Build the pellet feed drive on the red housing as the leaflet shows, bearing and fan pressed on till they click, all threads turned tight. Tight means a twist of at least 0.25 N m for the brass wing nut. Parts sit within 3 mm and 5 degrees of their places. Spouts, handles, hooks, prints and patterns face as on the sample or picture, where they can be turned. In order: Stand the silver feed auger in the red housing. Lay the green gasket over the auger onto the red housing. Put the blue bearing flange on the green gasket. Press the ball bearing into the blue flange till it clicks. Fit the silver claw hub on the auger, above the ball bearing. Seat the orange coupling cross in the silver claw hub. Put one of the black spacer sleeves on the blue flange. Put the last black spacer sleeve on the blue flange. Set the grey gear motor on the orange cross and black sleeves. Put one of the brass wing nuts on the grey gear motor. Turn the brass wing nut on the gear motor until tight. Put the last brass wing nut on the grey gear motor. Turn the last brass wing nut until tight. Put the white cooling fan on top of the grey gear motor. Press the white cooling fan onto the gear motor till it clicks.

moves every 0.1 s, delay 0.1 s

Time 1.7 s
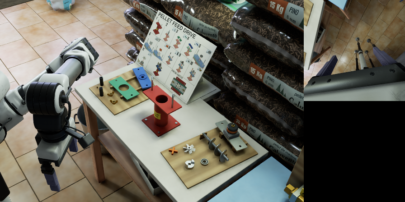C542 R450675383501600501481501402110e450649468

hold
R500498500
R500491500e500492500
R500483500e500483500
R500476500e500476500
R500472500e499474499
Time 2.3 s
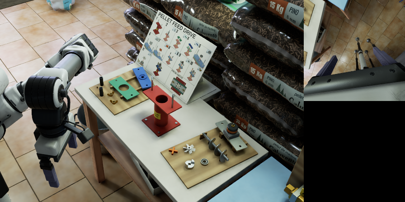C542 R450669383501600501481501402110e450643468

R500473500e499475499
R500478500e500478500
R500479500e500478500
R500479500e500478500
R500479500e500478500
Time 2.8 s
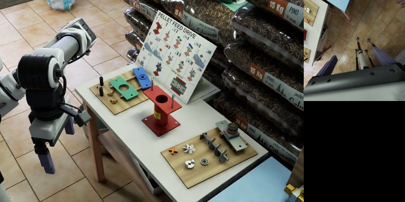C542 R450658383501600501481501402110e450633467

R500483500e501481501
R500491500e501487501
Re501495501
hold
hold
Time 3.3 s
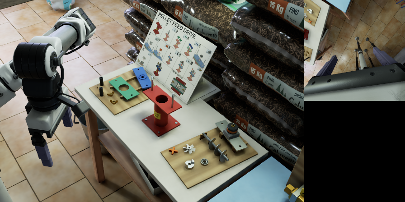C542 R450652383501600501481501402110e450625468

R500499500
hold
B505496500
B516488500
B529478500
B538471500
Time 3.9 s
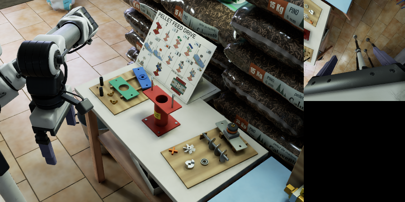C542 R454652385501600501481501402110e453625469

B540470500
B535474500
B523483500
hold
hold
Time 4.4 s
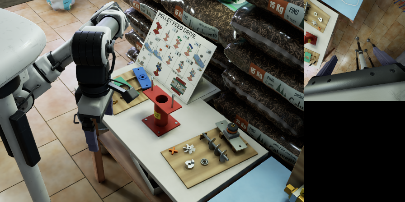C542 R474652394500600501481501402110e474625478

hold
hold
hold
hold
hold
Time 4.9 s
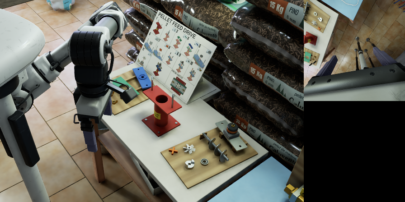C542 R473652393501600501481501402110e473625478

hold
hold
R507505508500502499460
R515511517500505497460
R526518527500507494460
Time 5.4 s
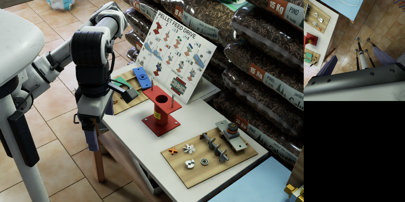C542 R474653395502600501479501402110e473626479

R532522534501509493500e491518533
R535524538501510492460e484516538
R535524539501510492470e482517538
R536525538500510492500e477512537
R536525538501511492500e477514535
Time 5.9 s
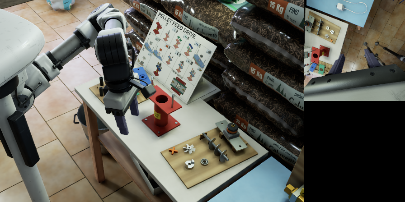C542 R493666415516599500462506408060e465636500

R536525539501511492500
R536524538500510493500
R536524538500510493500
R536524537500510494500
R535524537499511496500
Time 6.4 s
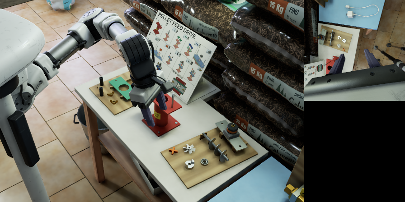C542 R510678433527596497448512415060e457647512

R535524537497511498500e486534517
R535524537496511499500e488533513
R535524537496511500500e491529509
R534524537497511501500e495526505
R534523536496511501500
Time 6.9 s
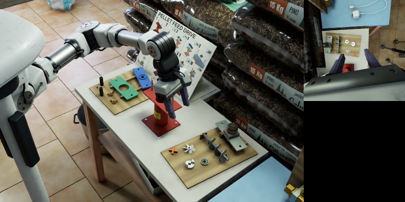C542 R530692455526595484431507428060e450665520

R534525536496512501500
R535524537496512501500
R534524536496511501500
R533525534497510501500
R530526531497509501500
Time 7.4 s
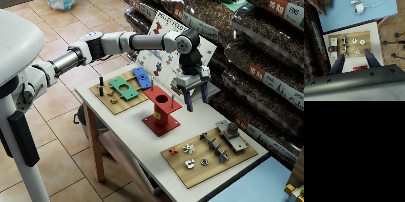C542 R546703472520594473419501441060e452673519

R525525525498508501500
R516521516499506500500
R508516508
R503509502500501500500
R501503500
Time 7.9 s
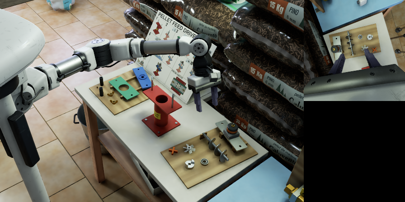C542 R555714482516594469413499450060e457677514

hold
hold
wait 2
R504508504500500500469
R508518509
R510533512
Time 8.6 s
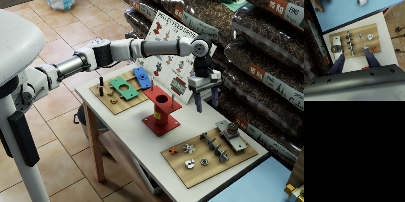C542 R555715482516594469413498450060e458677514

R510542511501500499500
R507550507
R504551504501500500500
R501548502e500523493
R500540500e499523493
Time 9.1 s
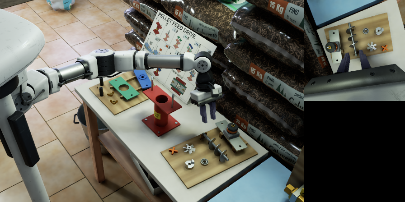C542 R559740487516594469413499451029e460689509

R499529500e498516496
R500518500
R500508500
R500503500
hold
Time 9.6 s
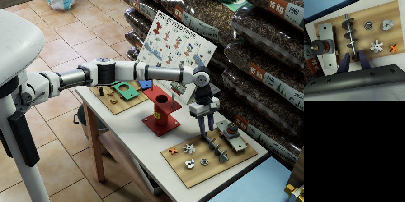C542 R559751487516594470413499450029e460693508

hold
hold
R500500499e500488504
Re501475507
Re502469507
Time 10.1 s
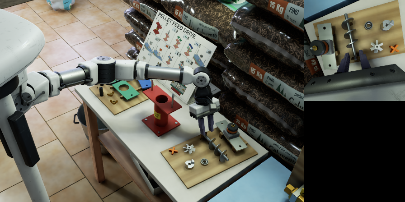C542 R559751487516594470413499450029e460689509

R499500500e502471505
Re505471502
Re505470500
R500500500e508470497
R499501500e507473496
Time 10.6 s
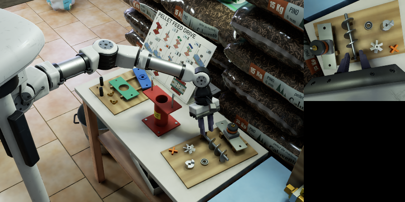C542 R559751487516594470413499450029e462673510

Re508474493
hold
R500500500
Re508478491
Re509477491
Re509477491
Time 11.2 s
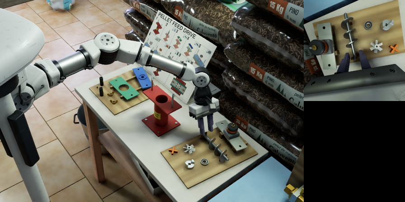C542 R559751487517594470413499450029e463670510

hold
R501500501
R500510501
R502516502
R502519500
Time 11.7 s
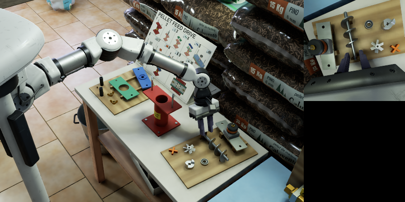C542 R560753487517594470413499450029e465665507

R501518499
R500515500
R499510500
R500505500
hold
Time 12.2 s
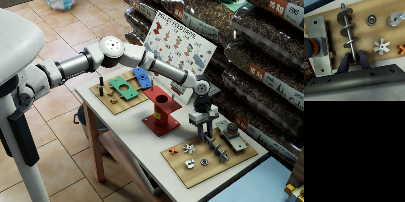C542 R560761487517594470413499450029e467671506

hold
R500499500500500500481
hold
hold
hold
hold
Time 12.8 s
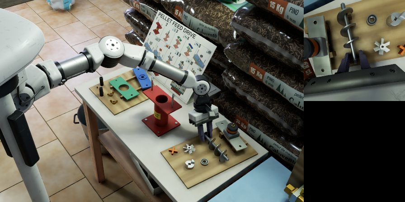C542 R560760487517594470413499450020e467671506

hold
R500500500500500500497
R500499500
R500497500
R500496500
R500495500500500499495
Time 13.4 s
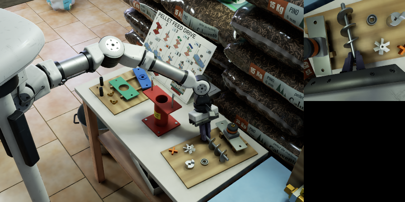C542 R560760487516594470413499450010e467670506

R500496500
R500497500
R500497500499500500500
R500495500
R500494500
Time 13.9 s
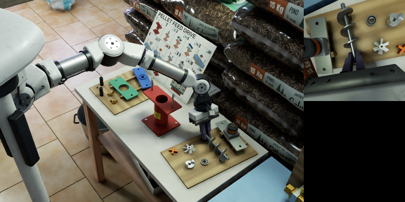C542 R560759487517594470413500450010e467669506

R500494500
hold
hold
hold
R501490497499500499509
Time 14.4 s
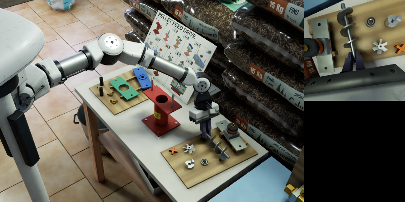C542 R560757487517594470413500450010e466668506

R504480494
R508469489
R510466483
R512468479
R512475478500500501509
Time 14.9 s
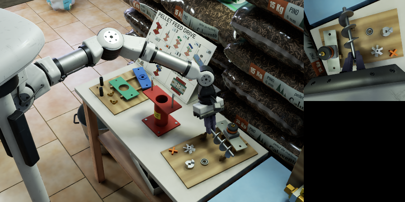C542 R564743481517594470413500450011e468661504

R510481482
R507488487
R504493494
hold
hold
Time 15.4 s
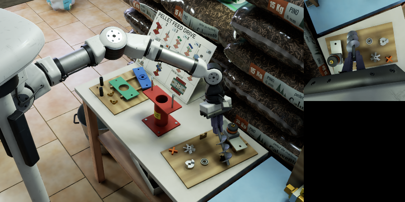C542 R567738475516594470413499450011e471658500

hold
R500500500499500499490
hold
hold
R500497500
R500488500
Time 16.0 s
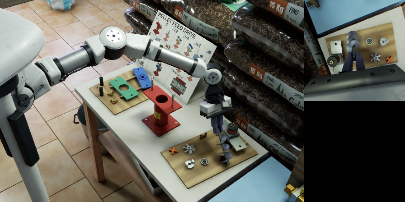C542 R567738475517594469413499450011e471658501

R499475501501502500500
R493461502502506500500
R484453503504512501500e489467503
R473451505507518501500
R465455507509522501500
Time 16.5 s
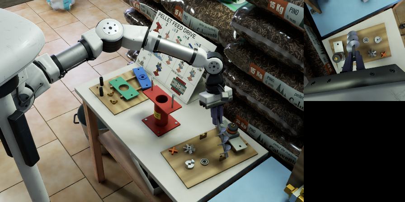C542 R564724476514595472409501458010e468650502

R459461508509524501500e474469514
R457465508510526501500e472481519
R457467508510526501500e472492522
R458467510510526501500e473500523
R461467515510526500500e472506524
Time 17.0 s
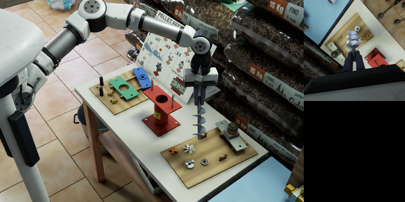C542 R544704479503599486400503500010e455636509

R466466521510526498500e471504522
R472467528509526496500e469497518
R477467534509526495500e468500518
R481468539509526494500e467502518
R482470541508525493500e465499516
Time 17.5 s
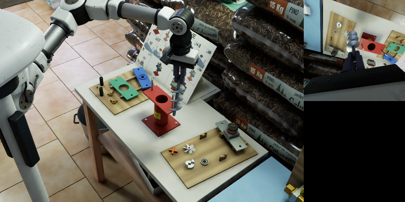C542 R527687491505600503411503545010e440636520

R483477539508525493500
R485486536508526493500
R487502532508526493500
R489517527507525493500
R492530518506521493500
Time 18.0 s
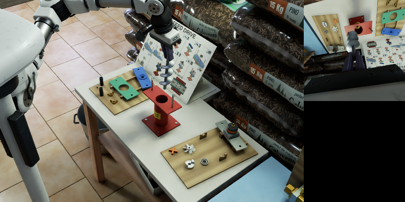C542 R519679510521597512441503581010e421638527

R495536510504516494500
R498531504502510497500
R499520501501505499500
R500509499
hold
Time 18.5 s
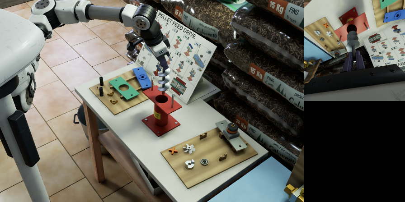C542 R517694516532594512463501593010e411649532

hold
R499499500
R499500500500501500500
R499501500500502500500
R499502500500504500500
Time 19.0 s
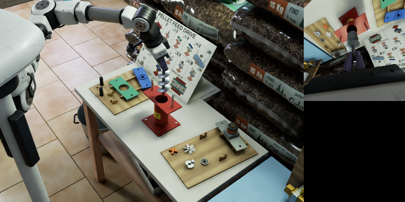C542 R517695516532594511464501593010e411649532

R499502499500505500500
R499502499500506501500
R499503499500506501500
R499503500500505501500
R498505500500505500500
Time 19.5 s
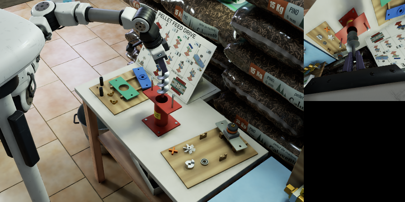C542 R516697515532594508473501596010e410651533

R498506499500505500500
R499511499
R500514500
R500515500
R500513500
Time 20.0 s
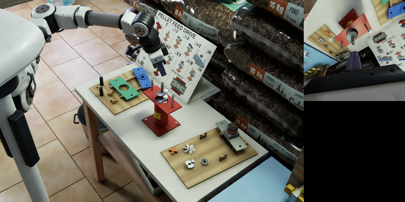C542 R516702515533594507478501598000e409654533

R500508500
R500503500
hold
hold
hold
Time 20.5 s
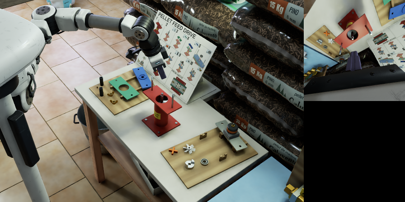C542 R516705515532594507478501598000e409656534

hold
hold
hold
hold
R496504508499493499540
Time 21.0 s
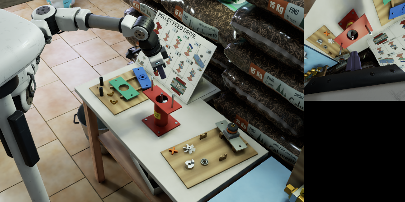C542 R516705515532594507478501598000e409656534

R492509517499485499540
R487515529498476498540
R483519536497470497540
R480522541496466497540
R480522541496465497540
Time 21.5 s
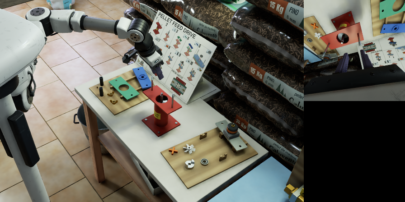C542 R509713530531594516439506579051e401658535

R479522540496464497537
R477522538495464497500
R473522535494465498500
R470521532494465498500e482516500
R466521529493465498500e480518500
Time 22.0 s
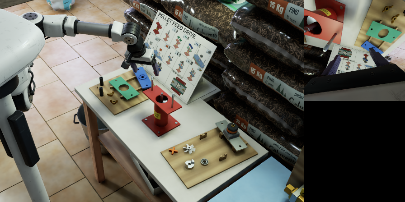C542 R496724549522594525405515526088e393665535

R464522526492465498500e478514498
R464525524490465498500e480516497
R467526524490466499500
R471535520488468502500
R476542516486471504500
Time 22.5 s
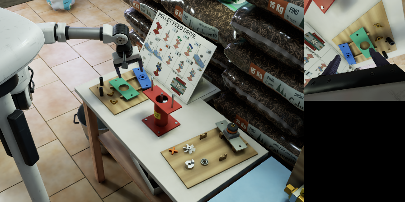C542 R478738561510598517408515464088e384673533

R484542511486478505500
R491537506488485505500
R497528501492491504500
R499518500496495502500
R500509500498498501500
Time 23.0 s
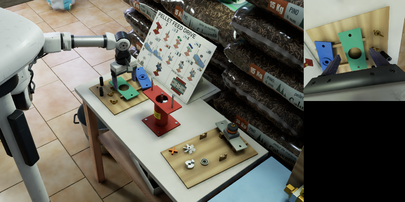C542 R473755564500600500420500440088e390682533

hold
hold
hold
R501506500501501500500
R502513500
R502515500
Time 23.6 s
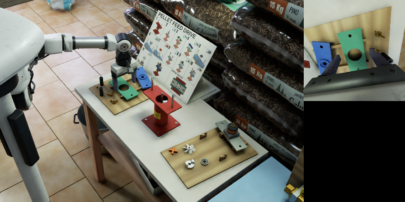C542 R474757564500600500420500440088e391684533

R501511500
R500506500
hold
hold
R500500499500500500497
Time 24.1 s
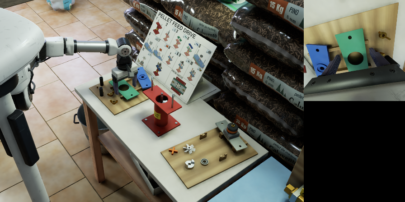C542 R474761565500600500420500440088e391685533

hold
R500500500
R500500501500500500497
hold
R500500500500500500497
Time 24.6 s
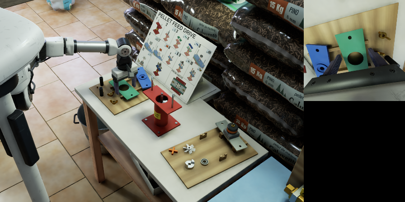C542 R474761565500600500420500440082e391685533

hold
R500500500500500500497
hold
R500500500500500500497
hold
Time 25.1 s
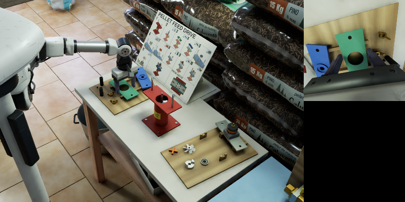C542 R474761564500600500420500440073e391685533

R500500499500500500497
hold
R500500500
hold
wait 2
R500489500
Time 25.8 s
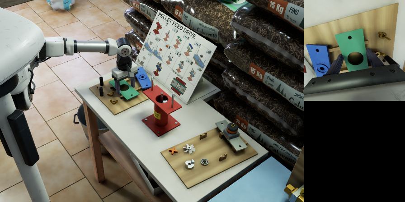C542 R474761564500600500420500440070e391685533

R501476500e498492502
R501460499
R501450498
R503444496
R505444494
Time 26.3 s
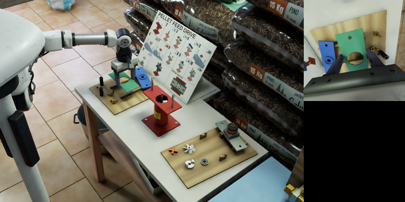C542 R474743564500600501420500440070e389676534

R508446491
R510447487
R515450482
R519454477
R525463469
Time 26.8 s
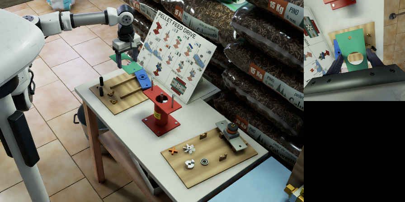C542 R479718558500600501420500440070e392664535

R529472464
R533484459
R535493457e532498499
R536498456
R536499456
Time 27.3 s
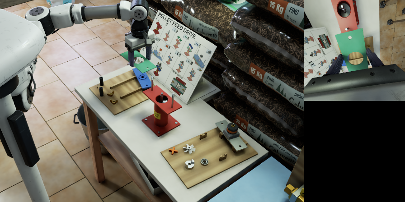C542 R494706539500600500420500440070e405657534

R535500456
R535501457
R531505462
R526510468
R516513480
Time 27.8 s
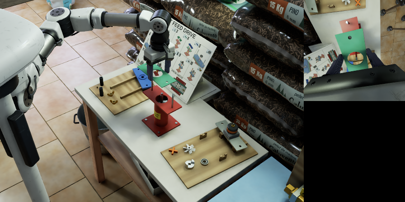C542 R512706517499600500420500440070e424656531

R508514490
R502509497
hold
hold
R500503501
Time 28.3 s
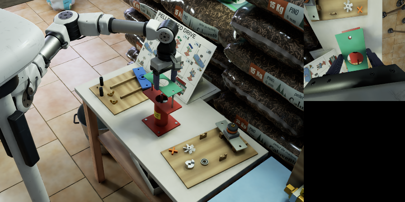C542 R517711512500600500420500440070e429659530

R500507501501500499500
R500508500
R500507500
R500506500
R500505500
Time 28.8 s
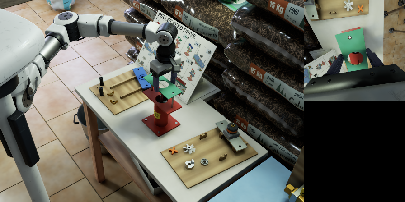C542 R517714512500600501420501440070e428660530

R500503500
hold
hold
hold
R500508500
R500517500
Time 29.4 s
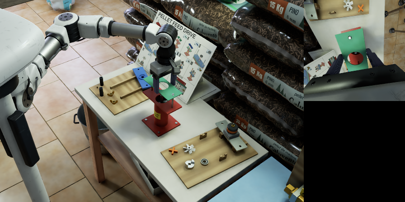C542 R517716512501600501420501440070e428661530

R500524500499500500500
R500525500
R500524500
R500522500
R500516499
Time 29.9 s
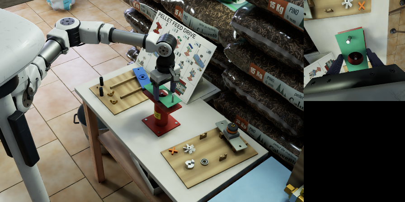C542 R517726512500600500420501440070e428666531

R500511500
hold
R500502500
hold
hold
R500500500500500500513
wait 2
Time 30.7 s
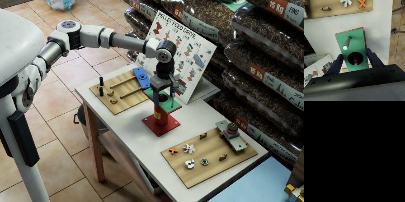C542 R517732512501600500420501440070e428669531

hold
hold
hold
R500494500500500499500
R500484500501501498500
R496475506504501495488e487491504
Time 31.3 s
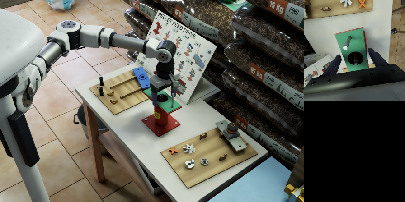C542 R517731512501600500420501440083e428668531

R491470515508502490500e474489507
R484476528510503488500e461489509
R478489539510504491500
R474502546509505494500
R473509548508505496500
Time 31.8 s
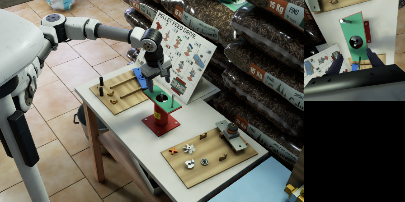C542 R510720525516598515419522446071e409663534

R474512548507505497500
R476513548507505498500
R481513549505505500500
R485513551503505502500
R490513552501505503500
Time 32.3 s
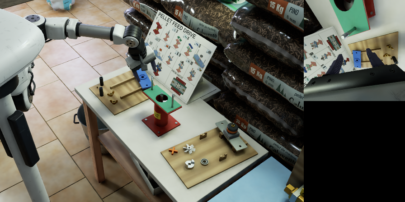C542 R498725547522595523416530456071e395665535

R494513552500505504500
R496514551499504505500
R496517551498504507500
R496523546495505508500
R497532538491505509500
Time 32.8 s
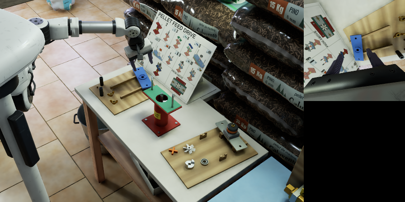C542 R494733574516597521410523463071e399668535

R498538527489503509500
R500538515489502509500
R500531506492502507500
R500522501495501504500
R499513499497500502500
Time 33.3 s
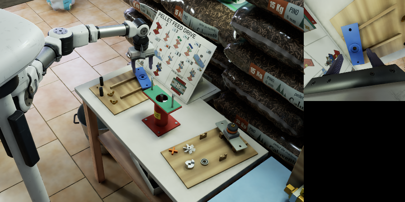C542 R493751587502600502406502467071e421679532

hold
R501501500
R501500500
hold
hold
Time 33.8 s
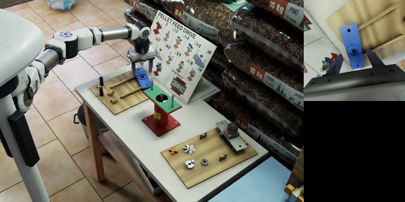C542 R493753586501600500406501466071e423680531

R500509500
R501517500
R501519500
R500514501
R500507500
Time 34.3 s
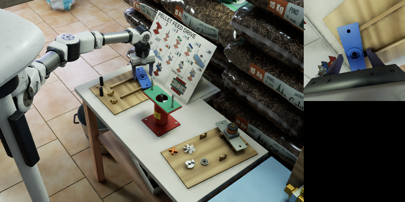C542 R494760587501600500406501466071e425683530

R500503500
hold
R500500500500500501460
R500500500500500501460
R500500500500500500460
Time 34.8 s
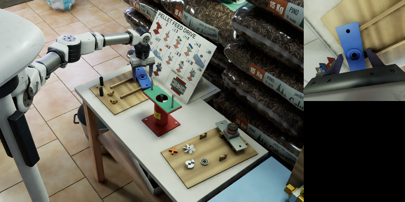C542 R494760586500600500406500466071e426683530

hold
R500500500500500500460
R500500500500500500490
R500500500500500500490
R500500500500500500490
hold
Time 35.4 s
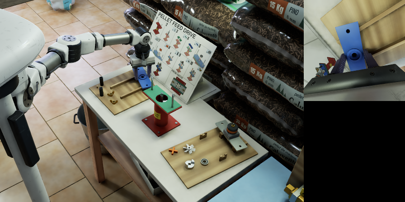C542 R494760587500600500406500466053e425683530

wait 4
R501488499502500498500
R501475499505499497500
R504460496509498494500
R508451490511498491500e461477510
R515449482511497489500e467478508
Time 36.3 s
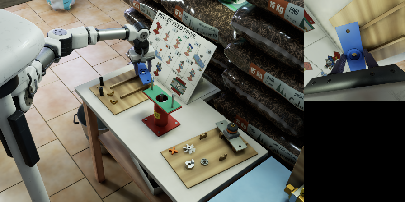C542 R495746585508599512407512465053e413676534

R521454476509496490500
R528462469506496491500
R531468464503496492500
R533472462502496493500
R533474460501496494500
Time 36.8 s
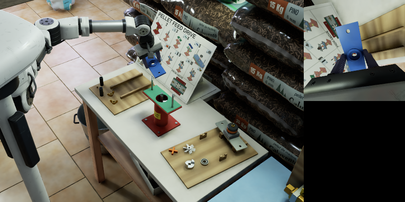C542 R509727569521595523413529460053e409667535

R530475457500495495500
R523474455498495497500
R512474452496495500500
R503474450494495502500
R496474448492496504500
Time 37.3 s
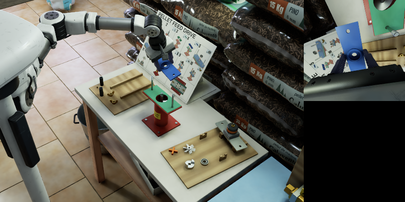C542 R519714545523595521418530451053e415659533

R493475448491496506500e510487497
R491478447490495508500e511491497
R491484447490495509500
R493497457490496510500
R495509470491498511500
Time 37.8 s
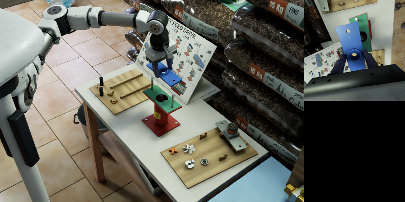C542 R515705519509599507420511441053e422654531

R497516486493499509500
R499515495496499505500
R500509499498500502500
hold
hold
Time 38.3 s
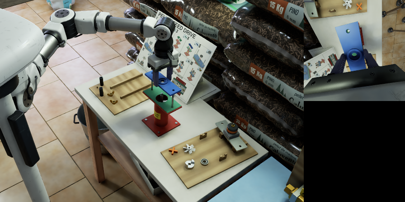C542 R515711515500600499420499440053e426657531

hold
R499503500
R499506500500499500500
R500507500
R500506500
R500505500
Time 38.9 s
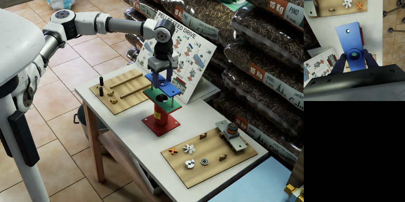C542 R515714515500600499420499440053e426659531

R500505500
hold
hold
hold
R500508500
R500517500
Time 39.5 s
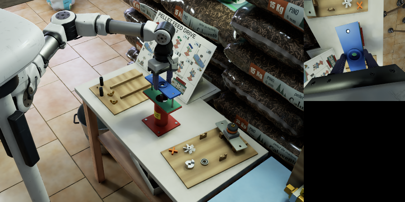C542 R515715515500600500420500440053e426660531

R500521500
R500519500
R499516500
R499514500
R500512500
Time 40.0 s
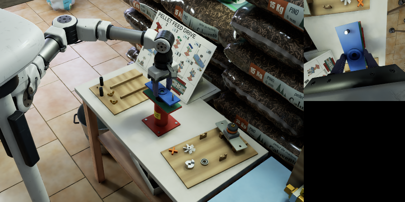C542 R515725515500600500420499440053e426664531

R500512500
R500511500
R500509500
R500505500
hold
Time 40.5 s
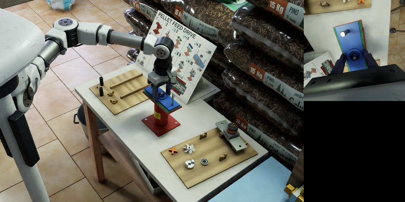C542 R515731515500600500420499440053e426667531

hold
R500501500500500501513
hold
hold
R500501500500500500500
hold
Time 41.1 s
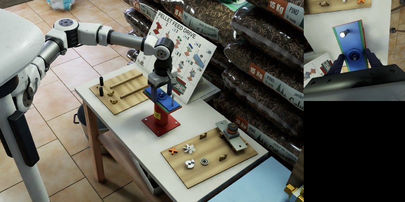C542 R515731515499600500420499440066e426667531

hold
R500495500500500499500
R500485499501500498500
R503475495503499495481
R509468488505499489500
R517472477506498486500
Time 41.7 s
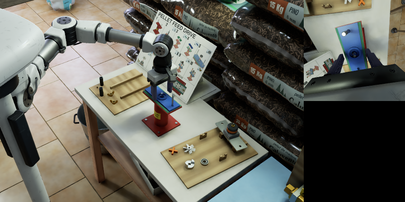C542 R515724514505600502421505439066e424662532

R524481466505496485500
R530492458502495487500
R532500456501496489500
R532504455500496491500
R532505455499496494500e537509485
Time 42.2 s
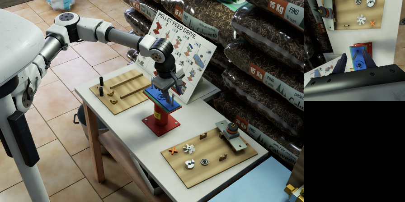C542 R528717497525596510428525435047e431661530

R532505456497496497500
R531507456496496501500
R530512458495496504500
R528520460495496507500
R525530466496496509500
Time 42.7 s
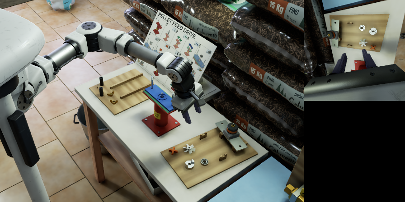C542 R545722472526596506434522428047e456666516

R520538471496496509500
R515544478497496509500
R511549485497496510500
R507549491498497510500
R503544495499498508500
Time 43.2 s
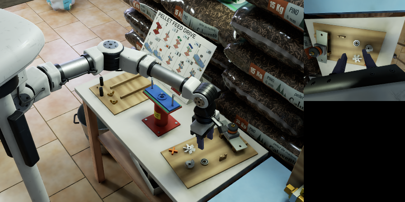C542 R554741461510599502437508423047e469674503

R501534497499499506500
R501524499499499503500
R501514500
R500505501500500500500
hold
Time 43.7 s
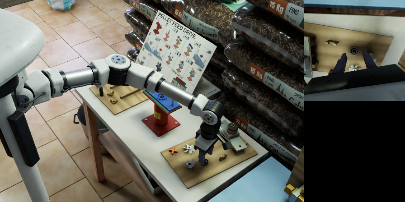C542 R555757459501600500438500421047e473683496

hold
hold
R500507500
R500514500
R500516500
R500511500
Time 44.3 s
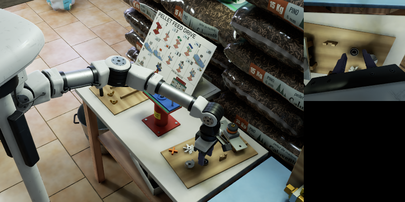C542 R555761459500600500438500421047e474685495

R500506500
hold
hold
R500500500500500500460
R500500500500500501460
R500500500500500501460
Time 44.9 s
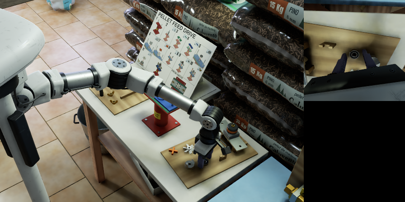C542 R555763460500600500438500422047e474686494

R500500500500500500500
R500500500
R500499500500500500466
hold
hold
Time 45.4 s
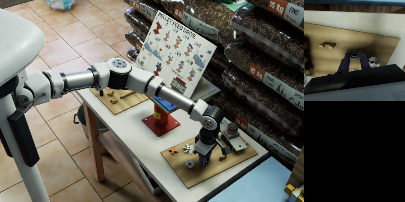C542 R555763460500600500438500422028e474686494

R500500500
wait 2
R500489500500499498500
R499475501500498496500
R498458504501497492500
R496449507501496490500
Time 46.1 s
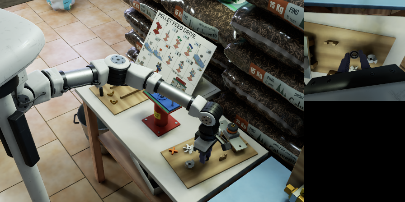C542 R555756460504600500440502420028e473683497

R492445512501495489500e477476531
R488446517501493489500
R483450523501492490500
R479454528501492491500
R476460534501492492500
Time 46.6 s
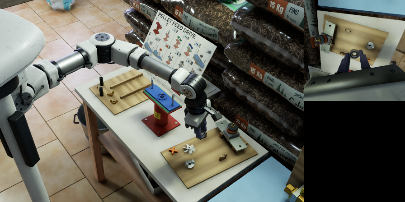C542 R547727470524597505452516414028e457668515

R474465538501492493500
R472469541501491496500
R470472541501491498500
R470472542500491501500
R470473543499491503500
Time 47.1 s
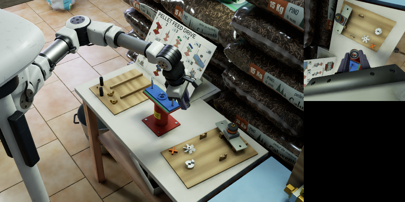C542 R533711490530595511467521408028e436660527

R469476544498491506500
R469482544497490508500e473492508
R471498541495490512500e481501506
R475517535493490514500
R483533524493492514500
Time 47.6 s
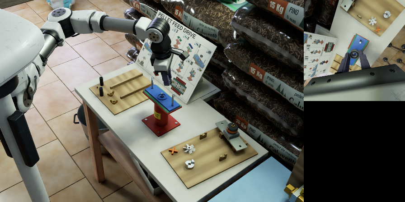C542 R518705510515599508480511403028e424657531

R491539514493494512500
R496533505495497508500
R499522502498499504500
R500511500
R500504499500500500500
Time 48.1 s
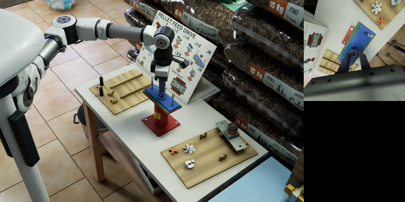C542 R515720515500600500486500401028e426664531

hold
hold
R501504500500499500500
R501509500
R500511500500499500500
R500511500
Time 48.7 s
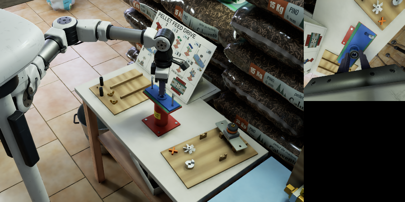C542 R515722515500600500487500401028e426665531

R500510500
R500509500
R500508500
R500507500
hold
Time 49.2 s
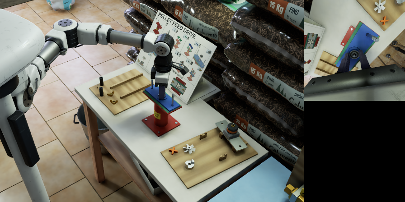C542 R515728515500600500488500401028e426668531

hold
R500507500
R500511500
R500516500
R500519500
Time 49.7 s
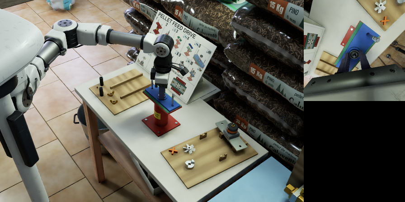C542 R515728515500600500488500401028e426668531

R500520500
R500519500
R500513500
R500507500
R500502500
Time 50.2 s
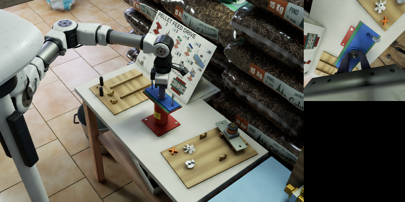C542 R515728515500600500488500401028e426668531

R500498500
hold
R500497500
R500498500
hold
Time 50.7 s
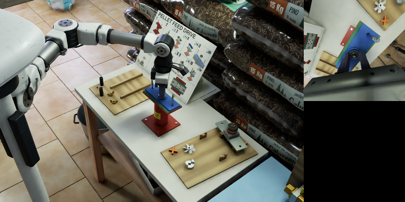C542 R515727515500600500488500401028e426667531

hold
R500504500
R500509500
R500511499
R500516499
R500521499
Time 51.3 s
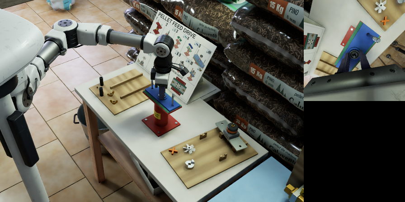C542 R515728515500600500488500401028e426668531

R499524499
hold
R499522499
R499516499
R499508499499500501500
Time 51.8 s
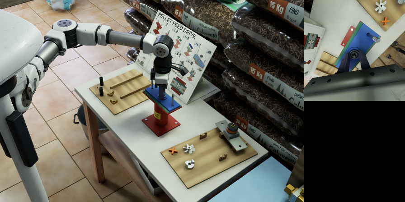C542 R515728515501600500488501401028e426668531

R499503499
R500498499
R500497499
hold
hold
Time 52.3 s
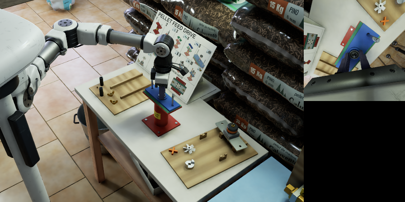C542 R515728515500600500488500401028e426667531

hold
R500501500
R500502500500500500515
hold
hold
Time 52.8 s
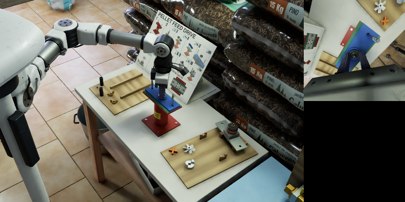C542 R515728515500600500488500401028e426667531

hold
R500499500
R500489500
R500478498501499499510
R501476488502496494500e493494502
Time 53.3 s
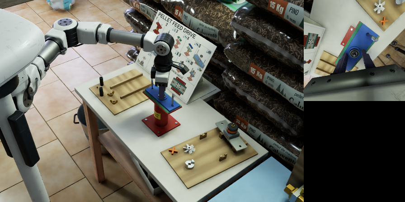C542 R515723515501600500488500401053e426665531

R503483476503493489500e489498503
R505495465502489487500
R507504459501486487500
R507511454500485488500
R508513453500485489500
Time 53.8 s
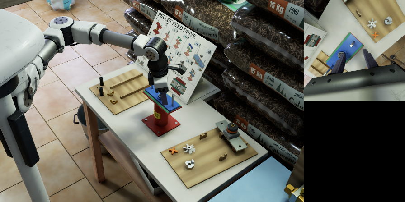C542 R517721499519598506506504400053e423665532

R512515453499484490500
R517515453499483492500
R522516454499483495500
R527516456499483497500
R530517459499483498500
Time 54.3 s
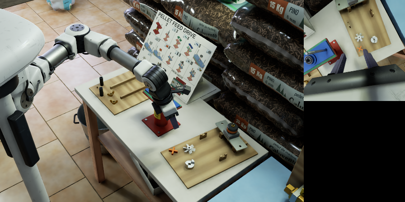C542 R527729473530595513538501407053e442671525

R530520461500483499500
R527528466500484499500
R523536472500486499500
R515540482500489498500
R508538489501492498500
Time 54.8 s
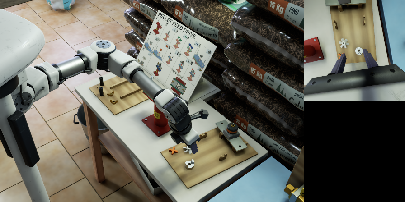C542 R540742458527594520560500420053e460678512

R503530496
R501520499500498499500
R500510500
hold
hold
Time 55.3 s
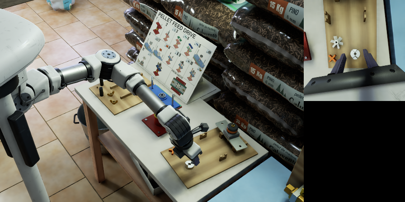C542 R541754456527594523564500423053e463685507

hold
R500507501
R500514501
R500518500
R500518500
R500515500
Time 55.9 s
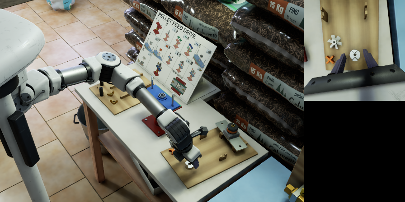C542 R541760456527594523564500423053e463688506

R500510500
R500505500
R500502500
hold
R500500500500500500460
R500500500500500500460
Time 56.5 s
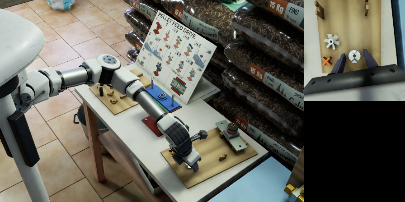C542 R541763456527594523564500423053e463690506

R500500500500500500460
R500500500500500500460
R500500500500500500464
hold
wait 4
R500490500
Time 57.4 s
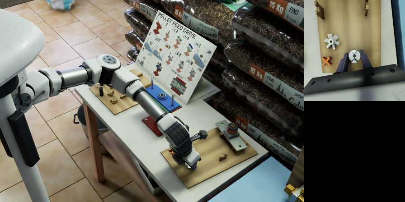C542 R541763456527594523564500423033e463690506

R498478502500502500500
R492465506500506500500
R485459512500510500500
R477461518500514500500
R472468523500517500500
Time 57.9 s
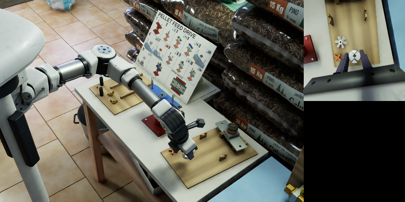C542 R537749460530593520556500417033e459683512

R468475525500519501500
R467478526500519501500
R468480526500519500500
R470481527500519500500
R475481529500518500500
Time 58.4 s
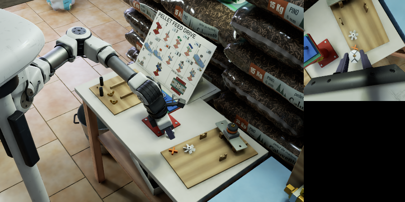C542 R520736473535593509525500403033e437673527

R481480531500518500500
R490480535500519501500
R497481538500519501500
R502480541500519500500
R503480542500519500500
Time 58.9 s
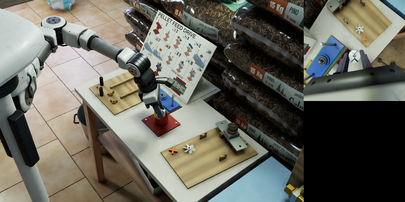C542 R514726490535594497493499400033e415666534

R504481542500518500500
R505483540500518500500e491506501
R504489536500517500500
R503495531500514500500
R502504520501509500500
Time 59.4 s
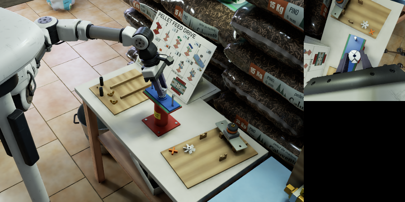C542 R516717510532593485462499408033e408667535

R501509510501505500500
R501508503
R500503501
hold
hold
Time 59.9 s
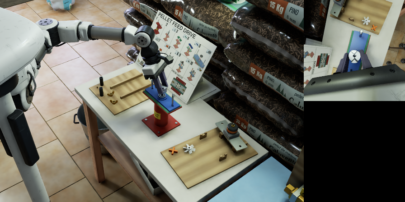C542 R516720514532594484456499410033e408669535

R500505500
R500509500
R500510500499500500500
R500508500
R500505500500497499500
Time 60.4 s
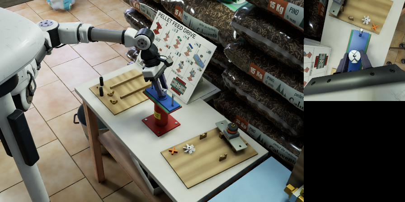C542 R516723514531593483456499410033e408670535

R500503500500493500500
R500503500500488500500
R500503500500484500500
R500503501500482500500
R500503501500482500500
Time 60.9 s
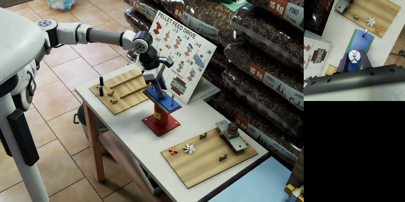C542 R516724515535593490477499403033e406669535

R500504500500483500500
R500504500500484501500
R501504500500487501500
R501505500500491500500
R500508500500495500500
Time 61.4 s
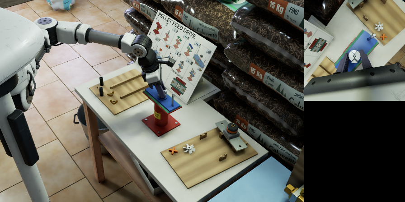C542 R516725515536593499500499400033e407668535

R500510500
R500510500
R500509500
R500505500
R500501500
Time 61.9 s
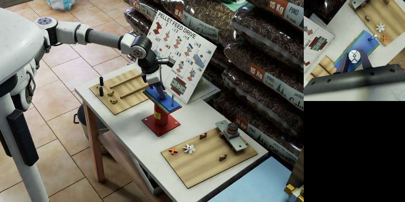C542 R516725515536593500503499400033e407668535

hold
hold
hold
R500500499500500500515
hold
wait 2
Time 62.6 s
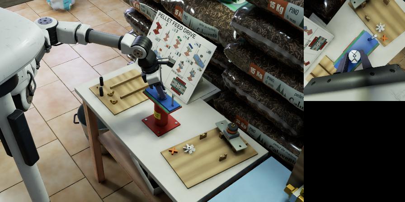C542 R516725515536593500503499400036e407667535

hold
hold
R500495501
R500485501
R499477492500501500504
R497475476500503500500
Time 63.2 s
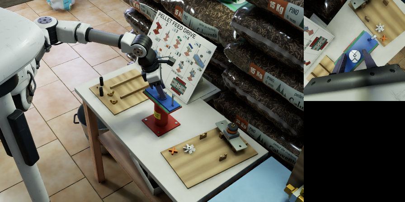C542 R516721515536593500503499400048e407665535

R495483461500505501500
R494495452500506501500
R499505449500506501500
R509509449500507500500
R517514453500507500500
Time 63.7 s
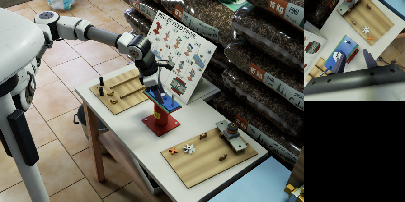C542 R515717493535594497494499400052e415662534

R522523458500507501500
R522533467500507501500
R518542476500507500500
R512548484500506500500
R508551489500505500500
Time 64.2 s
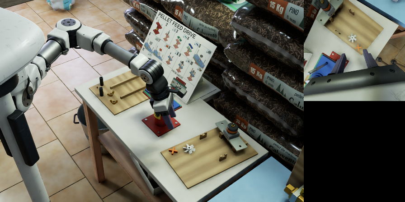C542 R525733476533594493481500402052e431670529

R505549493500504500500
R503543497500503500500
R501534499
R500524500500501500500
R500514500500501500500
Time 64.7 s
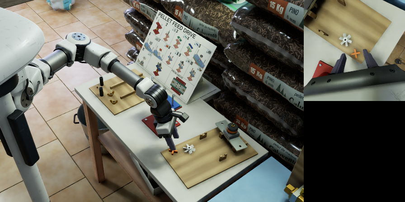C542 R527754473532594492476500403052e434680527

hold
hold
hold
hold
R500507500
R500514500
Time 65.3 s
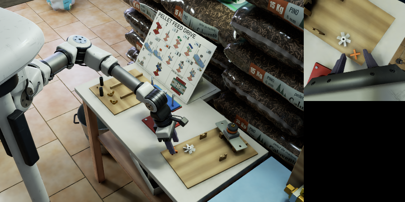C542 R527757473532594491475500403052e435682527

R500516500
R500512500
R499507500
hold
R500500500
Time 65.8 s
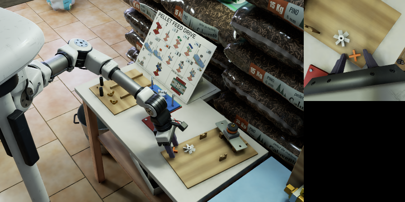C542 R527763473532594491475500403052e435685526

R500500500501500499480
hold
R500500500500500500500
hold
hold
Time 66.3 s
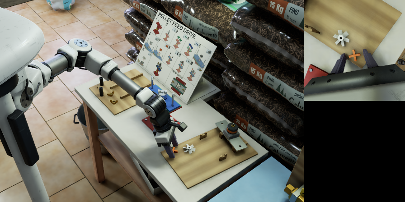C542 R527763473533594492475500403046e435685526

hold
hold
hold
R500488500500499500500
R500475501500496500500
R499460503500492500500
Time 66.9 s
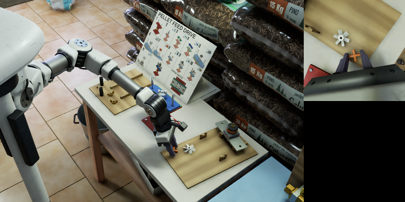C542 R527760473533594492476500403034e434683527

R496451504500489500500
R494445509500487500500
R490445513499485500500
R486450520499482500500
R482455526500481500500
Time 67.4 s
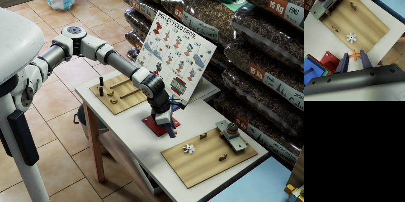C542 R524737476534594498495500400034e431672530

R479464532500481500500
R479470536500480500500
R485475540499480500500
R493476542500480500500
R500478544500480501500
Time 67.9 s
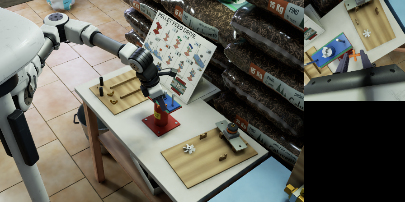C542 R514717495533594510533499406034e415660534

R504482544500481501500
R505494539500483500500
R504507532500486500500
R503515519500492500500
R502516507
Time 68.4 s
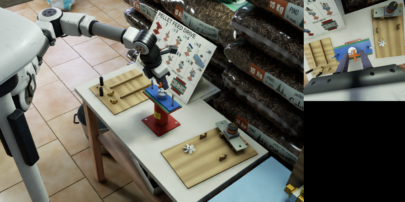C542 R516714515528594519560499420034e414659534

R500511501
hold
hold
hold
R500504499501500500500
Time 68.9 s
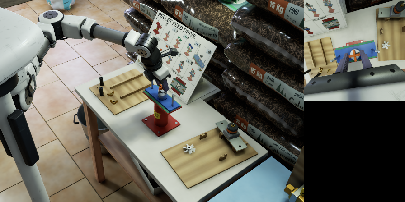C542 R516717516528594519560499420034e414660534

R500508499
R500510499
R500509500
R500508500
R500509500
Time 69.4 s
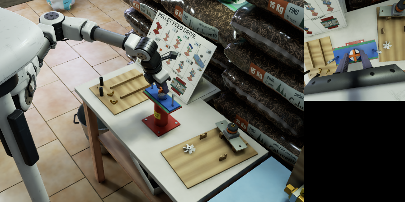C542 R516720515528594521560499420034e414662534

R500512500
R500513500500500501500
R500511500
R500509500
hold
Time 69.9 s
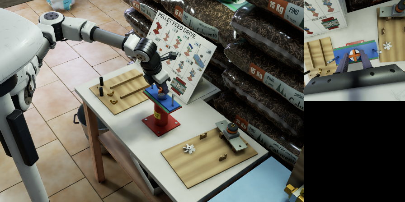C542 R516720515529593522560500420034e414662534

hold
R500504500
R500499500
R500495500
R500492500
R500492500
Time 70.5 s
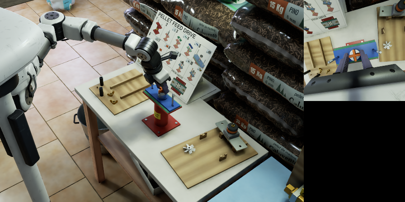C542 R516719515528594521560500420034e414661534

hold
hold
hold
R500502500
R500505500
R499507500500501500500
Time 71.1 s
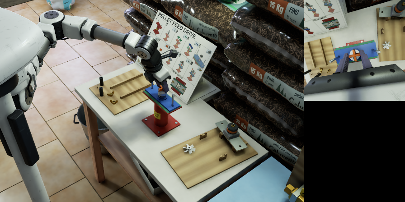C542 R516719515528594521560500420034e414661534

R499507499
R500507499
R500509500
R500511500
hold
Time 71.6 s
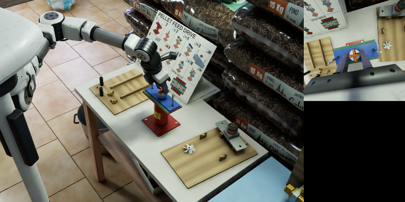C542 R516720515529593521559500420034e414662534

R500510500
R500508500
hold
hold
R500512500
R500517500
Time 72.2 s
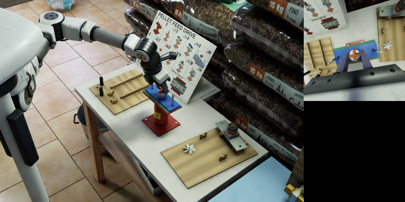C542 R516720515529593521559500420034e414662534

R500521500
R500523500
R500517500
R499510499
R500505499
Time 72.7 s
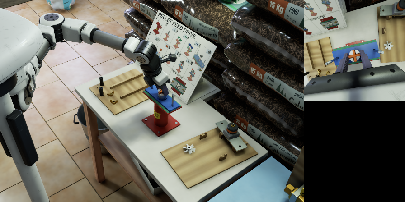C542 R516723516529593522559500420034e414663534

R499500499
R499499499
hold
R500499500
hold
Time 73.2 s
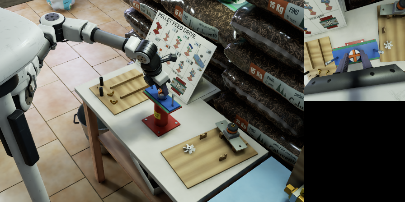C542 R516723515528594521559500420034e414662534

R500499500500500500513
hold
hold
hold
R500498500
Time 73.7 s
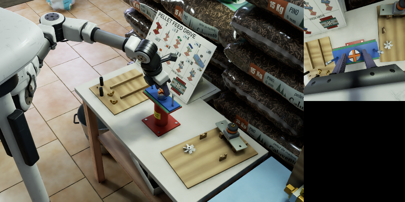C542 R516722515528594521559500420047e414662534

R500490500
R499479501500500500487
R493466504
R486460509500501500500
R473472517500502500500
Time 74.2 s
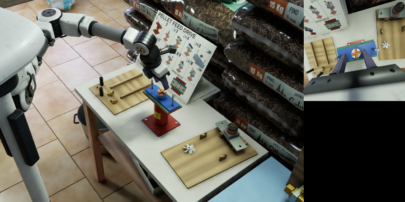C542 R513710517528594520559500419047e411656534

R462492524500503500500
R458511527500503501500
R458521527499503501500e451518499
R459526526
R459526526500502500500
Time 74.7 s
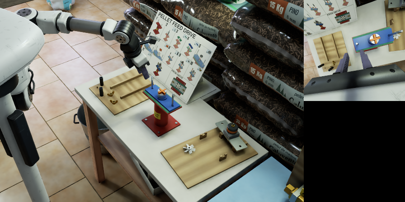C542 R492714530529594518555500417034e386661534

R459525526500502500500
R459526526500502500500
R459527526500502501500
R460526526500503501500
R460525526
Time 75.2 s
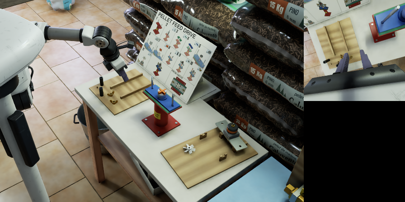C542 R471727543529594517551500414034e364668527

R459526526500502500500
R459527526500502501500
R461527524500502501500
R467528521
R474527516500501500500
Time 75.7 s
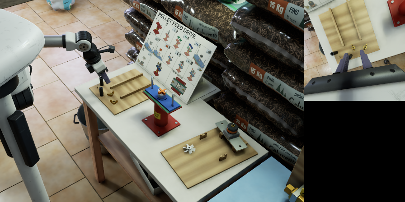C542 R451741556529594516549500413034e349675518

R485522510
R493516505500501500500
R499509501
hold
R500500500
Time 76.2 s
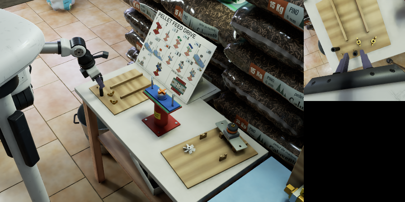C542 R447749559529594516547500412034e347679516

hold
R500501500
R500508500
R501516500
R501520500
R500521500
R500517500
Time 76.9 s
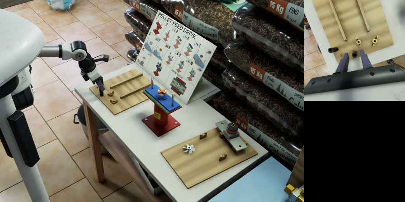C542 R447755559529594516547500412034e348682516

R500512500
R500505500
hold
hold
R500500500500500501478
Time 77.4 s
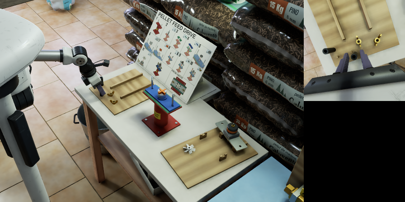C542 R447759559529594516547500412034e348684516

hold
hold
hold
hold
hold
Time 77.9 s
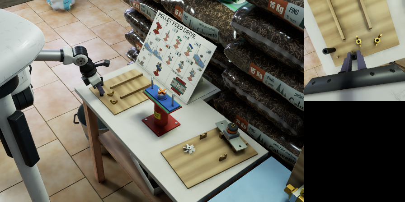C542 R447759559528595516547500412015e348684517

hold
R500500500500500500496
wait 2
R500490500
R502478498
R511468492
R521464484e508487508
R531466478
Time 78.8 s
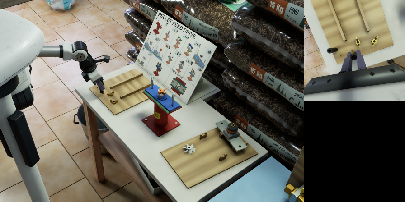C542 R450750557529595516547500412015e349679518

R536470474500501500500
R539474472
R539475471
R539475471499501500500
R540475471
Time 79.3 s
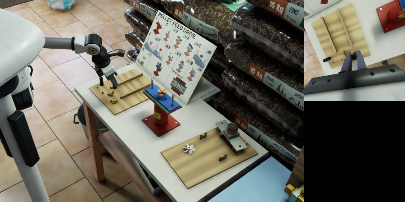C542 R469735543528595516547501412015e364673527

R540476471500501500500
R539476471
R539475471500501499500
R539475472
R540476472500501500500
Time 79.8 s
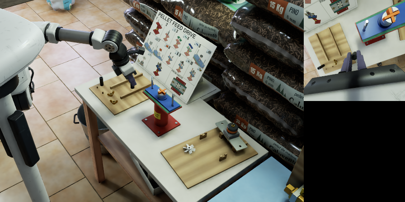C542 R489722528529595515545500411015e385666534

R540476472500501500500
R539476471
R539475471500501499500
R539476471
R539477471500501500500
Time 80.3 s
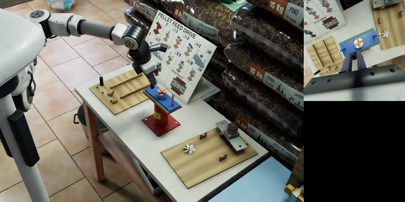C542 R510709513530594514544500410015e410658534

R536483474500501500500
R531490478
R520501485500501500500
R509508493
R503508498
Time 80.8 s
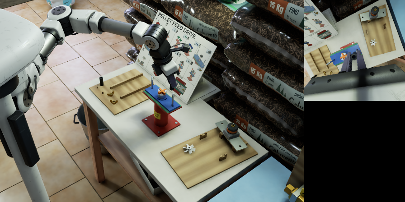C542 R525704502529595514542500409015e425655531

hold
hold
hold
R500504501
R500507501500499500500
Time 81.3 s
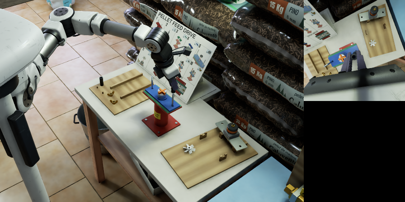C542 R525706502529595514542500409015e426655531

R500508500
R500507499
R499506500
R499505500
hold
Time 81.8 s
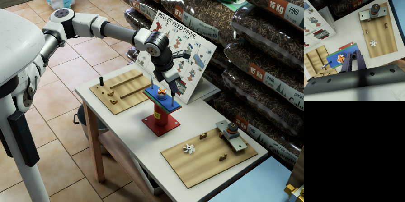C542 R525710502529595514543500410015e426657531

R500501500
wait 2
R500507500
R500515500
R500521500
R500523500
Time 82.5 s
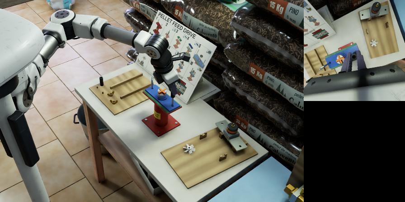C542 R525713502529595514543500410015e426659531

R500522500
R500518500
R500513500
R500509500
R500505500
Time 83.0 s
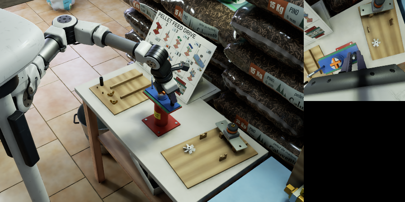C542 R525723502529595514543500410015e426664531

hold
hold
R500501500499500500515
hold
R500501500500500500500
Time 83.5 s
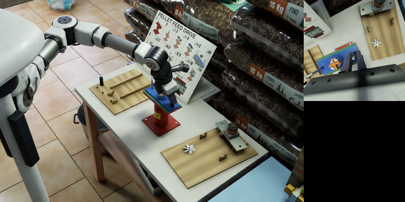C542 R525724502530595514543500410015e426664531

hold
hold
hold
R500494500
R500483500
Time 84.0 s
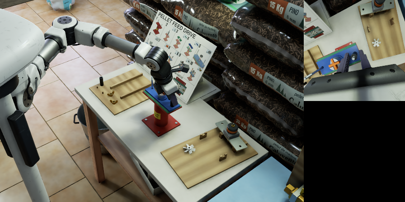C542 R525724502529595514543500410030e426664531

R497470502500499500505
R493458505500497500500
R482463513500494500500
R467480523500491500500
R457500530500489500500e454504509
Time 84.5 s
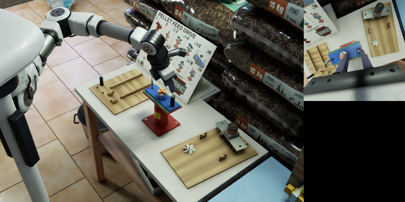C542 R518708507529594516550500413035e418656533

R455512531500489500500e453509507
R456518531500489500500
R456520531500489500500
R456520531500489500500
R456520531501489500500
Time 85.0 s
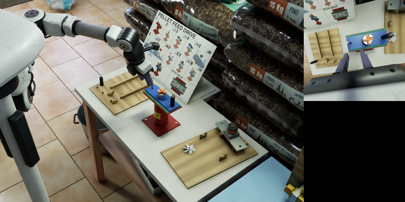C542 R497715521526594521565500424035e397660535

R457519533501489500500
R458519534500489500500
R461519537500488500500
R464520539500488500500
R466519541501489500500
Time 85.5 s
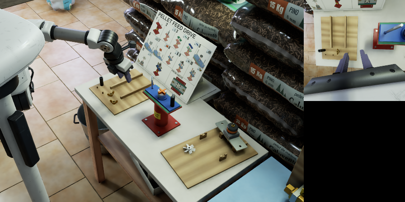C542 R473726541521594527580500440035e371666530

R466519543501489500500
R467519543500489500500
R467519543500489500500
R468520543501489500500
R468520543501489500500
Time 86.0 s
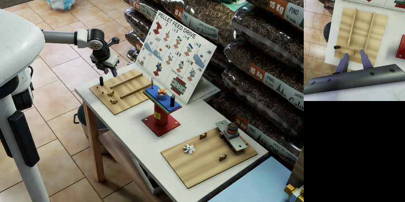C542 R456736563515594531590500457035e360671525

R470521539501490500500
R475523532500492500500
R482522523500494500500
R491519513
R497513505501499500500
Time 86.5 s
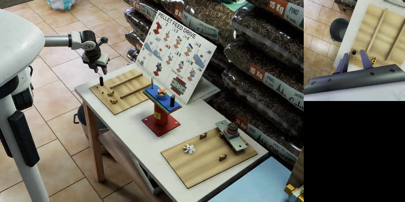C542 R445746578511594533595500469035e357675523

hold
hold
hold
hold
R500508500
R500516500500499500500
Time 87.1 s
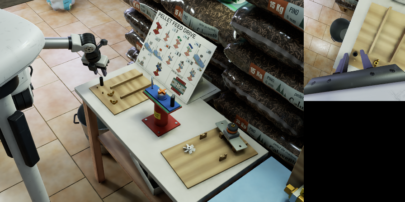C542 R444749578511593534595500469035e357678523

R500521499
R500521500
R500517500
R500511500
R500506500
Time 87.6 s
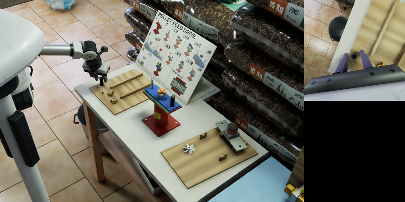C542 R444759578511594534595500470035e358683523

hold
R500500500
R500500500500500500477
hold
hold
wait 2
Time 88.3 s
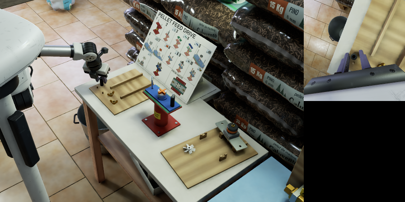C542 R444759578511594534595500470022e358683523

hold
hold
R499500500500500500496
hold
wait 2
R501488500
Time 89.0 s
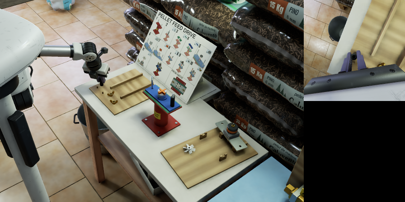C542 R444759578511594534595500470015e358683523

R503476498500501500500
R511465491500503500500
R521461482500506500500
R530462475500508500500
R535465471499510500500
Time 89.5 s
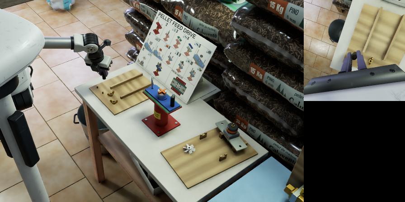C542 R450745574513593533593500464015e358676524

R538468469499510500500
R538469469500510500500
R538470469500511500500
R538470469500511500500
R538470469499510500500
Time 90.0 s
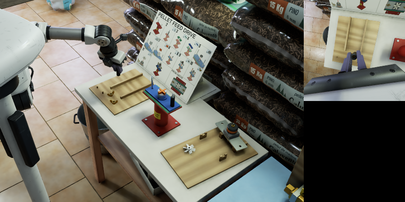C542 R470728558519594530585500448015e368668529

R538470469499510500500
R538470469500511500500
R538470469500511500500
R538470468500510500500
R538471469500510500500
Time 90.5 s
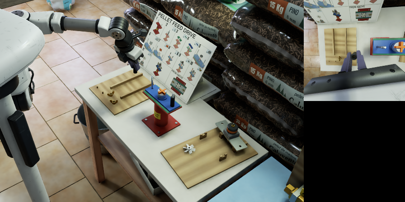C542 R492711540524594525573500431015e388658534

R536476471499510499500
R531484475499509499500
R521497483500506500500
R511506491
R503507497
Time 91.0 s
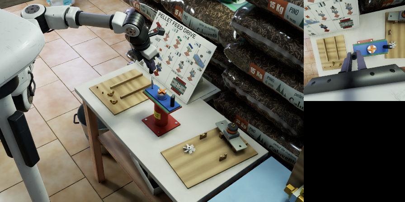C542 R505705529527594522564500423015e401655534

hold
hold
hold
R500504501
R500508501500499499500
R501508500
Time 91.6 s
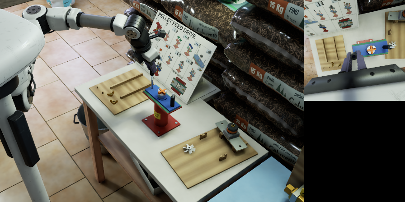C542 R505706529527594522564500423015e401656534

R500507500
R500506500
R500505500
hold
R500501500
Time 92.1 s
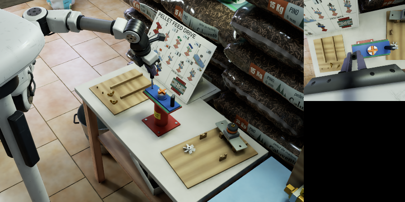C542 R505710529528594522564499423015e400657534

hold
hold
R500507500
R500515500
R500521500
R500523500
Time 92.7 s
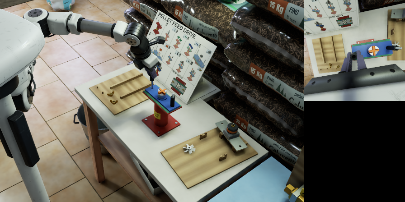C542 R505714529528594522564499423015e401659535

R500522500501500500500
R500518500
R500513500
R500509500
R500505500
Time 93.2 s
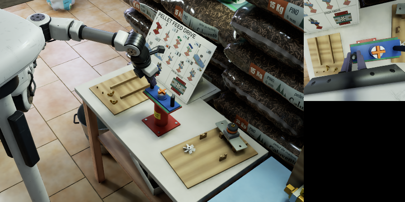C542 R505723529528593523564500423015e401664535

hold
hold
R500502500499500501514
hold
R500502500500500500500
hold
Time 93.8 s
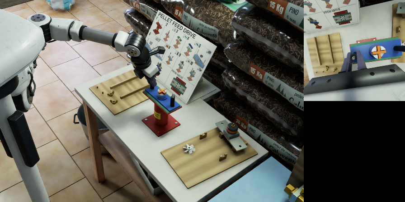C542 R505724529527594523564500423015e401664535

R500501500
hold
R500493500
R500483500
R502470499500500500537
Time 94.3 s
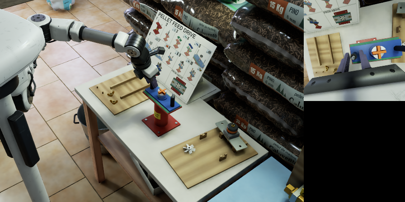C542 R505723529527593523564500423029e401663535

R508459496500501500500
R520463490500503500500
R535480482500504499500
R546499477501505499500
R549512475501505499500
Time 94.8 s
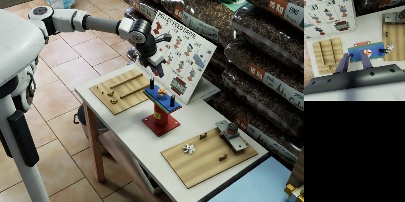C542 R516708524529593522561499421049e414656533

R548517476501505499500
R547519476501505499500
R548519476501506499500
R548519476501506498500
R548519476500505498500
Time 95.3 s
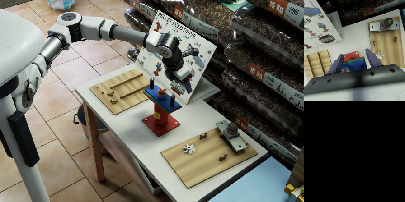C542 R538716513532593520554500416066e434660528

R548519476500505498500
R548519475501505499500
R547519476501505499500
R548519476501505498500
R547521477501505498500
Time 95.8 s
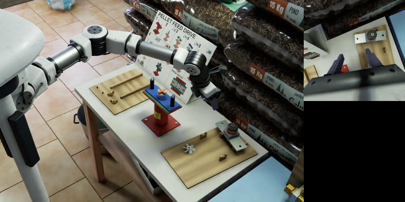C542 R563725500535592518546500411066e456667516

R543522478501505498500
R537523482500504499500
R526522488500503499500
R514519494
R505513499
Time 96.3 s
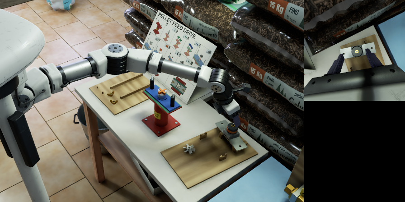C542 R584737490538591516539500408066e474675497

R502506500
hold
hold
R500511500
R500522500
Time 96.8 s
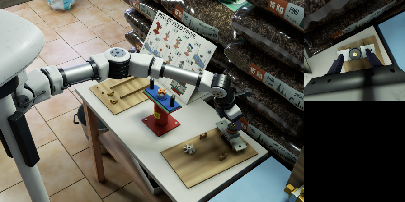C542 R585740490538591516539499408066e474676497

R500531500
R500531500
R499525500
R500516500
R500507500
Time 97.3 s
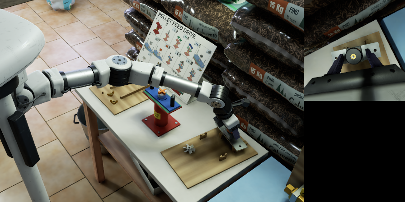C542 R585753490538591516539499408066e474683494

R500503500
hold
R500500500500500499460
R500500500500500499460
R500500500500500500460
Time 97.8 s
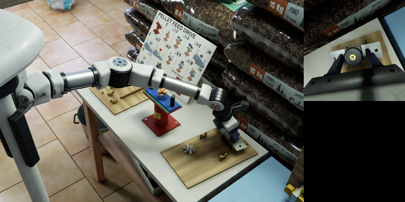C542 R585755490539591516539499408066e474684494

R500500500500500501460
R500500500500500500490
R500500500501500500490
R500500500501500500490
hold
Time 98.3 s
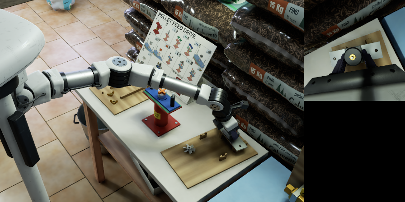C542 R585755490539591516539500408047e474684494

hold
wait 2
R500488500
R499475500
R498457502
R493447504500498500500
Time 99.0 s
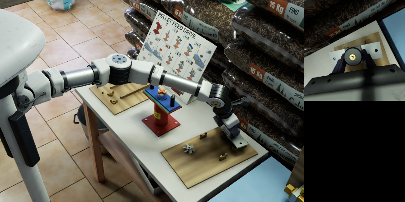C542 R584746490539591516539500408047e474679496

R485444510499497500500
R477449516499497500500
R467458523500496500500
R460467527500495500500
R456475530500495500500e459488536
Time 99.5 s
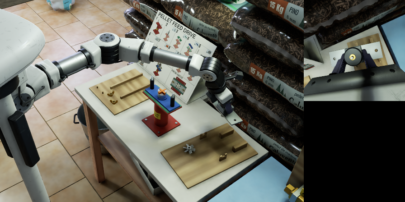C542 R573724497538591518544500410047e465668507

R454478530500495500500
R451480527500495500500
R449480523500495500500
R447479517499495500500
R445480512499495500500
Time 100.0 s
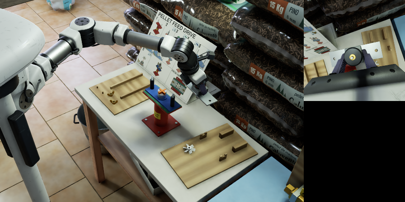C542 R546713511536591522552499415047e438660526

R444481509500495500500
R445482508500495500500
R449487507500496500500
R455493506500496500500
R470503504
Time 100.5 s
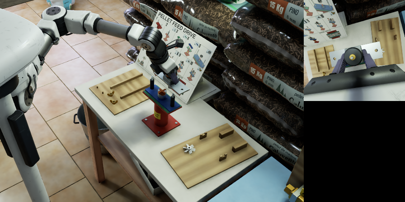C542 R519706515535590525559500419047e414655533

R485509502
R495508500
hold
hold
hold
R500504500499499500500
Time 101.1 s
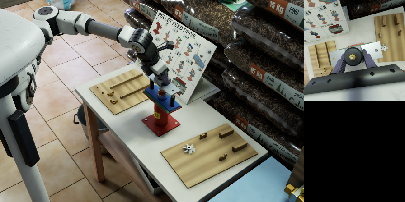C542 R515708515534590525560500420047e411656534

R500508500
R500510500
R500508500
R500507500
R500507500
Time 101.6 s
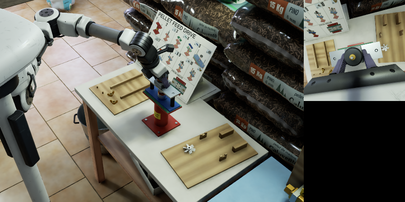C542 R515712516534591525560499420047e411658534

R499508499
R499509500
R500510500500500501500
R500510500
hold
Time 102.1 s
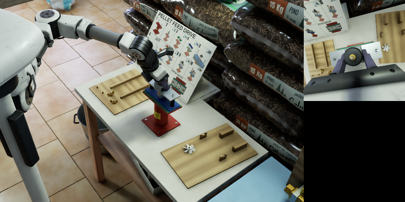C542 R515715515534590525560499420047e411660534

hold
R500505500
R500501500
R500500500
hold
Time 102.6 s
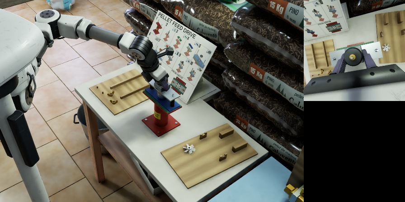C542 R515715515534591525560499420047e411660534

hold
R500501500500500500514
hold
hold
hold
hold
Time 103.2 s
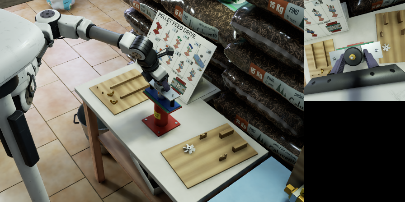C542 R515715515534591525560499420061e411660534

hold
R500494500
R500484500
R499470501500501500473
R498458502500501501500
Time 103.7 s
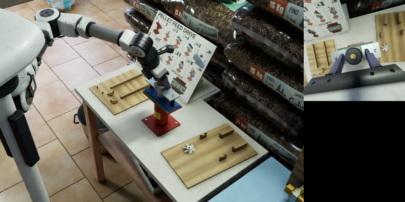C542 R515709515534591525560499420061e411657534

R488461507500504503500
R472478515502509506500
R460500522503512508500
R458517524503513508500
R459527523503513508500
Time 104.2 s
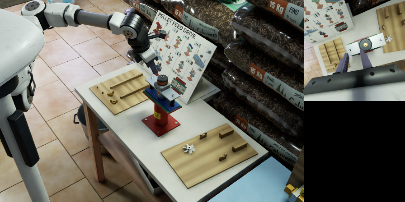C542 R501702523528593523547507412034e397652534

R459529523503513508500e461515499
R458529523502513508500
R458529523501513508500
R460531522500513508500
R461533521499514509500
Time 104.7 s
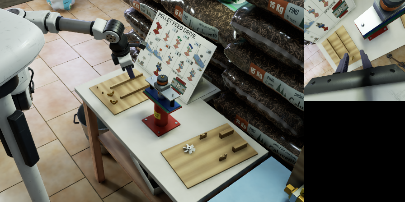C542 R479717535520596520523515404034e377659532

R464536520498514509500
R468540518497513509500
R474545515495512509500
R480549511493511510500
R486548507493509509500
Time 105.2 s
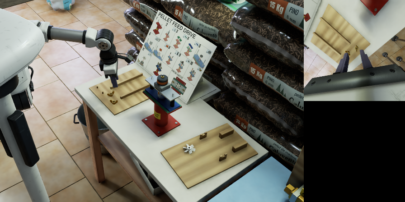C542 R465736543510599511500511401034e370665530

R492544504493507507500
R496535503495505505500e512519503
R499524501496503504500e509515502
R500514500
hold
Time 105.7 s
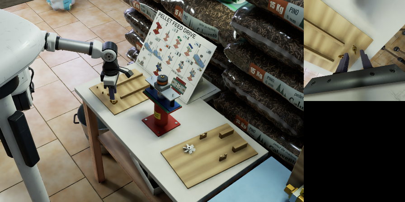C542 R462754545500600500490500401034e375674531

hold
hold
R500507500500501500500
R500514500
R500518500
R500517500
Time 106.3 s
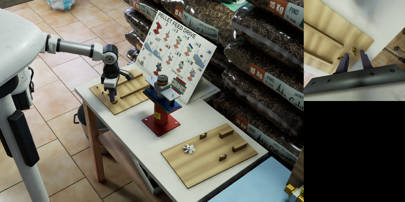C542 R462759545499600500489500401034e376677531

R500514500
R500510500
hold
hold
R500500500
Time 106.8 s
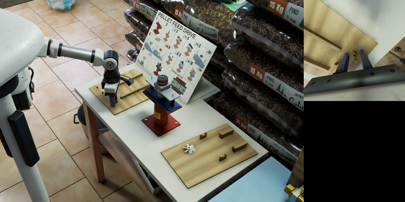C542 R462764545500600500489500401034e377679531

R500500500500500500466
hold
hold
hold
hold
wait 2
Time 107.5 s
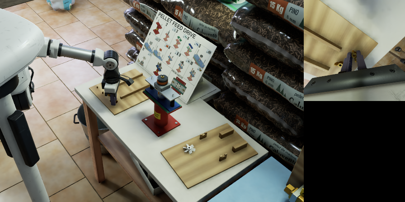C542 R462764545499600500489500401015e377679531

hold
R500489499502499498500
R501476497505498497500
R505462491507496494500
R511455483508493492500
R516455474506490491500
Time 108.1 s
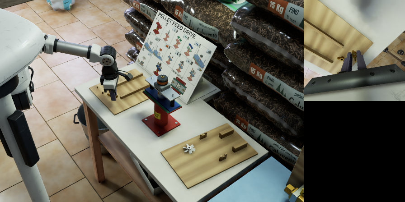C542 R463753542505600507493508401015e373675530

R520459466504488492500
R522464462501487492500
R524467460500486492500e515496505
R525468459499486492500e520497506
R525467460499486493500e526496507
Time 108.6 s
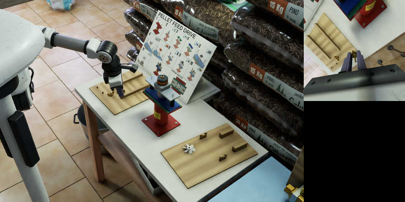C542 R475732522518597516520512403015e377668532

R528466464498485494500
R533467468497485495500
R539467476496485496500
R543467483495485497500
R545467488494486499500
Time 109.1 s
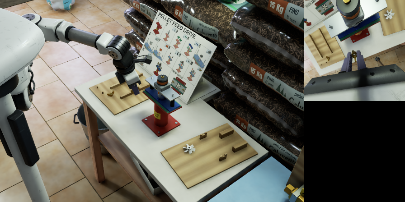C542 R494714507522596516546504411015e398663535

R546468491494486500500
R547469492494486500500
R547472492494486500500
R543484493493486504500
R537499494492487507500
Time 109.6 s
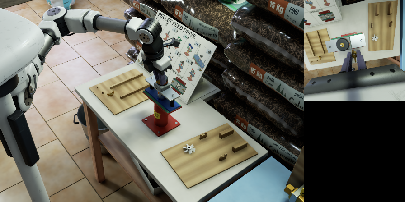C542 R517700503516598509567496425015e425655531

R525517496492490510500
R514527498493493510500
R505526499495496508500
R501519500497498505500
R500510500
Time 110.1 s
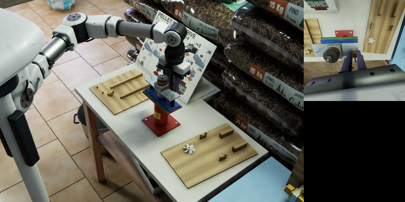C542 R525709501501600500575499434015e437659527

hold
hold
hold
R500504500500499501500
R500507500
R500509500
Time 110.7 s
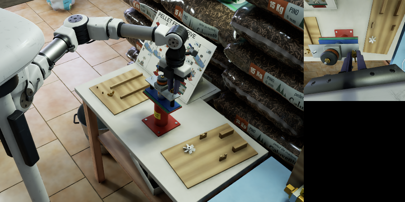C542 R525712501499600499576500435015e438660527

R500507500
R500507500
R500506500
R500504500501500500500
hold
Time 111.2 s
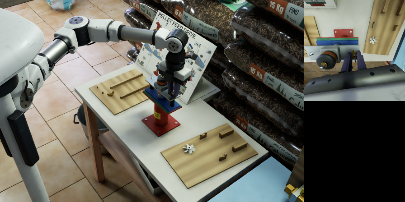C542 R525715501499600499576500435015e438662527

hold
R500502500500523500500
R500502500500546500500
R500502500500558500500e500505500
R500501500500559500500
R500501500500559500500
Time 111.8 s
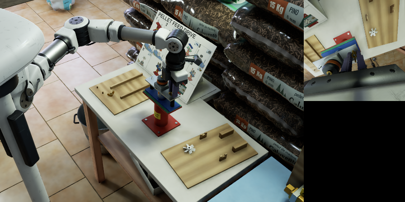C542 R525715501499600500534500406015e438663527

R500501500500559499500
R500501500500559499500
R500501500500559500500
R500501500500559500500e501506500
R500500500500556500512
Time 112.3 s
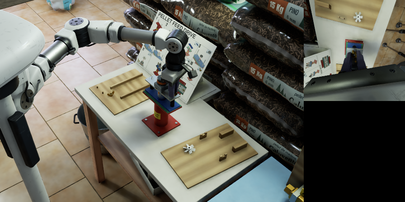C542 R525715501500600500428500430015e438664527

R500500500500536500500
R500500500500514500500
hold
hold
hold
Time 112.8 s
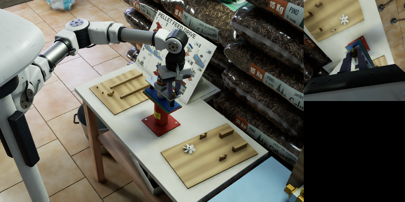C542 R525715501500600500406500466027e438665527

hold
R500495500
R500490500
R498487500
R496489499500500500473
R492493497
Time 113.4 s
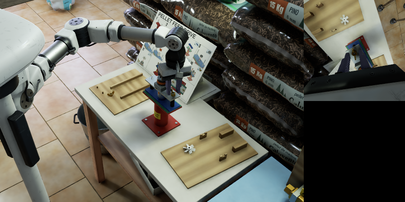C542 R524711501500600500406500466027e438662527

R489498496
R489502498
R492504501
R495505504
R497505505
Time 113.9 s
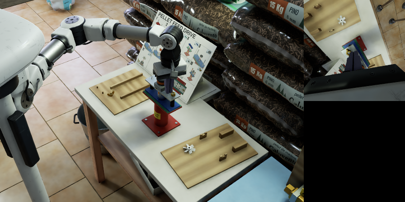C542 R520711501500600500406500466000e434663528

R499503504
hold
hold
hold
R503501507500494500500
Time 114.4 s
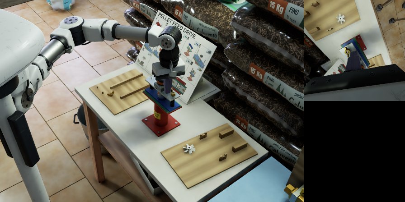C542 R519712502500600500406500466000e433663529

R507501513500487500500
R513501514500483500500
R518500508500483500500
R521500502500483499500
R520501493500483499500
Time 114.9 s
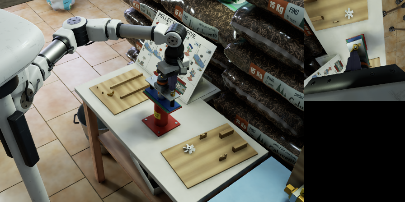C542 R525712507499600500417499445000e436663527

R514500485500483500500
R508500480500484500500
R499500479500484500500
R490501481500483500500
R483500486500483500500
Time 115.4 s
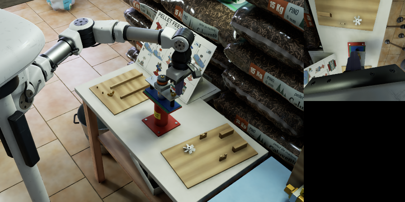C542 R529712499500600500437500422000e443662524

R479500494500484500500
R479500505500484500500
R482500513500483500500
R489500519500483500500
R497500521500483500500
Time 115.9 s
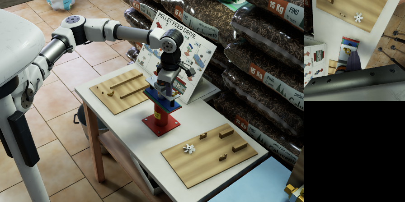C542 R519712500500600500465500406000e434662528

R507501520500483501500
R514501517500483501500
R519501508500484500500
R521500500500484499500e519503492
R520500491501484499500
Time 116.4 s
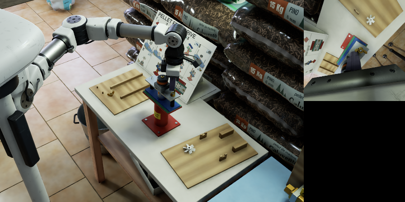C542 R525713507499600500492500400000e436661527

R515500484501483500500
R505500479500483500500
R497500478499484499500
R489500482500484499500
R483500488500483500500
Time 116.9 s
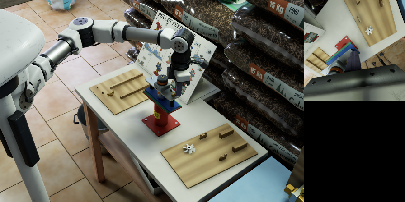C542 R528713497500600500524500403000e442662525

R479500497500483500500
R479500505500483500500
R484500514500483501500
R490500519499484501500
R499500522500484501500
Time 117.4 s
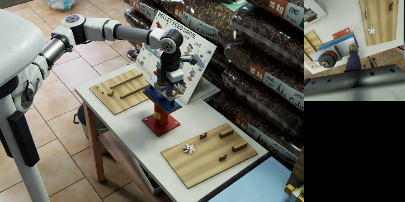C542 R520713500500600500552500415000e434661528

R507500520500483500500
R516500514500483500500
R520501508500483500500
R521501498500484500500
R518500489500484500500
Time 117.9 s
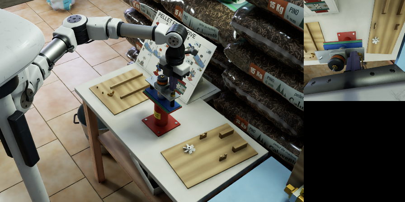C542 R526713506499600499575500434000e439661526

R513500483501483499500
R506500479501483499500
R495500479500484500500
R487500482499484500500
R481500490500483500500
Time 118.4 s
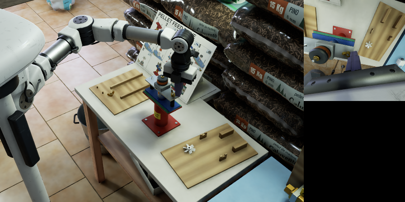C542 R528713498500600500590500456000e443660524

R479500499500483500500
R481500507500483500500e481503509
R484500514500483500500
R492500520500484501500
R499500521500484501500
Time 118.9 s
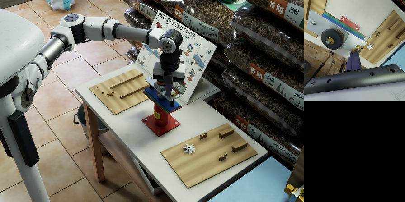C542 R519713501500600500599500488000e433660528

R502497514500483500500
R502495505500483500500
R504493497500484500500
R506493494500484500532
R509495494500483500500
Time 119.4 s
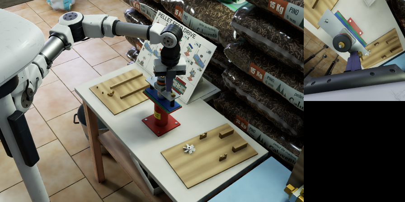C542 R521711504500600500599500515000e433659528

R510498495500483500500
R508500496500483500500
R505502497500485500500
R503501499500490500500
R501501499
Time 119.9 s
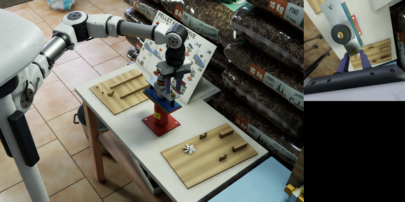C542 R524710502500600500590500543032e438657526

hold
hold
R500504500500501500500
R500508500500502500500
R500511500500502500500
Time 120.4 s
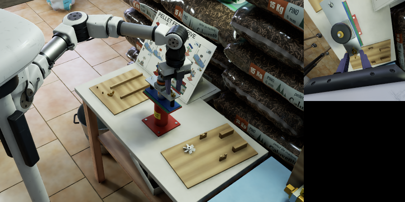C542 R524712501500600500590500543032e438658526

R500510500500502500500
R500508500500502500500
R500505500
R500503500500501500500
hold
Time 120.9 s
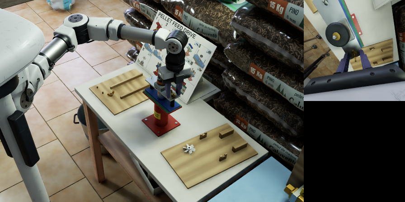C542 R525716501500600500592500540032e438660527

hold
R500499501500500500468
hold
R500500500
hold
hold
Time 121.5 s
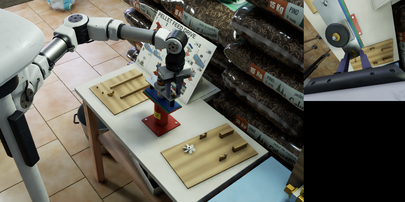C542 R525716501500600499592500540018e438660527

R500500500
R500500500500504500500
R500500500500522500500
R500500500500543500500
R500500500500554500500
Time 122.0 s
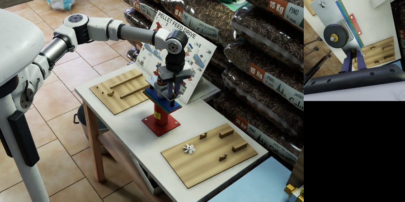C542 R525716501500600500598500521015e438660527

R500500500500557500500e501505500
R500500500500557500500
R500500500500557500500
R500500500500557500500
R500500500500557500500
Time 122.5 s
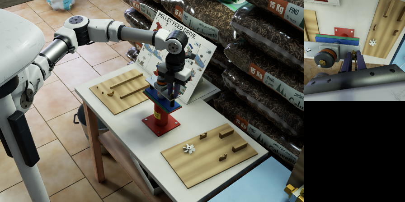C542 R525716501500600500570500428015e438662527

R500500500500557500500
R500500500500557500500e501506500
R500500500500557500500
R500500500500557500500
R500500500500557500500
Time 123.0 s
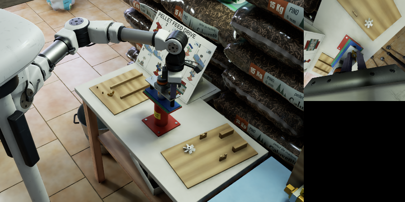C542 R525716501500600500476500403015e438663527

R500500500500557500500
R500500500500557500500
R500500500500553500500
R500500500500534500500
R500500500500514500500
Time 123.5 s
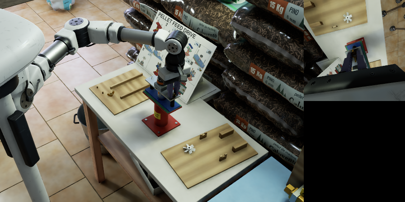C542 R525716501500600500409500458015e438664527

hold
hold
R500500500500523500500e500503500
R500500500500546500500
R500500500500558500500
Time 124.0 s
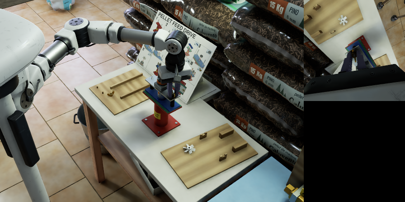C542 R525716501500600500400500490015e438664527

R500500500500555500500
R500500500500536500500
hold
R500500500500503500500
hold
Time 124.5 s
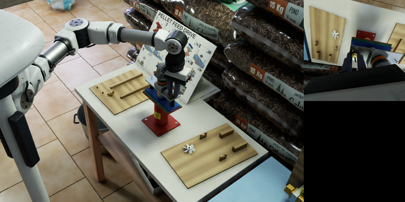C542 R525716501500600500413500550015e438664527

R500500500500504500500
R500500500500521500500
R500500500500536500500
R500500500500530500500
hold
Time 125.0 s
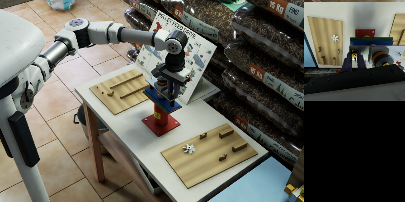C542 R524716501500600500429500570015e438664527

hold
hold
R500500500500514500500e500503500
R500500500500525500500
R500500500500520500500
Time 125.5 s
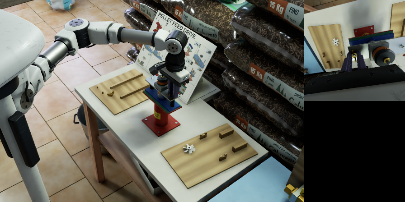C542 R525716501500600500446500584015e438665527

hold
R500500500500502500500
hold
hold
R500500500500521500500
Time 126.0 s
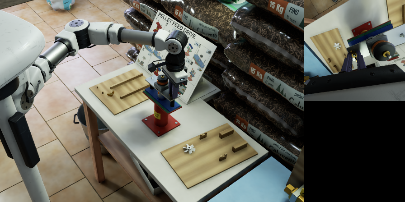C542 R525716501500600500456500590014e438665527

R500500500500538500500
R500500500500531500500
hold
hold
hold
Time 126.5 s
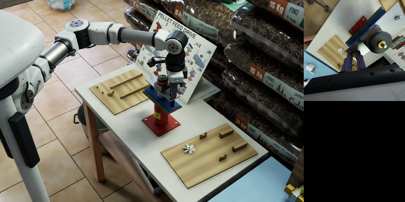C542 R525716501500600500490500600014e438665527

R500500500500502500517
hold
hold
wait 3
R500494500
R500483500
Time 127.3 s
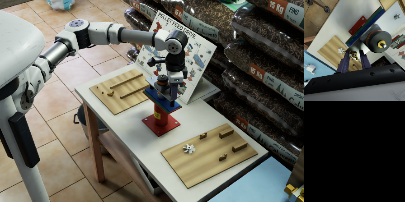C542 R525716501500600500492500600031e438665527

R498468501501494496503
R495456502503483489500
R489456506504473485500
R483467510502467485500
R477483513499464488500e463497511
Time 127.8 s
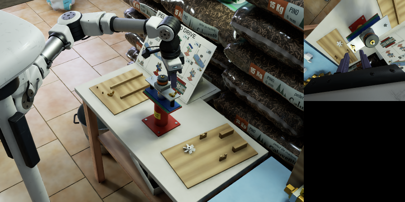C542 R522700502512599505471499596031e431657529

R472498516497463490500
R469509517496463492500
R467514519495462493500
R467516519494462494500
R466517519494462494500
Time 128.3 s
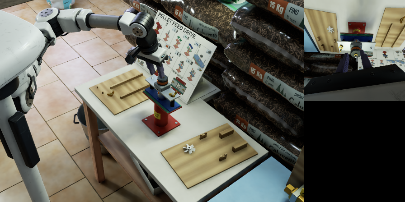C542 R508698511524596513419512558034e411658534

R466517518494463493500
R466517518494463493500e462516500
R468517520494462494500e465518499
R469517522494462494500
R471517524494462494500
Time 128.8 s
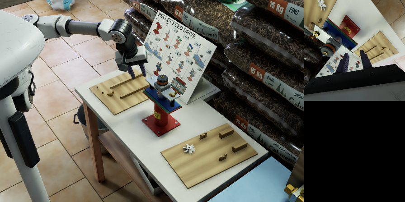C542 R489708522524595520405527486034e387667534

R473516526493462495500
R474516528493462496500
R475517530493462496500
R476517530493463495500e480519493
R477516530493463495500
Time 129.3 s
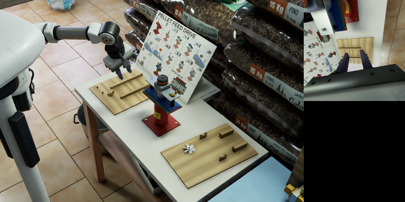C542 R475717536517596523438528427034e375675531

R476517530493462495500
R476519530493462496500
R478523527492463497500
R480528525492463498500
R483536522491463499500
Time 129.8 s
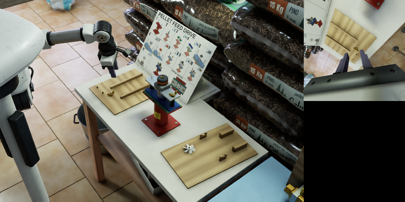C542 R464726549511597520493520402034e369682528

R486544518489463500500e505528496
R490547513489467502500e508530496
R493546508490473503500
R497537504492481502500
R499527501495489501500
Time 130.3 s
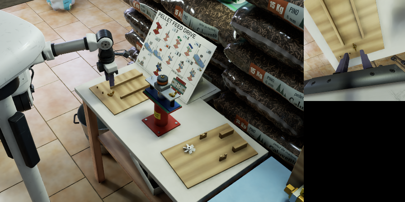C542 R457748558501600505551504414034e371696526

R500516500497495501500
hold
R500501500
hold
hold
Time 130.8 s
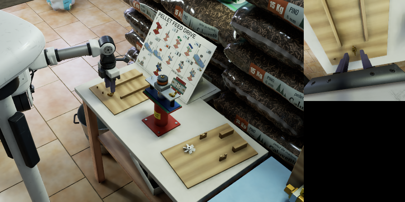C542 R457755558499600499560500420034e373699525

R500507500
R500514501
R500518501
R500517500
R500514500
R500510500
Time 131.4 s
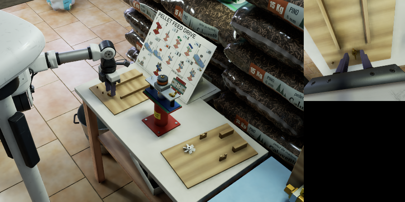C542 R457762558499600499560500420034e374702524

R500505500
hold
hold
R500500500501500500466
hold
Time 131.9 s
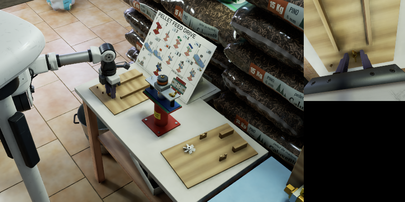C542 R457764558499600500560500420034e374703524

hold
hold
hold
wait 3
R500490500501499499500
R500478499502499498500
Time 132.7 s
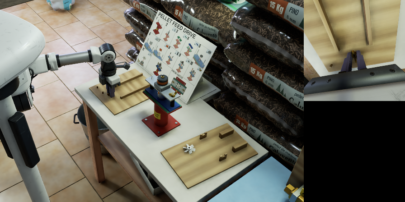C542 R457764558499600500560501420015e373702524

R502463499505497497500
R505454497507496495500e491489501
R509449495508495494500
R513450492508494494500
R519452488507493493500
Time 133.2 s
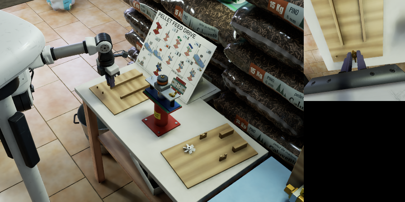C542 R459746557506599510564504424015e369698524

R524455484506493492500
R530461481505492492500
R536467478504492493500
R539473476502492495500
R540476475499492497500
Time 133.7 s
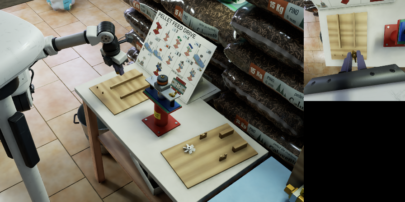C542 R474722547517596523575502434015e380690530

R541477474495492500500e545474513
R541478474491492503500e549460512
R540478475489492506500e553454508
R539481476488492508500e552455503
R533488479489493508500
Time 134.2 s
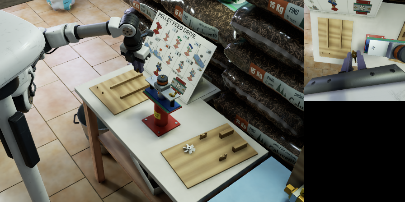C542 R496710534509599513584499446015e405671535

R525496484491494507500
R514504491494497505500e521485497
R505508497496499503500e509485498
R500506500e502491499
Re500502500
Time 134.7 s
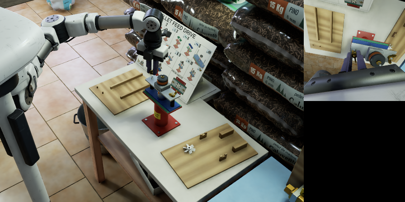C542 R505710528499600501588501452015e416664534

R501499501500500500500
hold
R500503499
R500504500500499500500
R500508500
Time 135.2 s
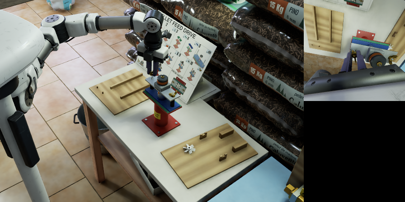C542 R505711528499600500588501452015e416665534

R500508500500499500500
R500508500
R499507501
R499507500
R500504500
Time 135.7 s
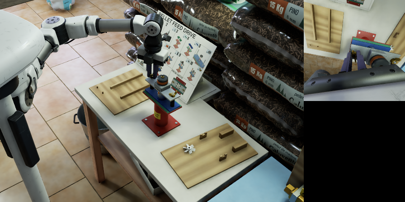C542 R505715528499600500589501454015e415666534

hold
hold
R500503500500523500500
R500502500500546500500
R500502500500558500500
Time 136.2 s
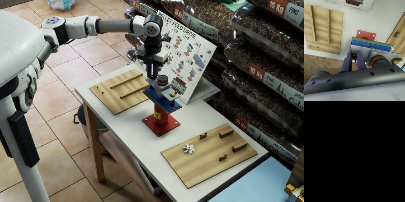C542 R505715528499600500583501445015e416666534

R500502500500559500500
R500502500499560501500e499503500
R500502500499560501500
R500502500499560501500
R500501500499559501500
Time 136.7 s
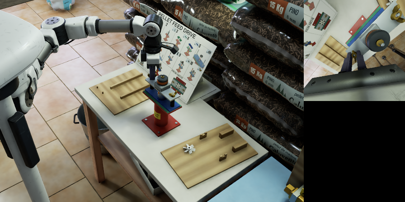C542 R505715528500600501495501400015e415667534

R500501500499559501500e500504500
R500501500499556501512
R500501500499536501500
R500501500500514501500
hold
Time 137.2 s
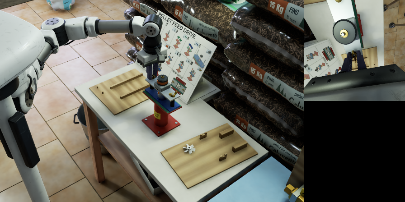C542 R505715528500600500416500446026e415667534

R500499500
R500494500499500500500
R499489500
R498487499500500499500
R496488498500500499473
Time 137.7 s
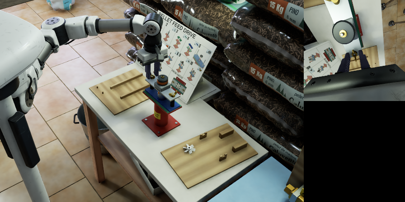C542 R505712528500600500416500446027e415666534

R493493496500500500500
R490498494
R490503495
R492505498
R495506502
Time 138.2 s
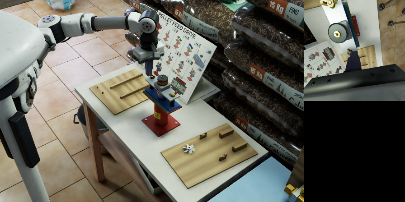C542 R500711526500600500416500446000e411666534

R497505504
R498503504
hold
hold
hold
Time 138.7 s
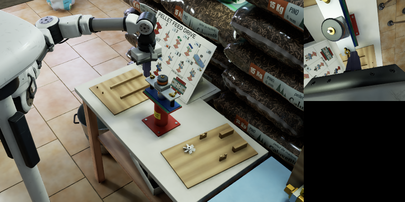C542 R499712527500600500416500446000e410666534

R501500508500493500500
R503500515500486500500
R509501516500483500500
R516501512500483500500
R521500506501483500500
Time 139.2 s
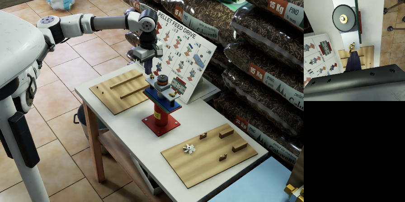C542 R501712532500600499427500432000e411666534

R521500498501483500500
R517500488500483499500
R512501482500483499500
R504501479500483500500
R495500480500483500500
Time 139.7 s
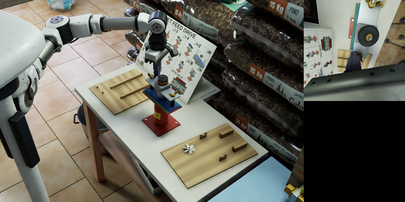C542 R510713529500600500451500413000e420665533

R486500483500483500500e487505503
R481500490500483500500e482505503
R479500500499483500500
R480501508499483500500
R485499516500483500500
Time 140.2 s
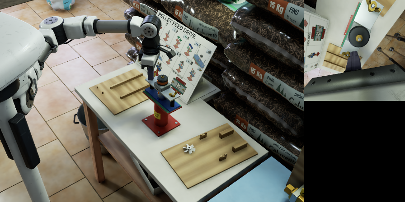C542 R502713524500600500480500402000e414666534

R493500520500483500500
R503500521500483501500
R510500520500483501500
R517500512500483500500
R521500503500483499500
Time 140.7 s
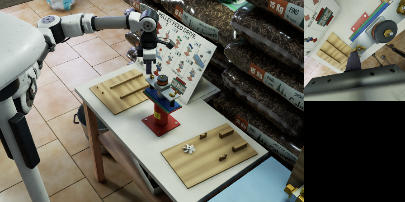C542 R503713533500600500514500401000e414665534

R521501494501483500500
R517501487501483500500
R509500481500483500500
R502499478500483499500
R493500480500483499500
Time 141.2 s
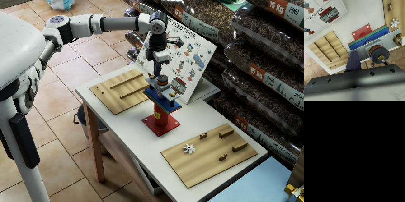C542 R510713527500600500543500410000e420664533

R485500485500483500500
R479500493499483500500
R478500502500483500500e478503504
R482500511500483500500e482503503
R487501517500483501500e487503502
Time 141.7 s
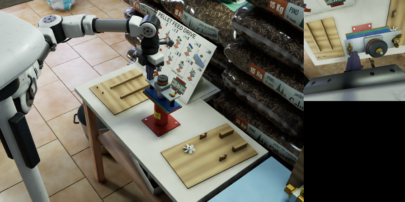C542 R501713525500600500568500427000e412665534

R496501522500483501500e495501500
R505500522500483500500
R513500517500483500500
R519499510500483500500
R521501499500483500500
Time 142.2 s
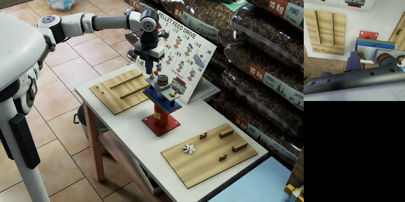C542 R503713533500600500586500449000e412665534

R520501492500483500500
R515500485501483500500
R508500480501483500500
R498500478500483499500
R490500480499483499500
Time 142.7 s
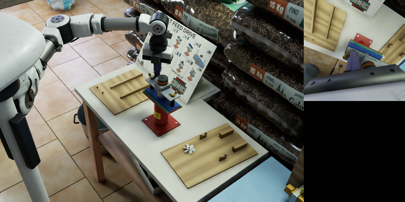C542 R510713527499600501597501477000e420664533

R483500488500483500500
R479500496500483500500
R479500505500483500500
R482500513500483500500
R490500519500483501500
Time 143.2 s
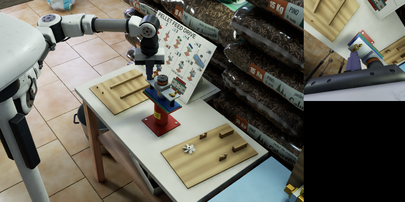C542 R501713524500600500600500508000e413664534

R498501522500483501500e498503501
R508500521500483500500
R515501515500483500500
R520502506500483500500
R522500499500483500500
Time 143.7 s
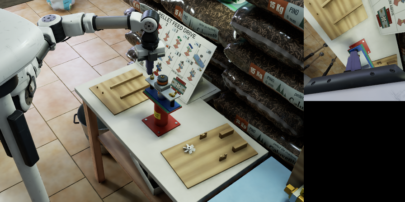C542 R503713533499600500593501538000e413664534

R519500490500483500500
R514499484501483500500
R507497487501483499500
R501494494500483499500
R495493501499483500500
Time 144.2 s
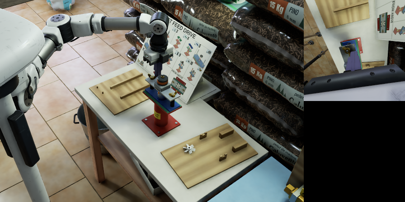C542 R510713529500600500577500564000e421663533

R493493501500483500532
R490495500500483500500
R489498498500483500500
R490500498500483500500
R494502499500484500500
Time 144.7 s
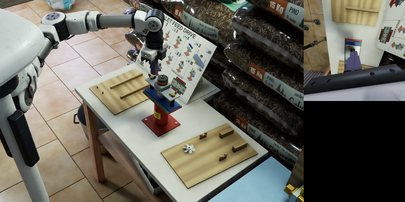C542 R505710528500600500551500586000e416662533

R497501500500490500500
hold
hold
hold
hold
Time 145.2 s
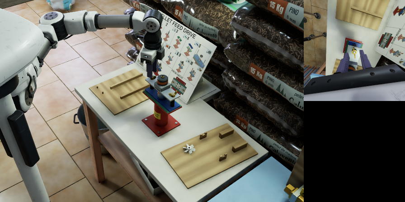C542 R505711528500600500543500590032e415661534

hold
R500504500500502500500
R500508500500504500500
R500511500500505500500
R500511500500505500500
R500509500500505500500
R500505500500505500500
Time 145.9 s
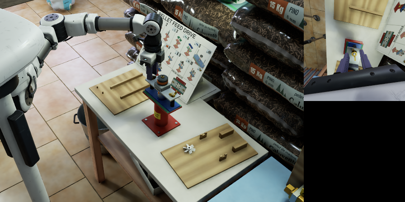C542 R505715528500600500550500587032e415664534

R500502500
hold
hold
R500500500500500500468
hold
hold
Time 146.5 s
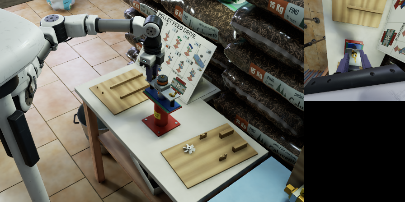C542 R505716528500600500553500585032e415664534

hold
hold
R500500500
R500500500500511500500
R500500500500531500500
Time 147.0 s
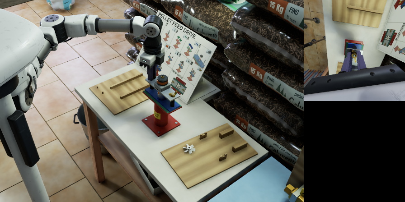C542 R505716528500600500554500584015e415664534

R500500500500546500500
R500500500500551500500
R500500500500552500500
R500500500500552500500e501504500
R500500500500553500500
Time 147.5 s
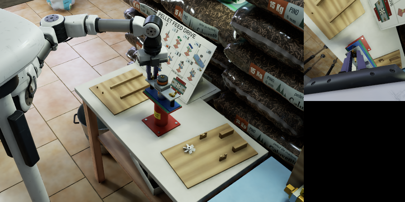C542 R505716528500600500600500510015e415664534

R500500500500553500500
R500500500500553500500
R500500500500553500500
R500500500500542500500
R500500500500522500500
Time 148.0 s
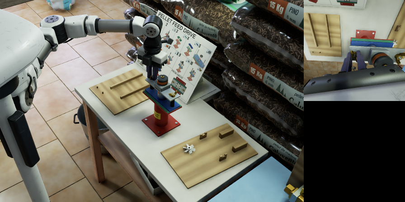C542 R505716528500600500575500434015e415665534

hold
R499500500500503501500
hold
hold
R499500500500514500500
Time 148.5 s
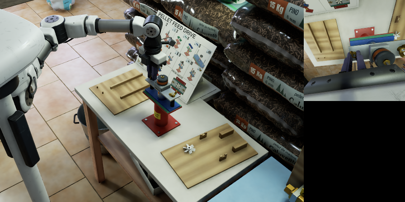C542 R505716528500600500567500426014e415665534

R499500500500524500500
R499500500500520500500
hold
hold
hold
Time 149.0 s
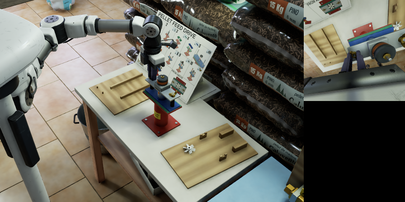C542 R505716528500600500550500413014e415665534

R499500500500503501517
hold
hold
hold
R500500500500501500500
hold
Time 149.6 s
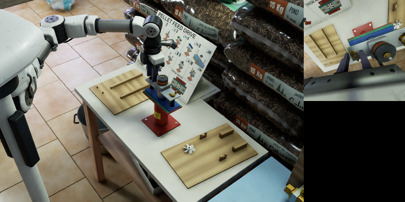C542 R504716528500600500548500412031e415665534

R500494500e501502500
R500483500e500496500
R501470498503501496536
R503458493507502491500
R506457482509502487500
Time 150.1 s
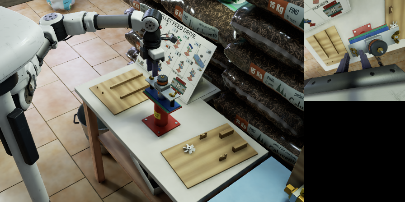C542 R505707528503600503548501412031e414663534

R511464469509503486500
R516481457507504487500
R519497450504505490500
R521509449502505493500
R524514450501505495500
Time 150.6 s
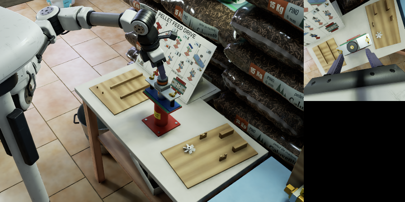C542 R512696509525596514542502409067e414656533

R528516454500504497500
R534517459499504499500
R537523465499504501500
R536530469499505501500
R531538474499505500500e533521486
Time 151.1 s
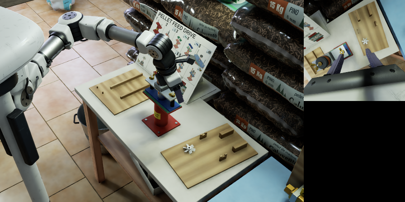C542 R530708486528595512534501406067e438660527

R526544478499504500500e526527488
R520549484500504499500
R516552487500504498500
R511555491500503497500
R508556493500503497500
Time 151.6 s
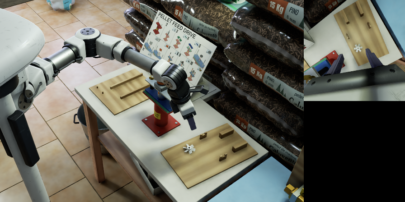C542 R541733477531595509528500404067e447674522

R505553496501503497500
R502547497
R501537499500501498500
R501526500500501498500
R500515500
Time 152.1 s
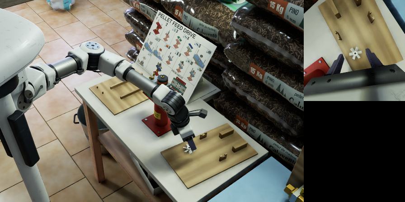C542 R542755476534594509524500403067e448686520

R500506500
hold
hold
R500508500
R500516500
R499518500
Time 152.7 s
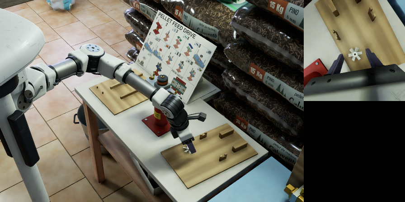C542 R542758476535593509524500403067e447687519

R500513500
R500507500
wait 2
R500500500500500500497
R500500500500500500496
hold
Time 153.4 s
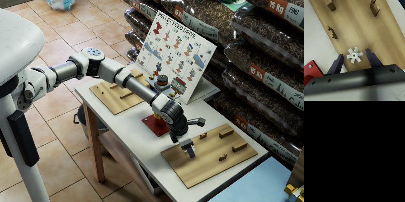C542 R542764476535593509524500403067e447690518

hold
R500500500500500500497
hold
R500500500500500500497
hold
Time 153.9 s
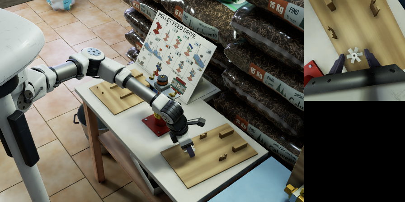C542 R542764476535593509524500403057e447690518

R500500500500500500497
hold
R500500500500500500497
hold
R500500500500500500497
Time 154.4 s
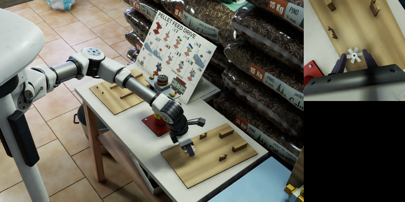C542 R542764476535593509524500403051e447690518

hold
R500500500500500500497
hold
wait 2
R500489500
R500476501500499500500
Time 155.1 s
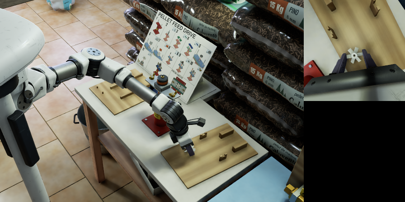C542 R542763476535593509524500403048e447689519

R500460501500497500500
R499450501500496500500
R498445503500495500500
R497444505500495500500
R496444507500494500500
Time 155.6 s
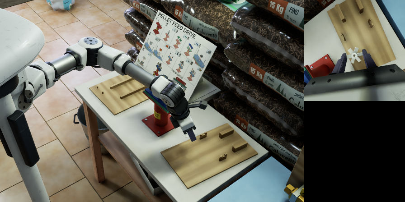C542 R542738477534593511531500405048e447677522

R494445509500494500500
R492446512500494500500
R489448516500493501500
R485452523500492501500
R481457529500492500500
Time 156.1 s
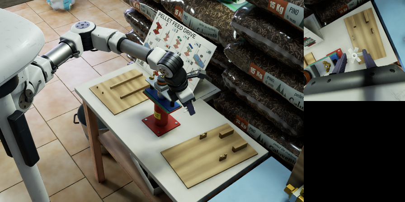C542 R537712483533593515541500409048e444665524

R476466536500492500500
R472474541500492500500
R471480544500492500500
R471482544500492500500
R473488541500492501500
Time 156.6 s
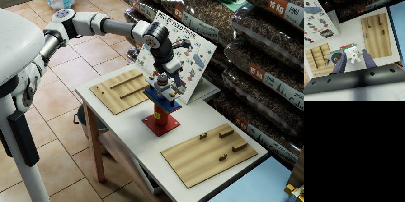C542 R522696505531593519555499416048e423657531

R476494535500493501500
R485504523500495500500
R493510511
R498509503
hold
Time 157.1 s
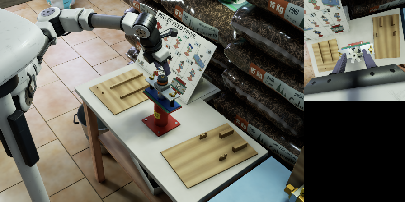C542 R515697515529593521561499420048e415657533

hold
hold
R501504500
R501508500
R500510500
R500509500
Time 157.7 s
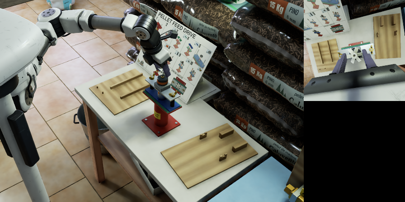C542 R515700515529593521561499420048e414659533

R500507500
R500506500e501505500
R500504500e501505500
Re501503500
hold
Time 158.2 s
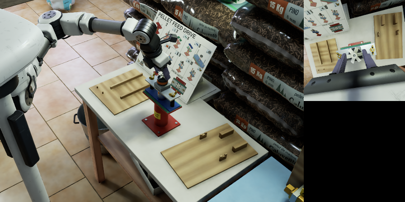C542 R515702515529593522561500420048e414661534

hold
R500502500500500501513
hold
R500502500500500500500
hold
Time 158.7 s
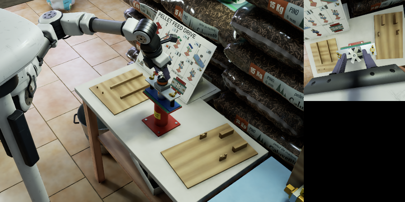C542 R515702515528593522561500420048e415660534

hold
hold
R500498500
R500492500499500501500
R500487500498500503500
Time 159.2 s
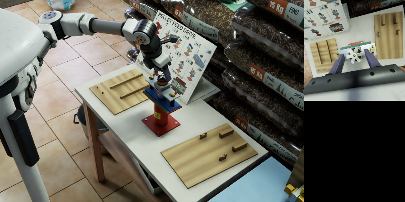C542 R515702515528593522561500420061e415660534

R500489499495500507500
R499494499492500511500
R499496500491500513500
R499496500491500513500
R499497499491500511500
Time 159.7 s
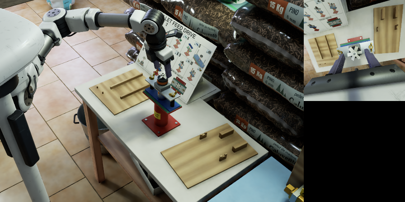C542 R515698515515598512561500420061e420657532

R499498499493500509500
R499499500495500507500
R500499499497500505500e506493497
R500499500
hold
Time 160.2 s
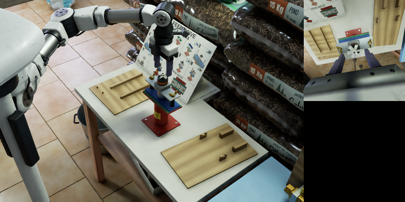C542 R515697515500600500560500420061e427656530

hold
R500501500500500500460
R500501500500500500460
R500500500500500500460
hold
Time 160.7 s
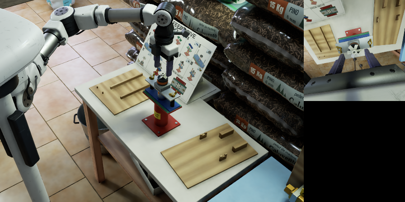C542 R515697515500600500560500420061e427655530

hold
R500500500500500500460
R500500500500500500467
hold
hold
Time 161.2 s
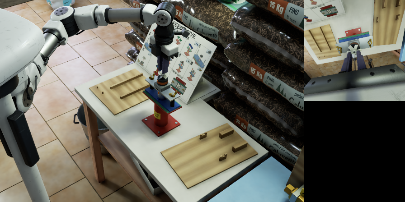C542 R515697515500600500560500420008e427655530

hold
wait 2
R500506500
R500512500
R500514500
R500512500
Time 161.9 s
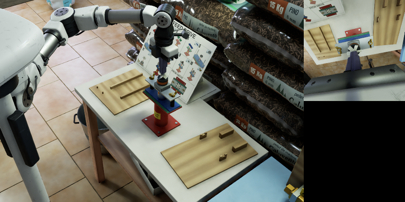C542 R515699515500600500560500420000e427656530

R500513500
R500518501
R500522501
R500525501
R500526501
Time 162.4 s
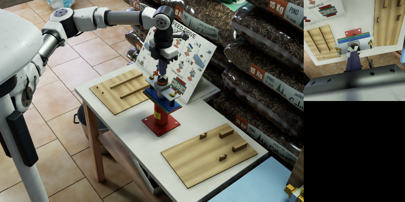C542 R515700515501600501561500420000e427657530

hold
hold
R500517501
R500505501499500502540
R500487500499500501540
R499467499501500499540e499474496
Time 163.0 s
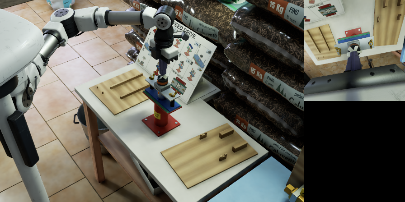C542 R515700515500600500561500420000e427656530

R496453493504500495540e490460495
R492454486507500492539
R489464481508500489500
R488471478509500487500
R489477480509500487500e480493502
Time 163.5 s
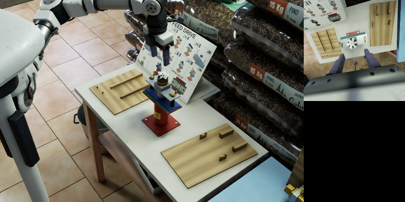C542 R511678507515598511561500420060e418640529

R490480483508500489500e486497502
R494487488505500493500
R496491492503500495500
hold
hold
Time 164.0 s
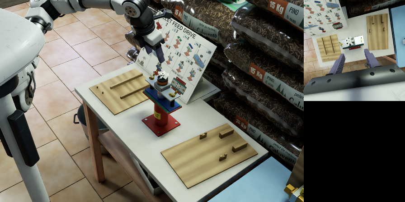C542 R507672502527594520561499420060e413638529

R500501500
hold
hold
hold
hold
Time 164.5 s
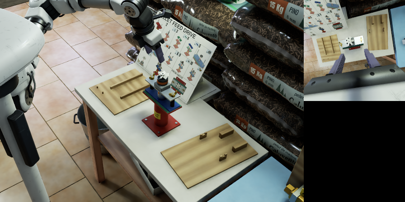C542 R507672501527594520561500420060e413638529

R500500500
hold
hold
hold
hold
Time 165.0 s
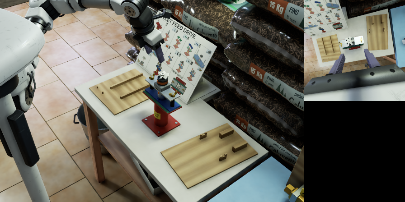C542 R507672501527594520561500420060e413638529

done
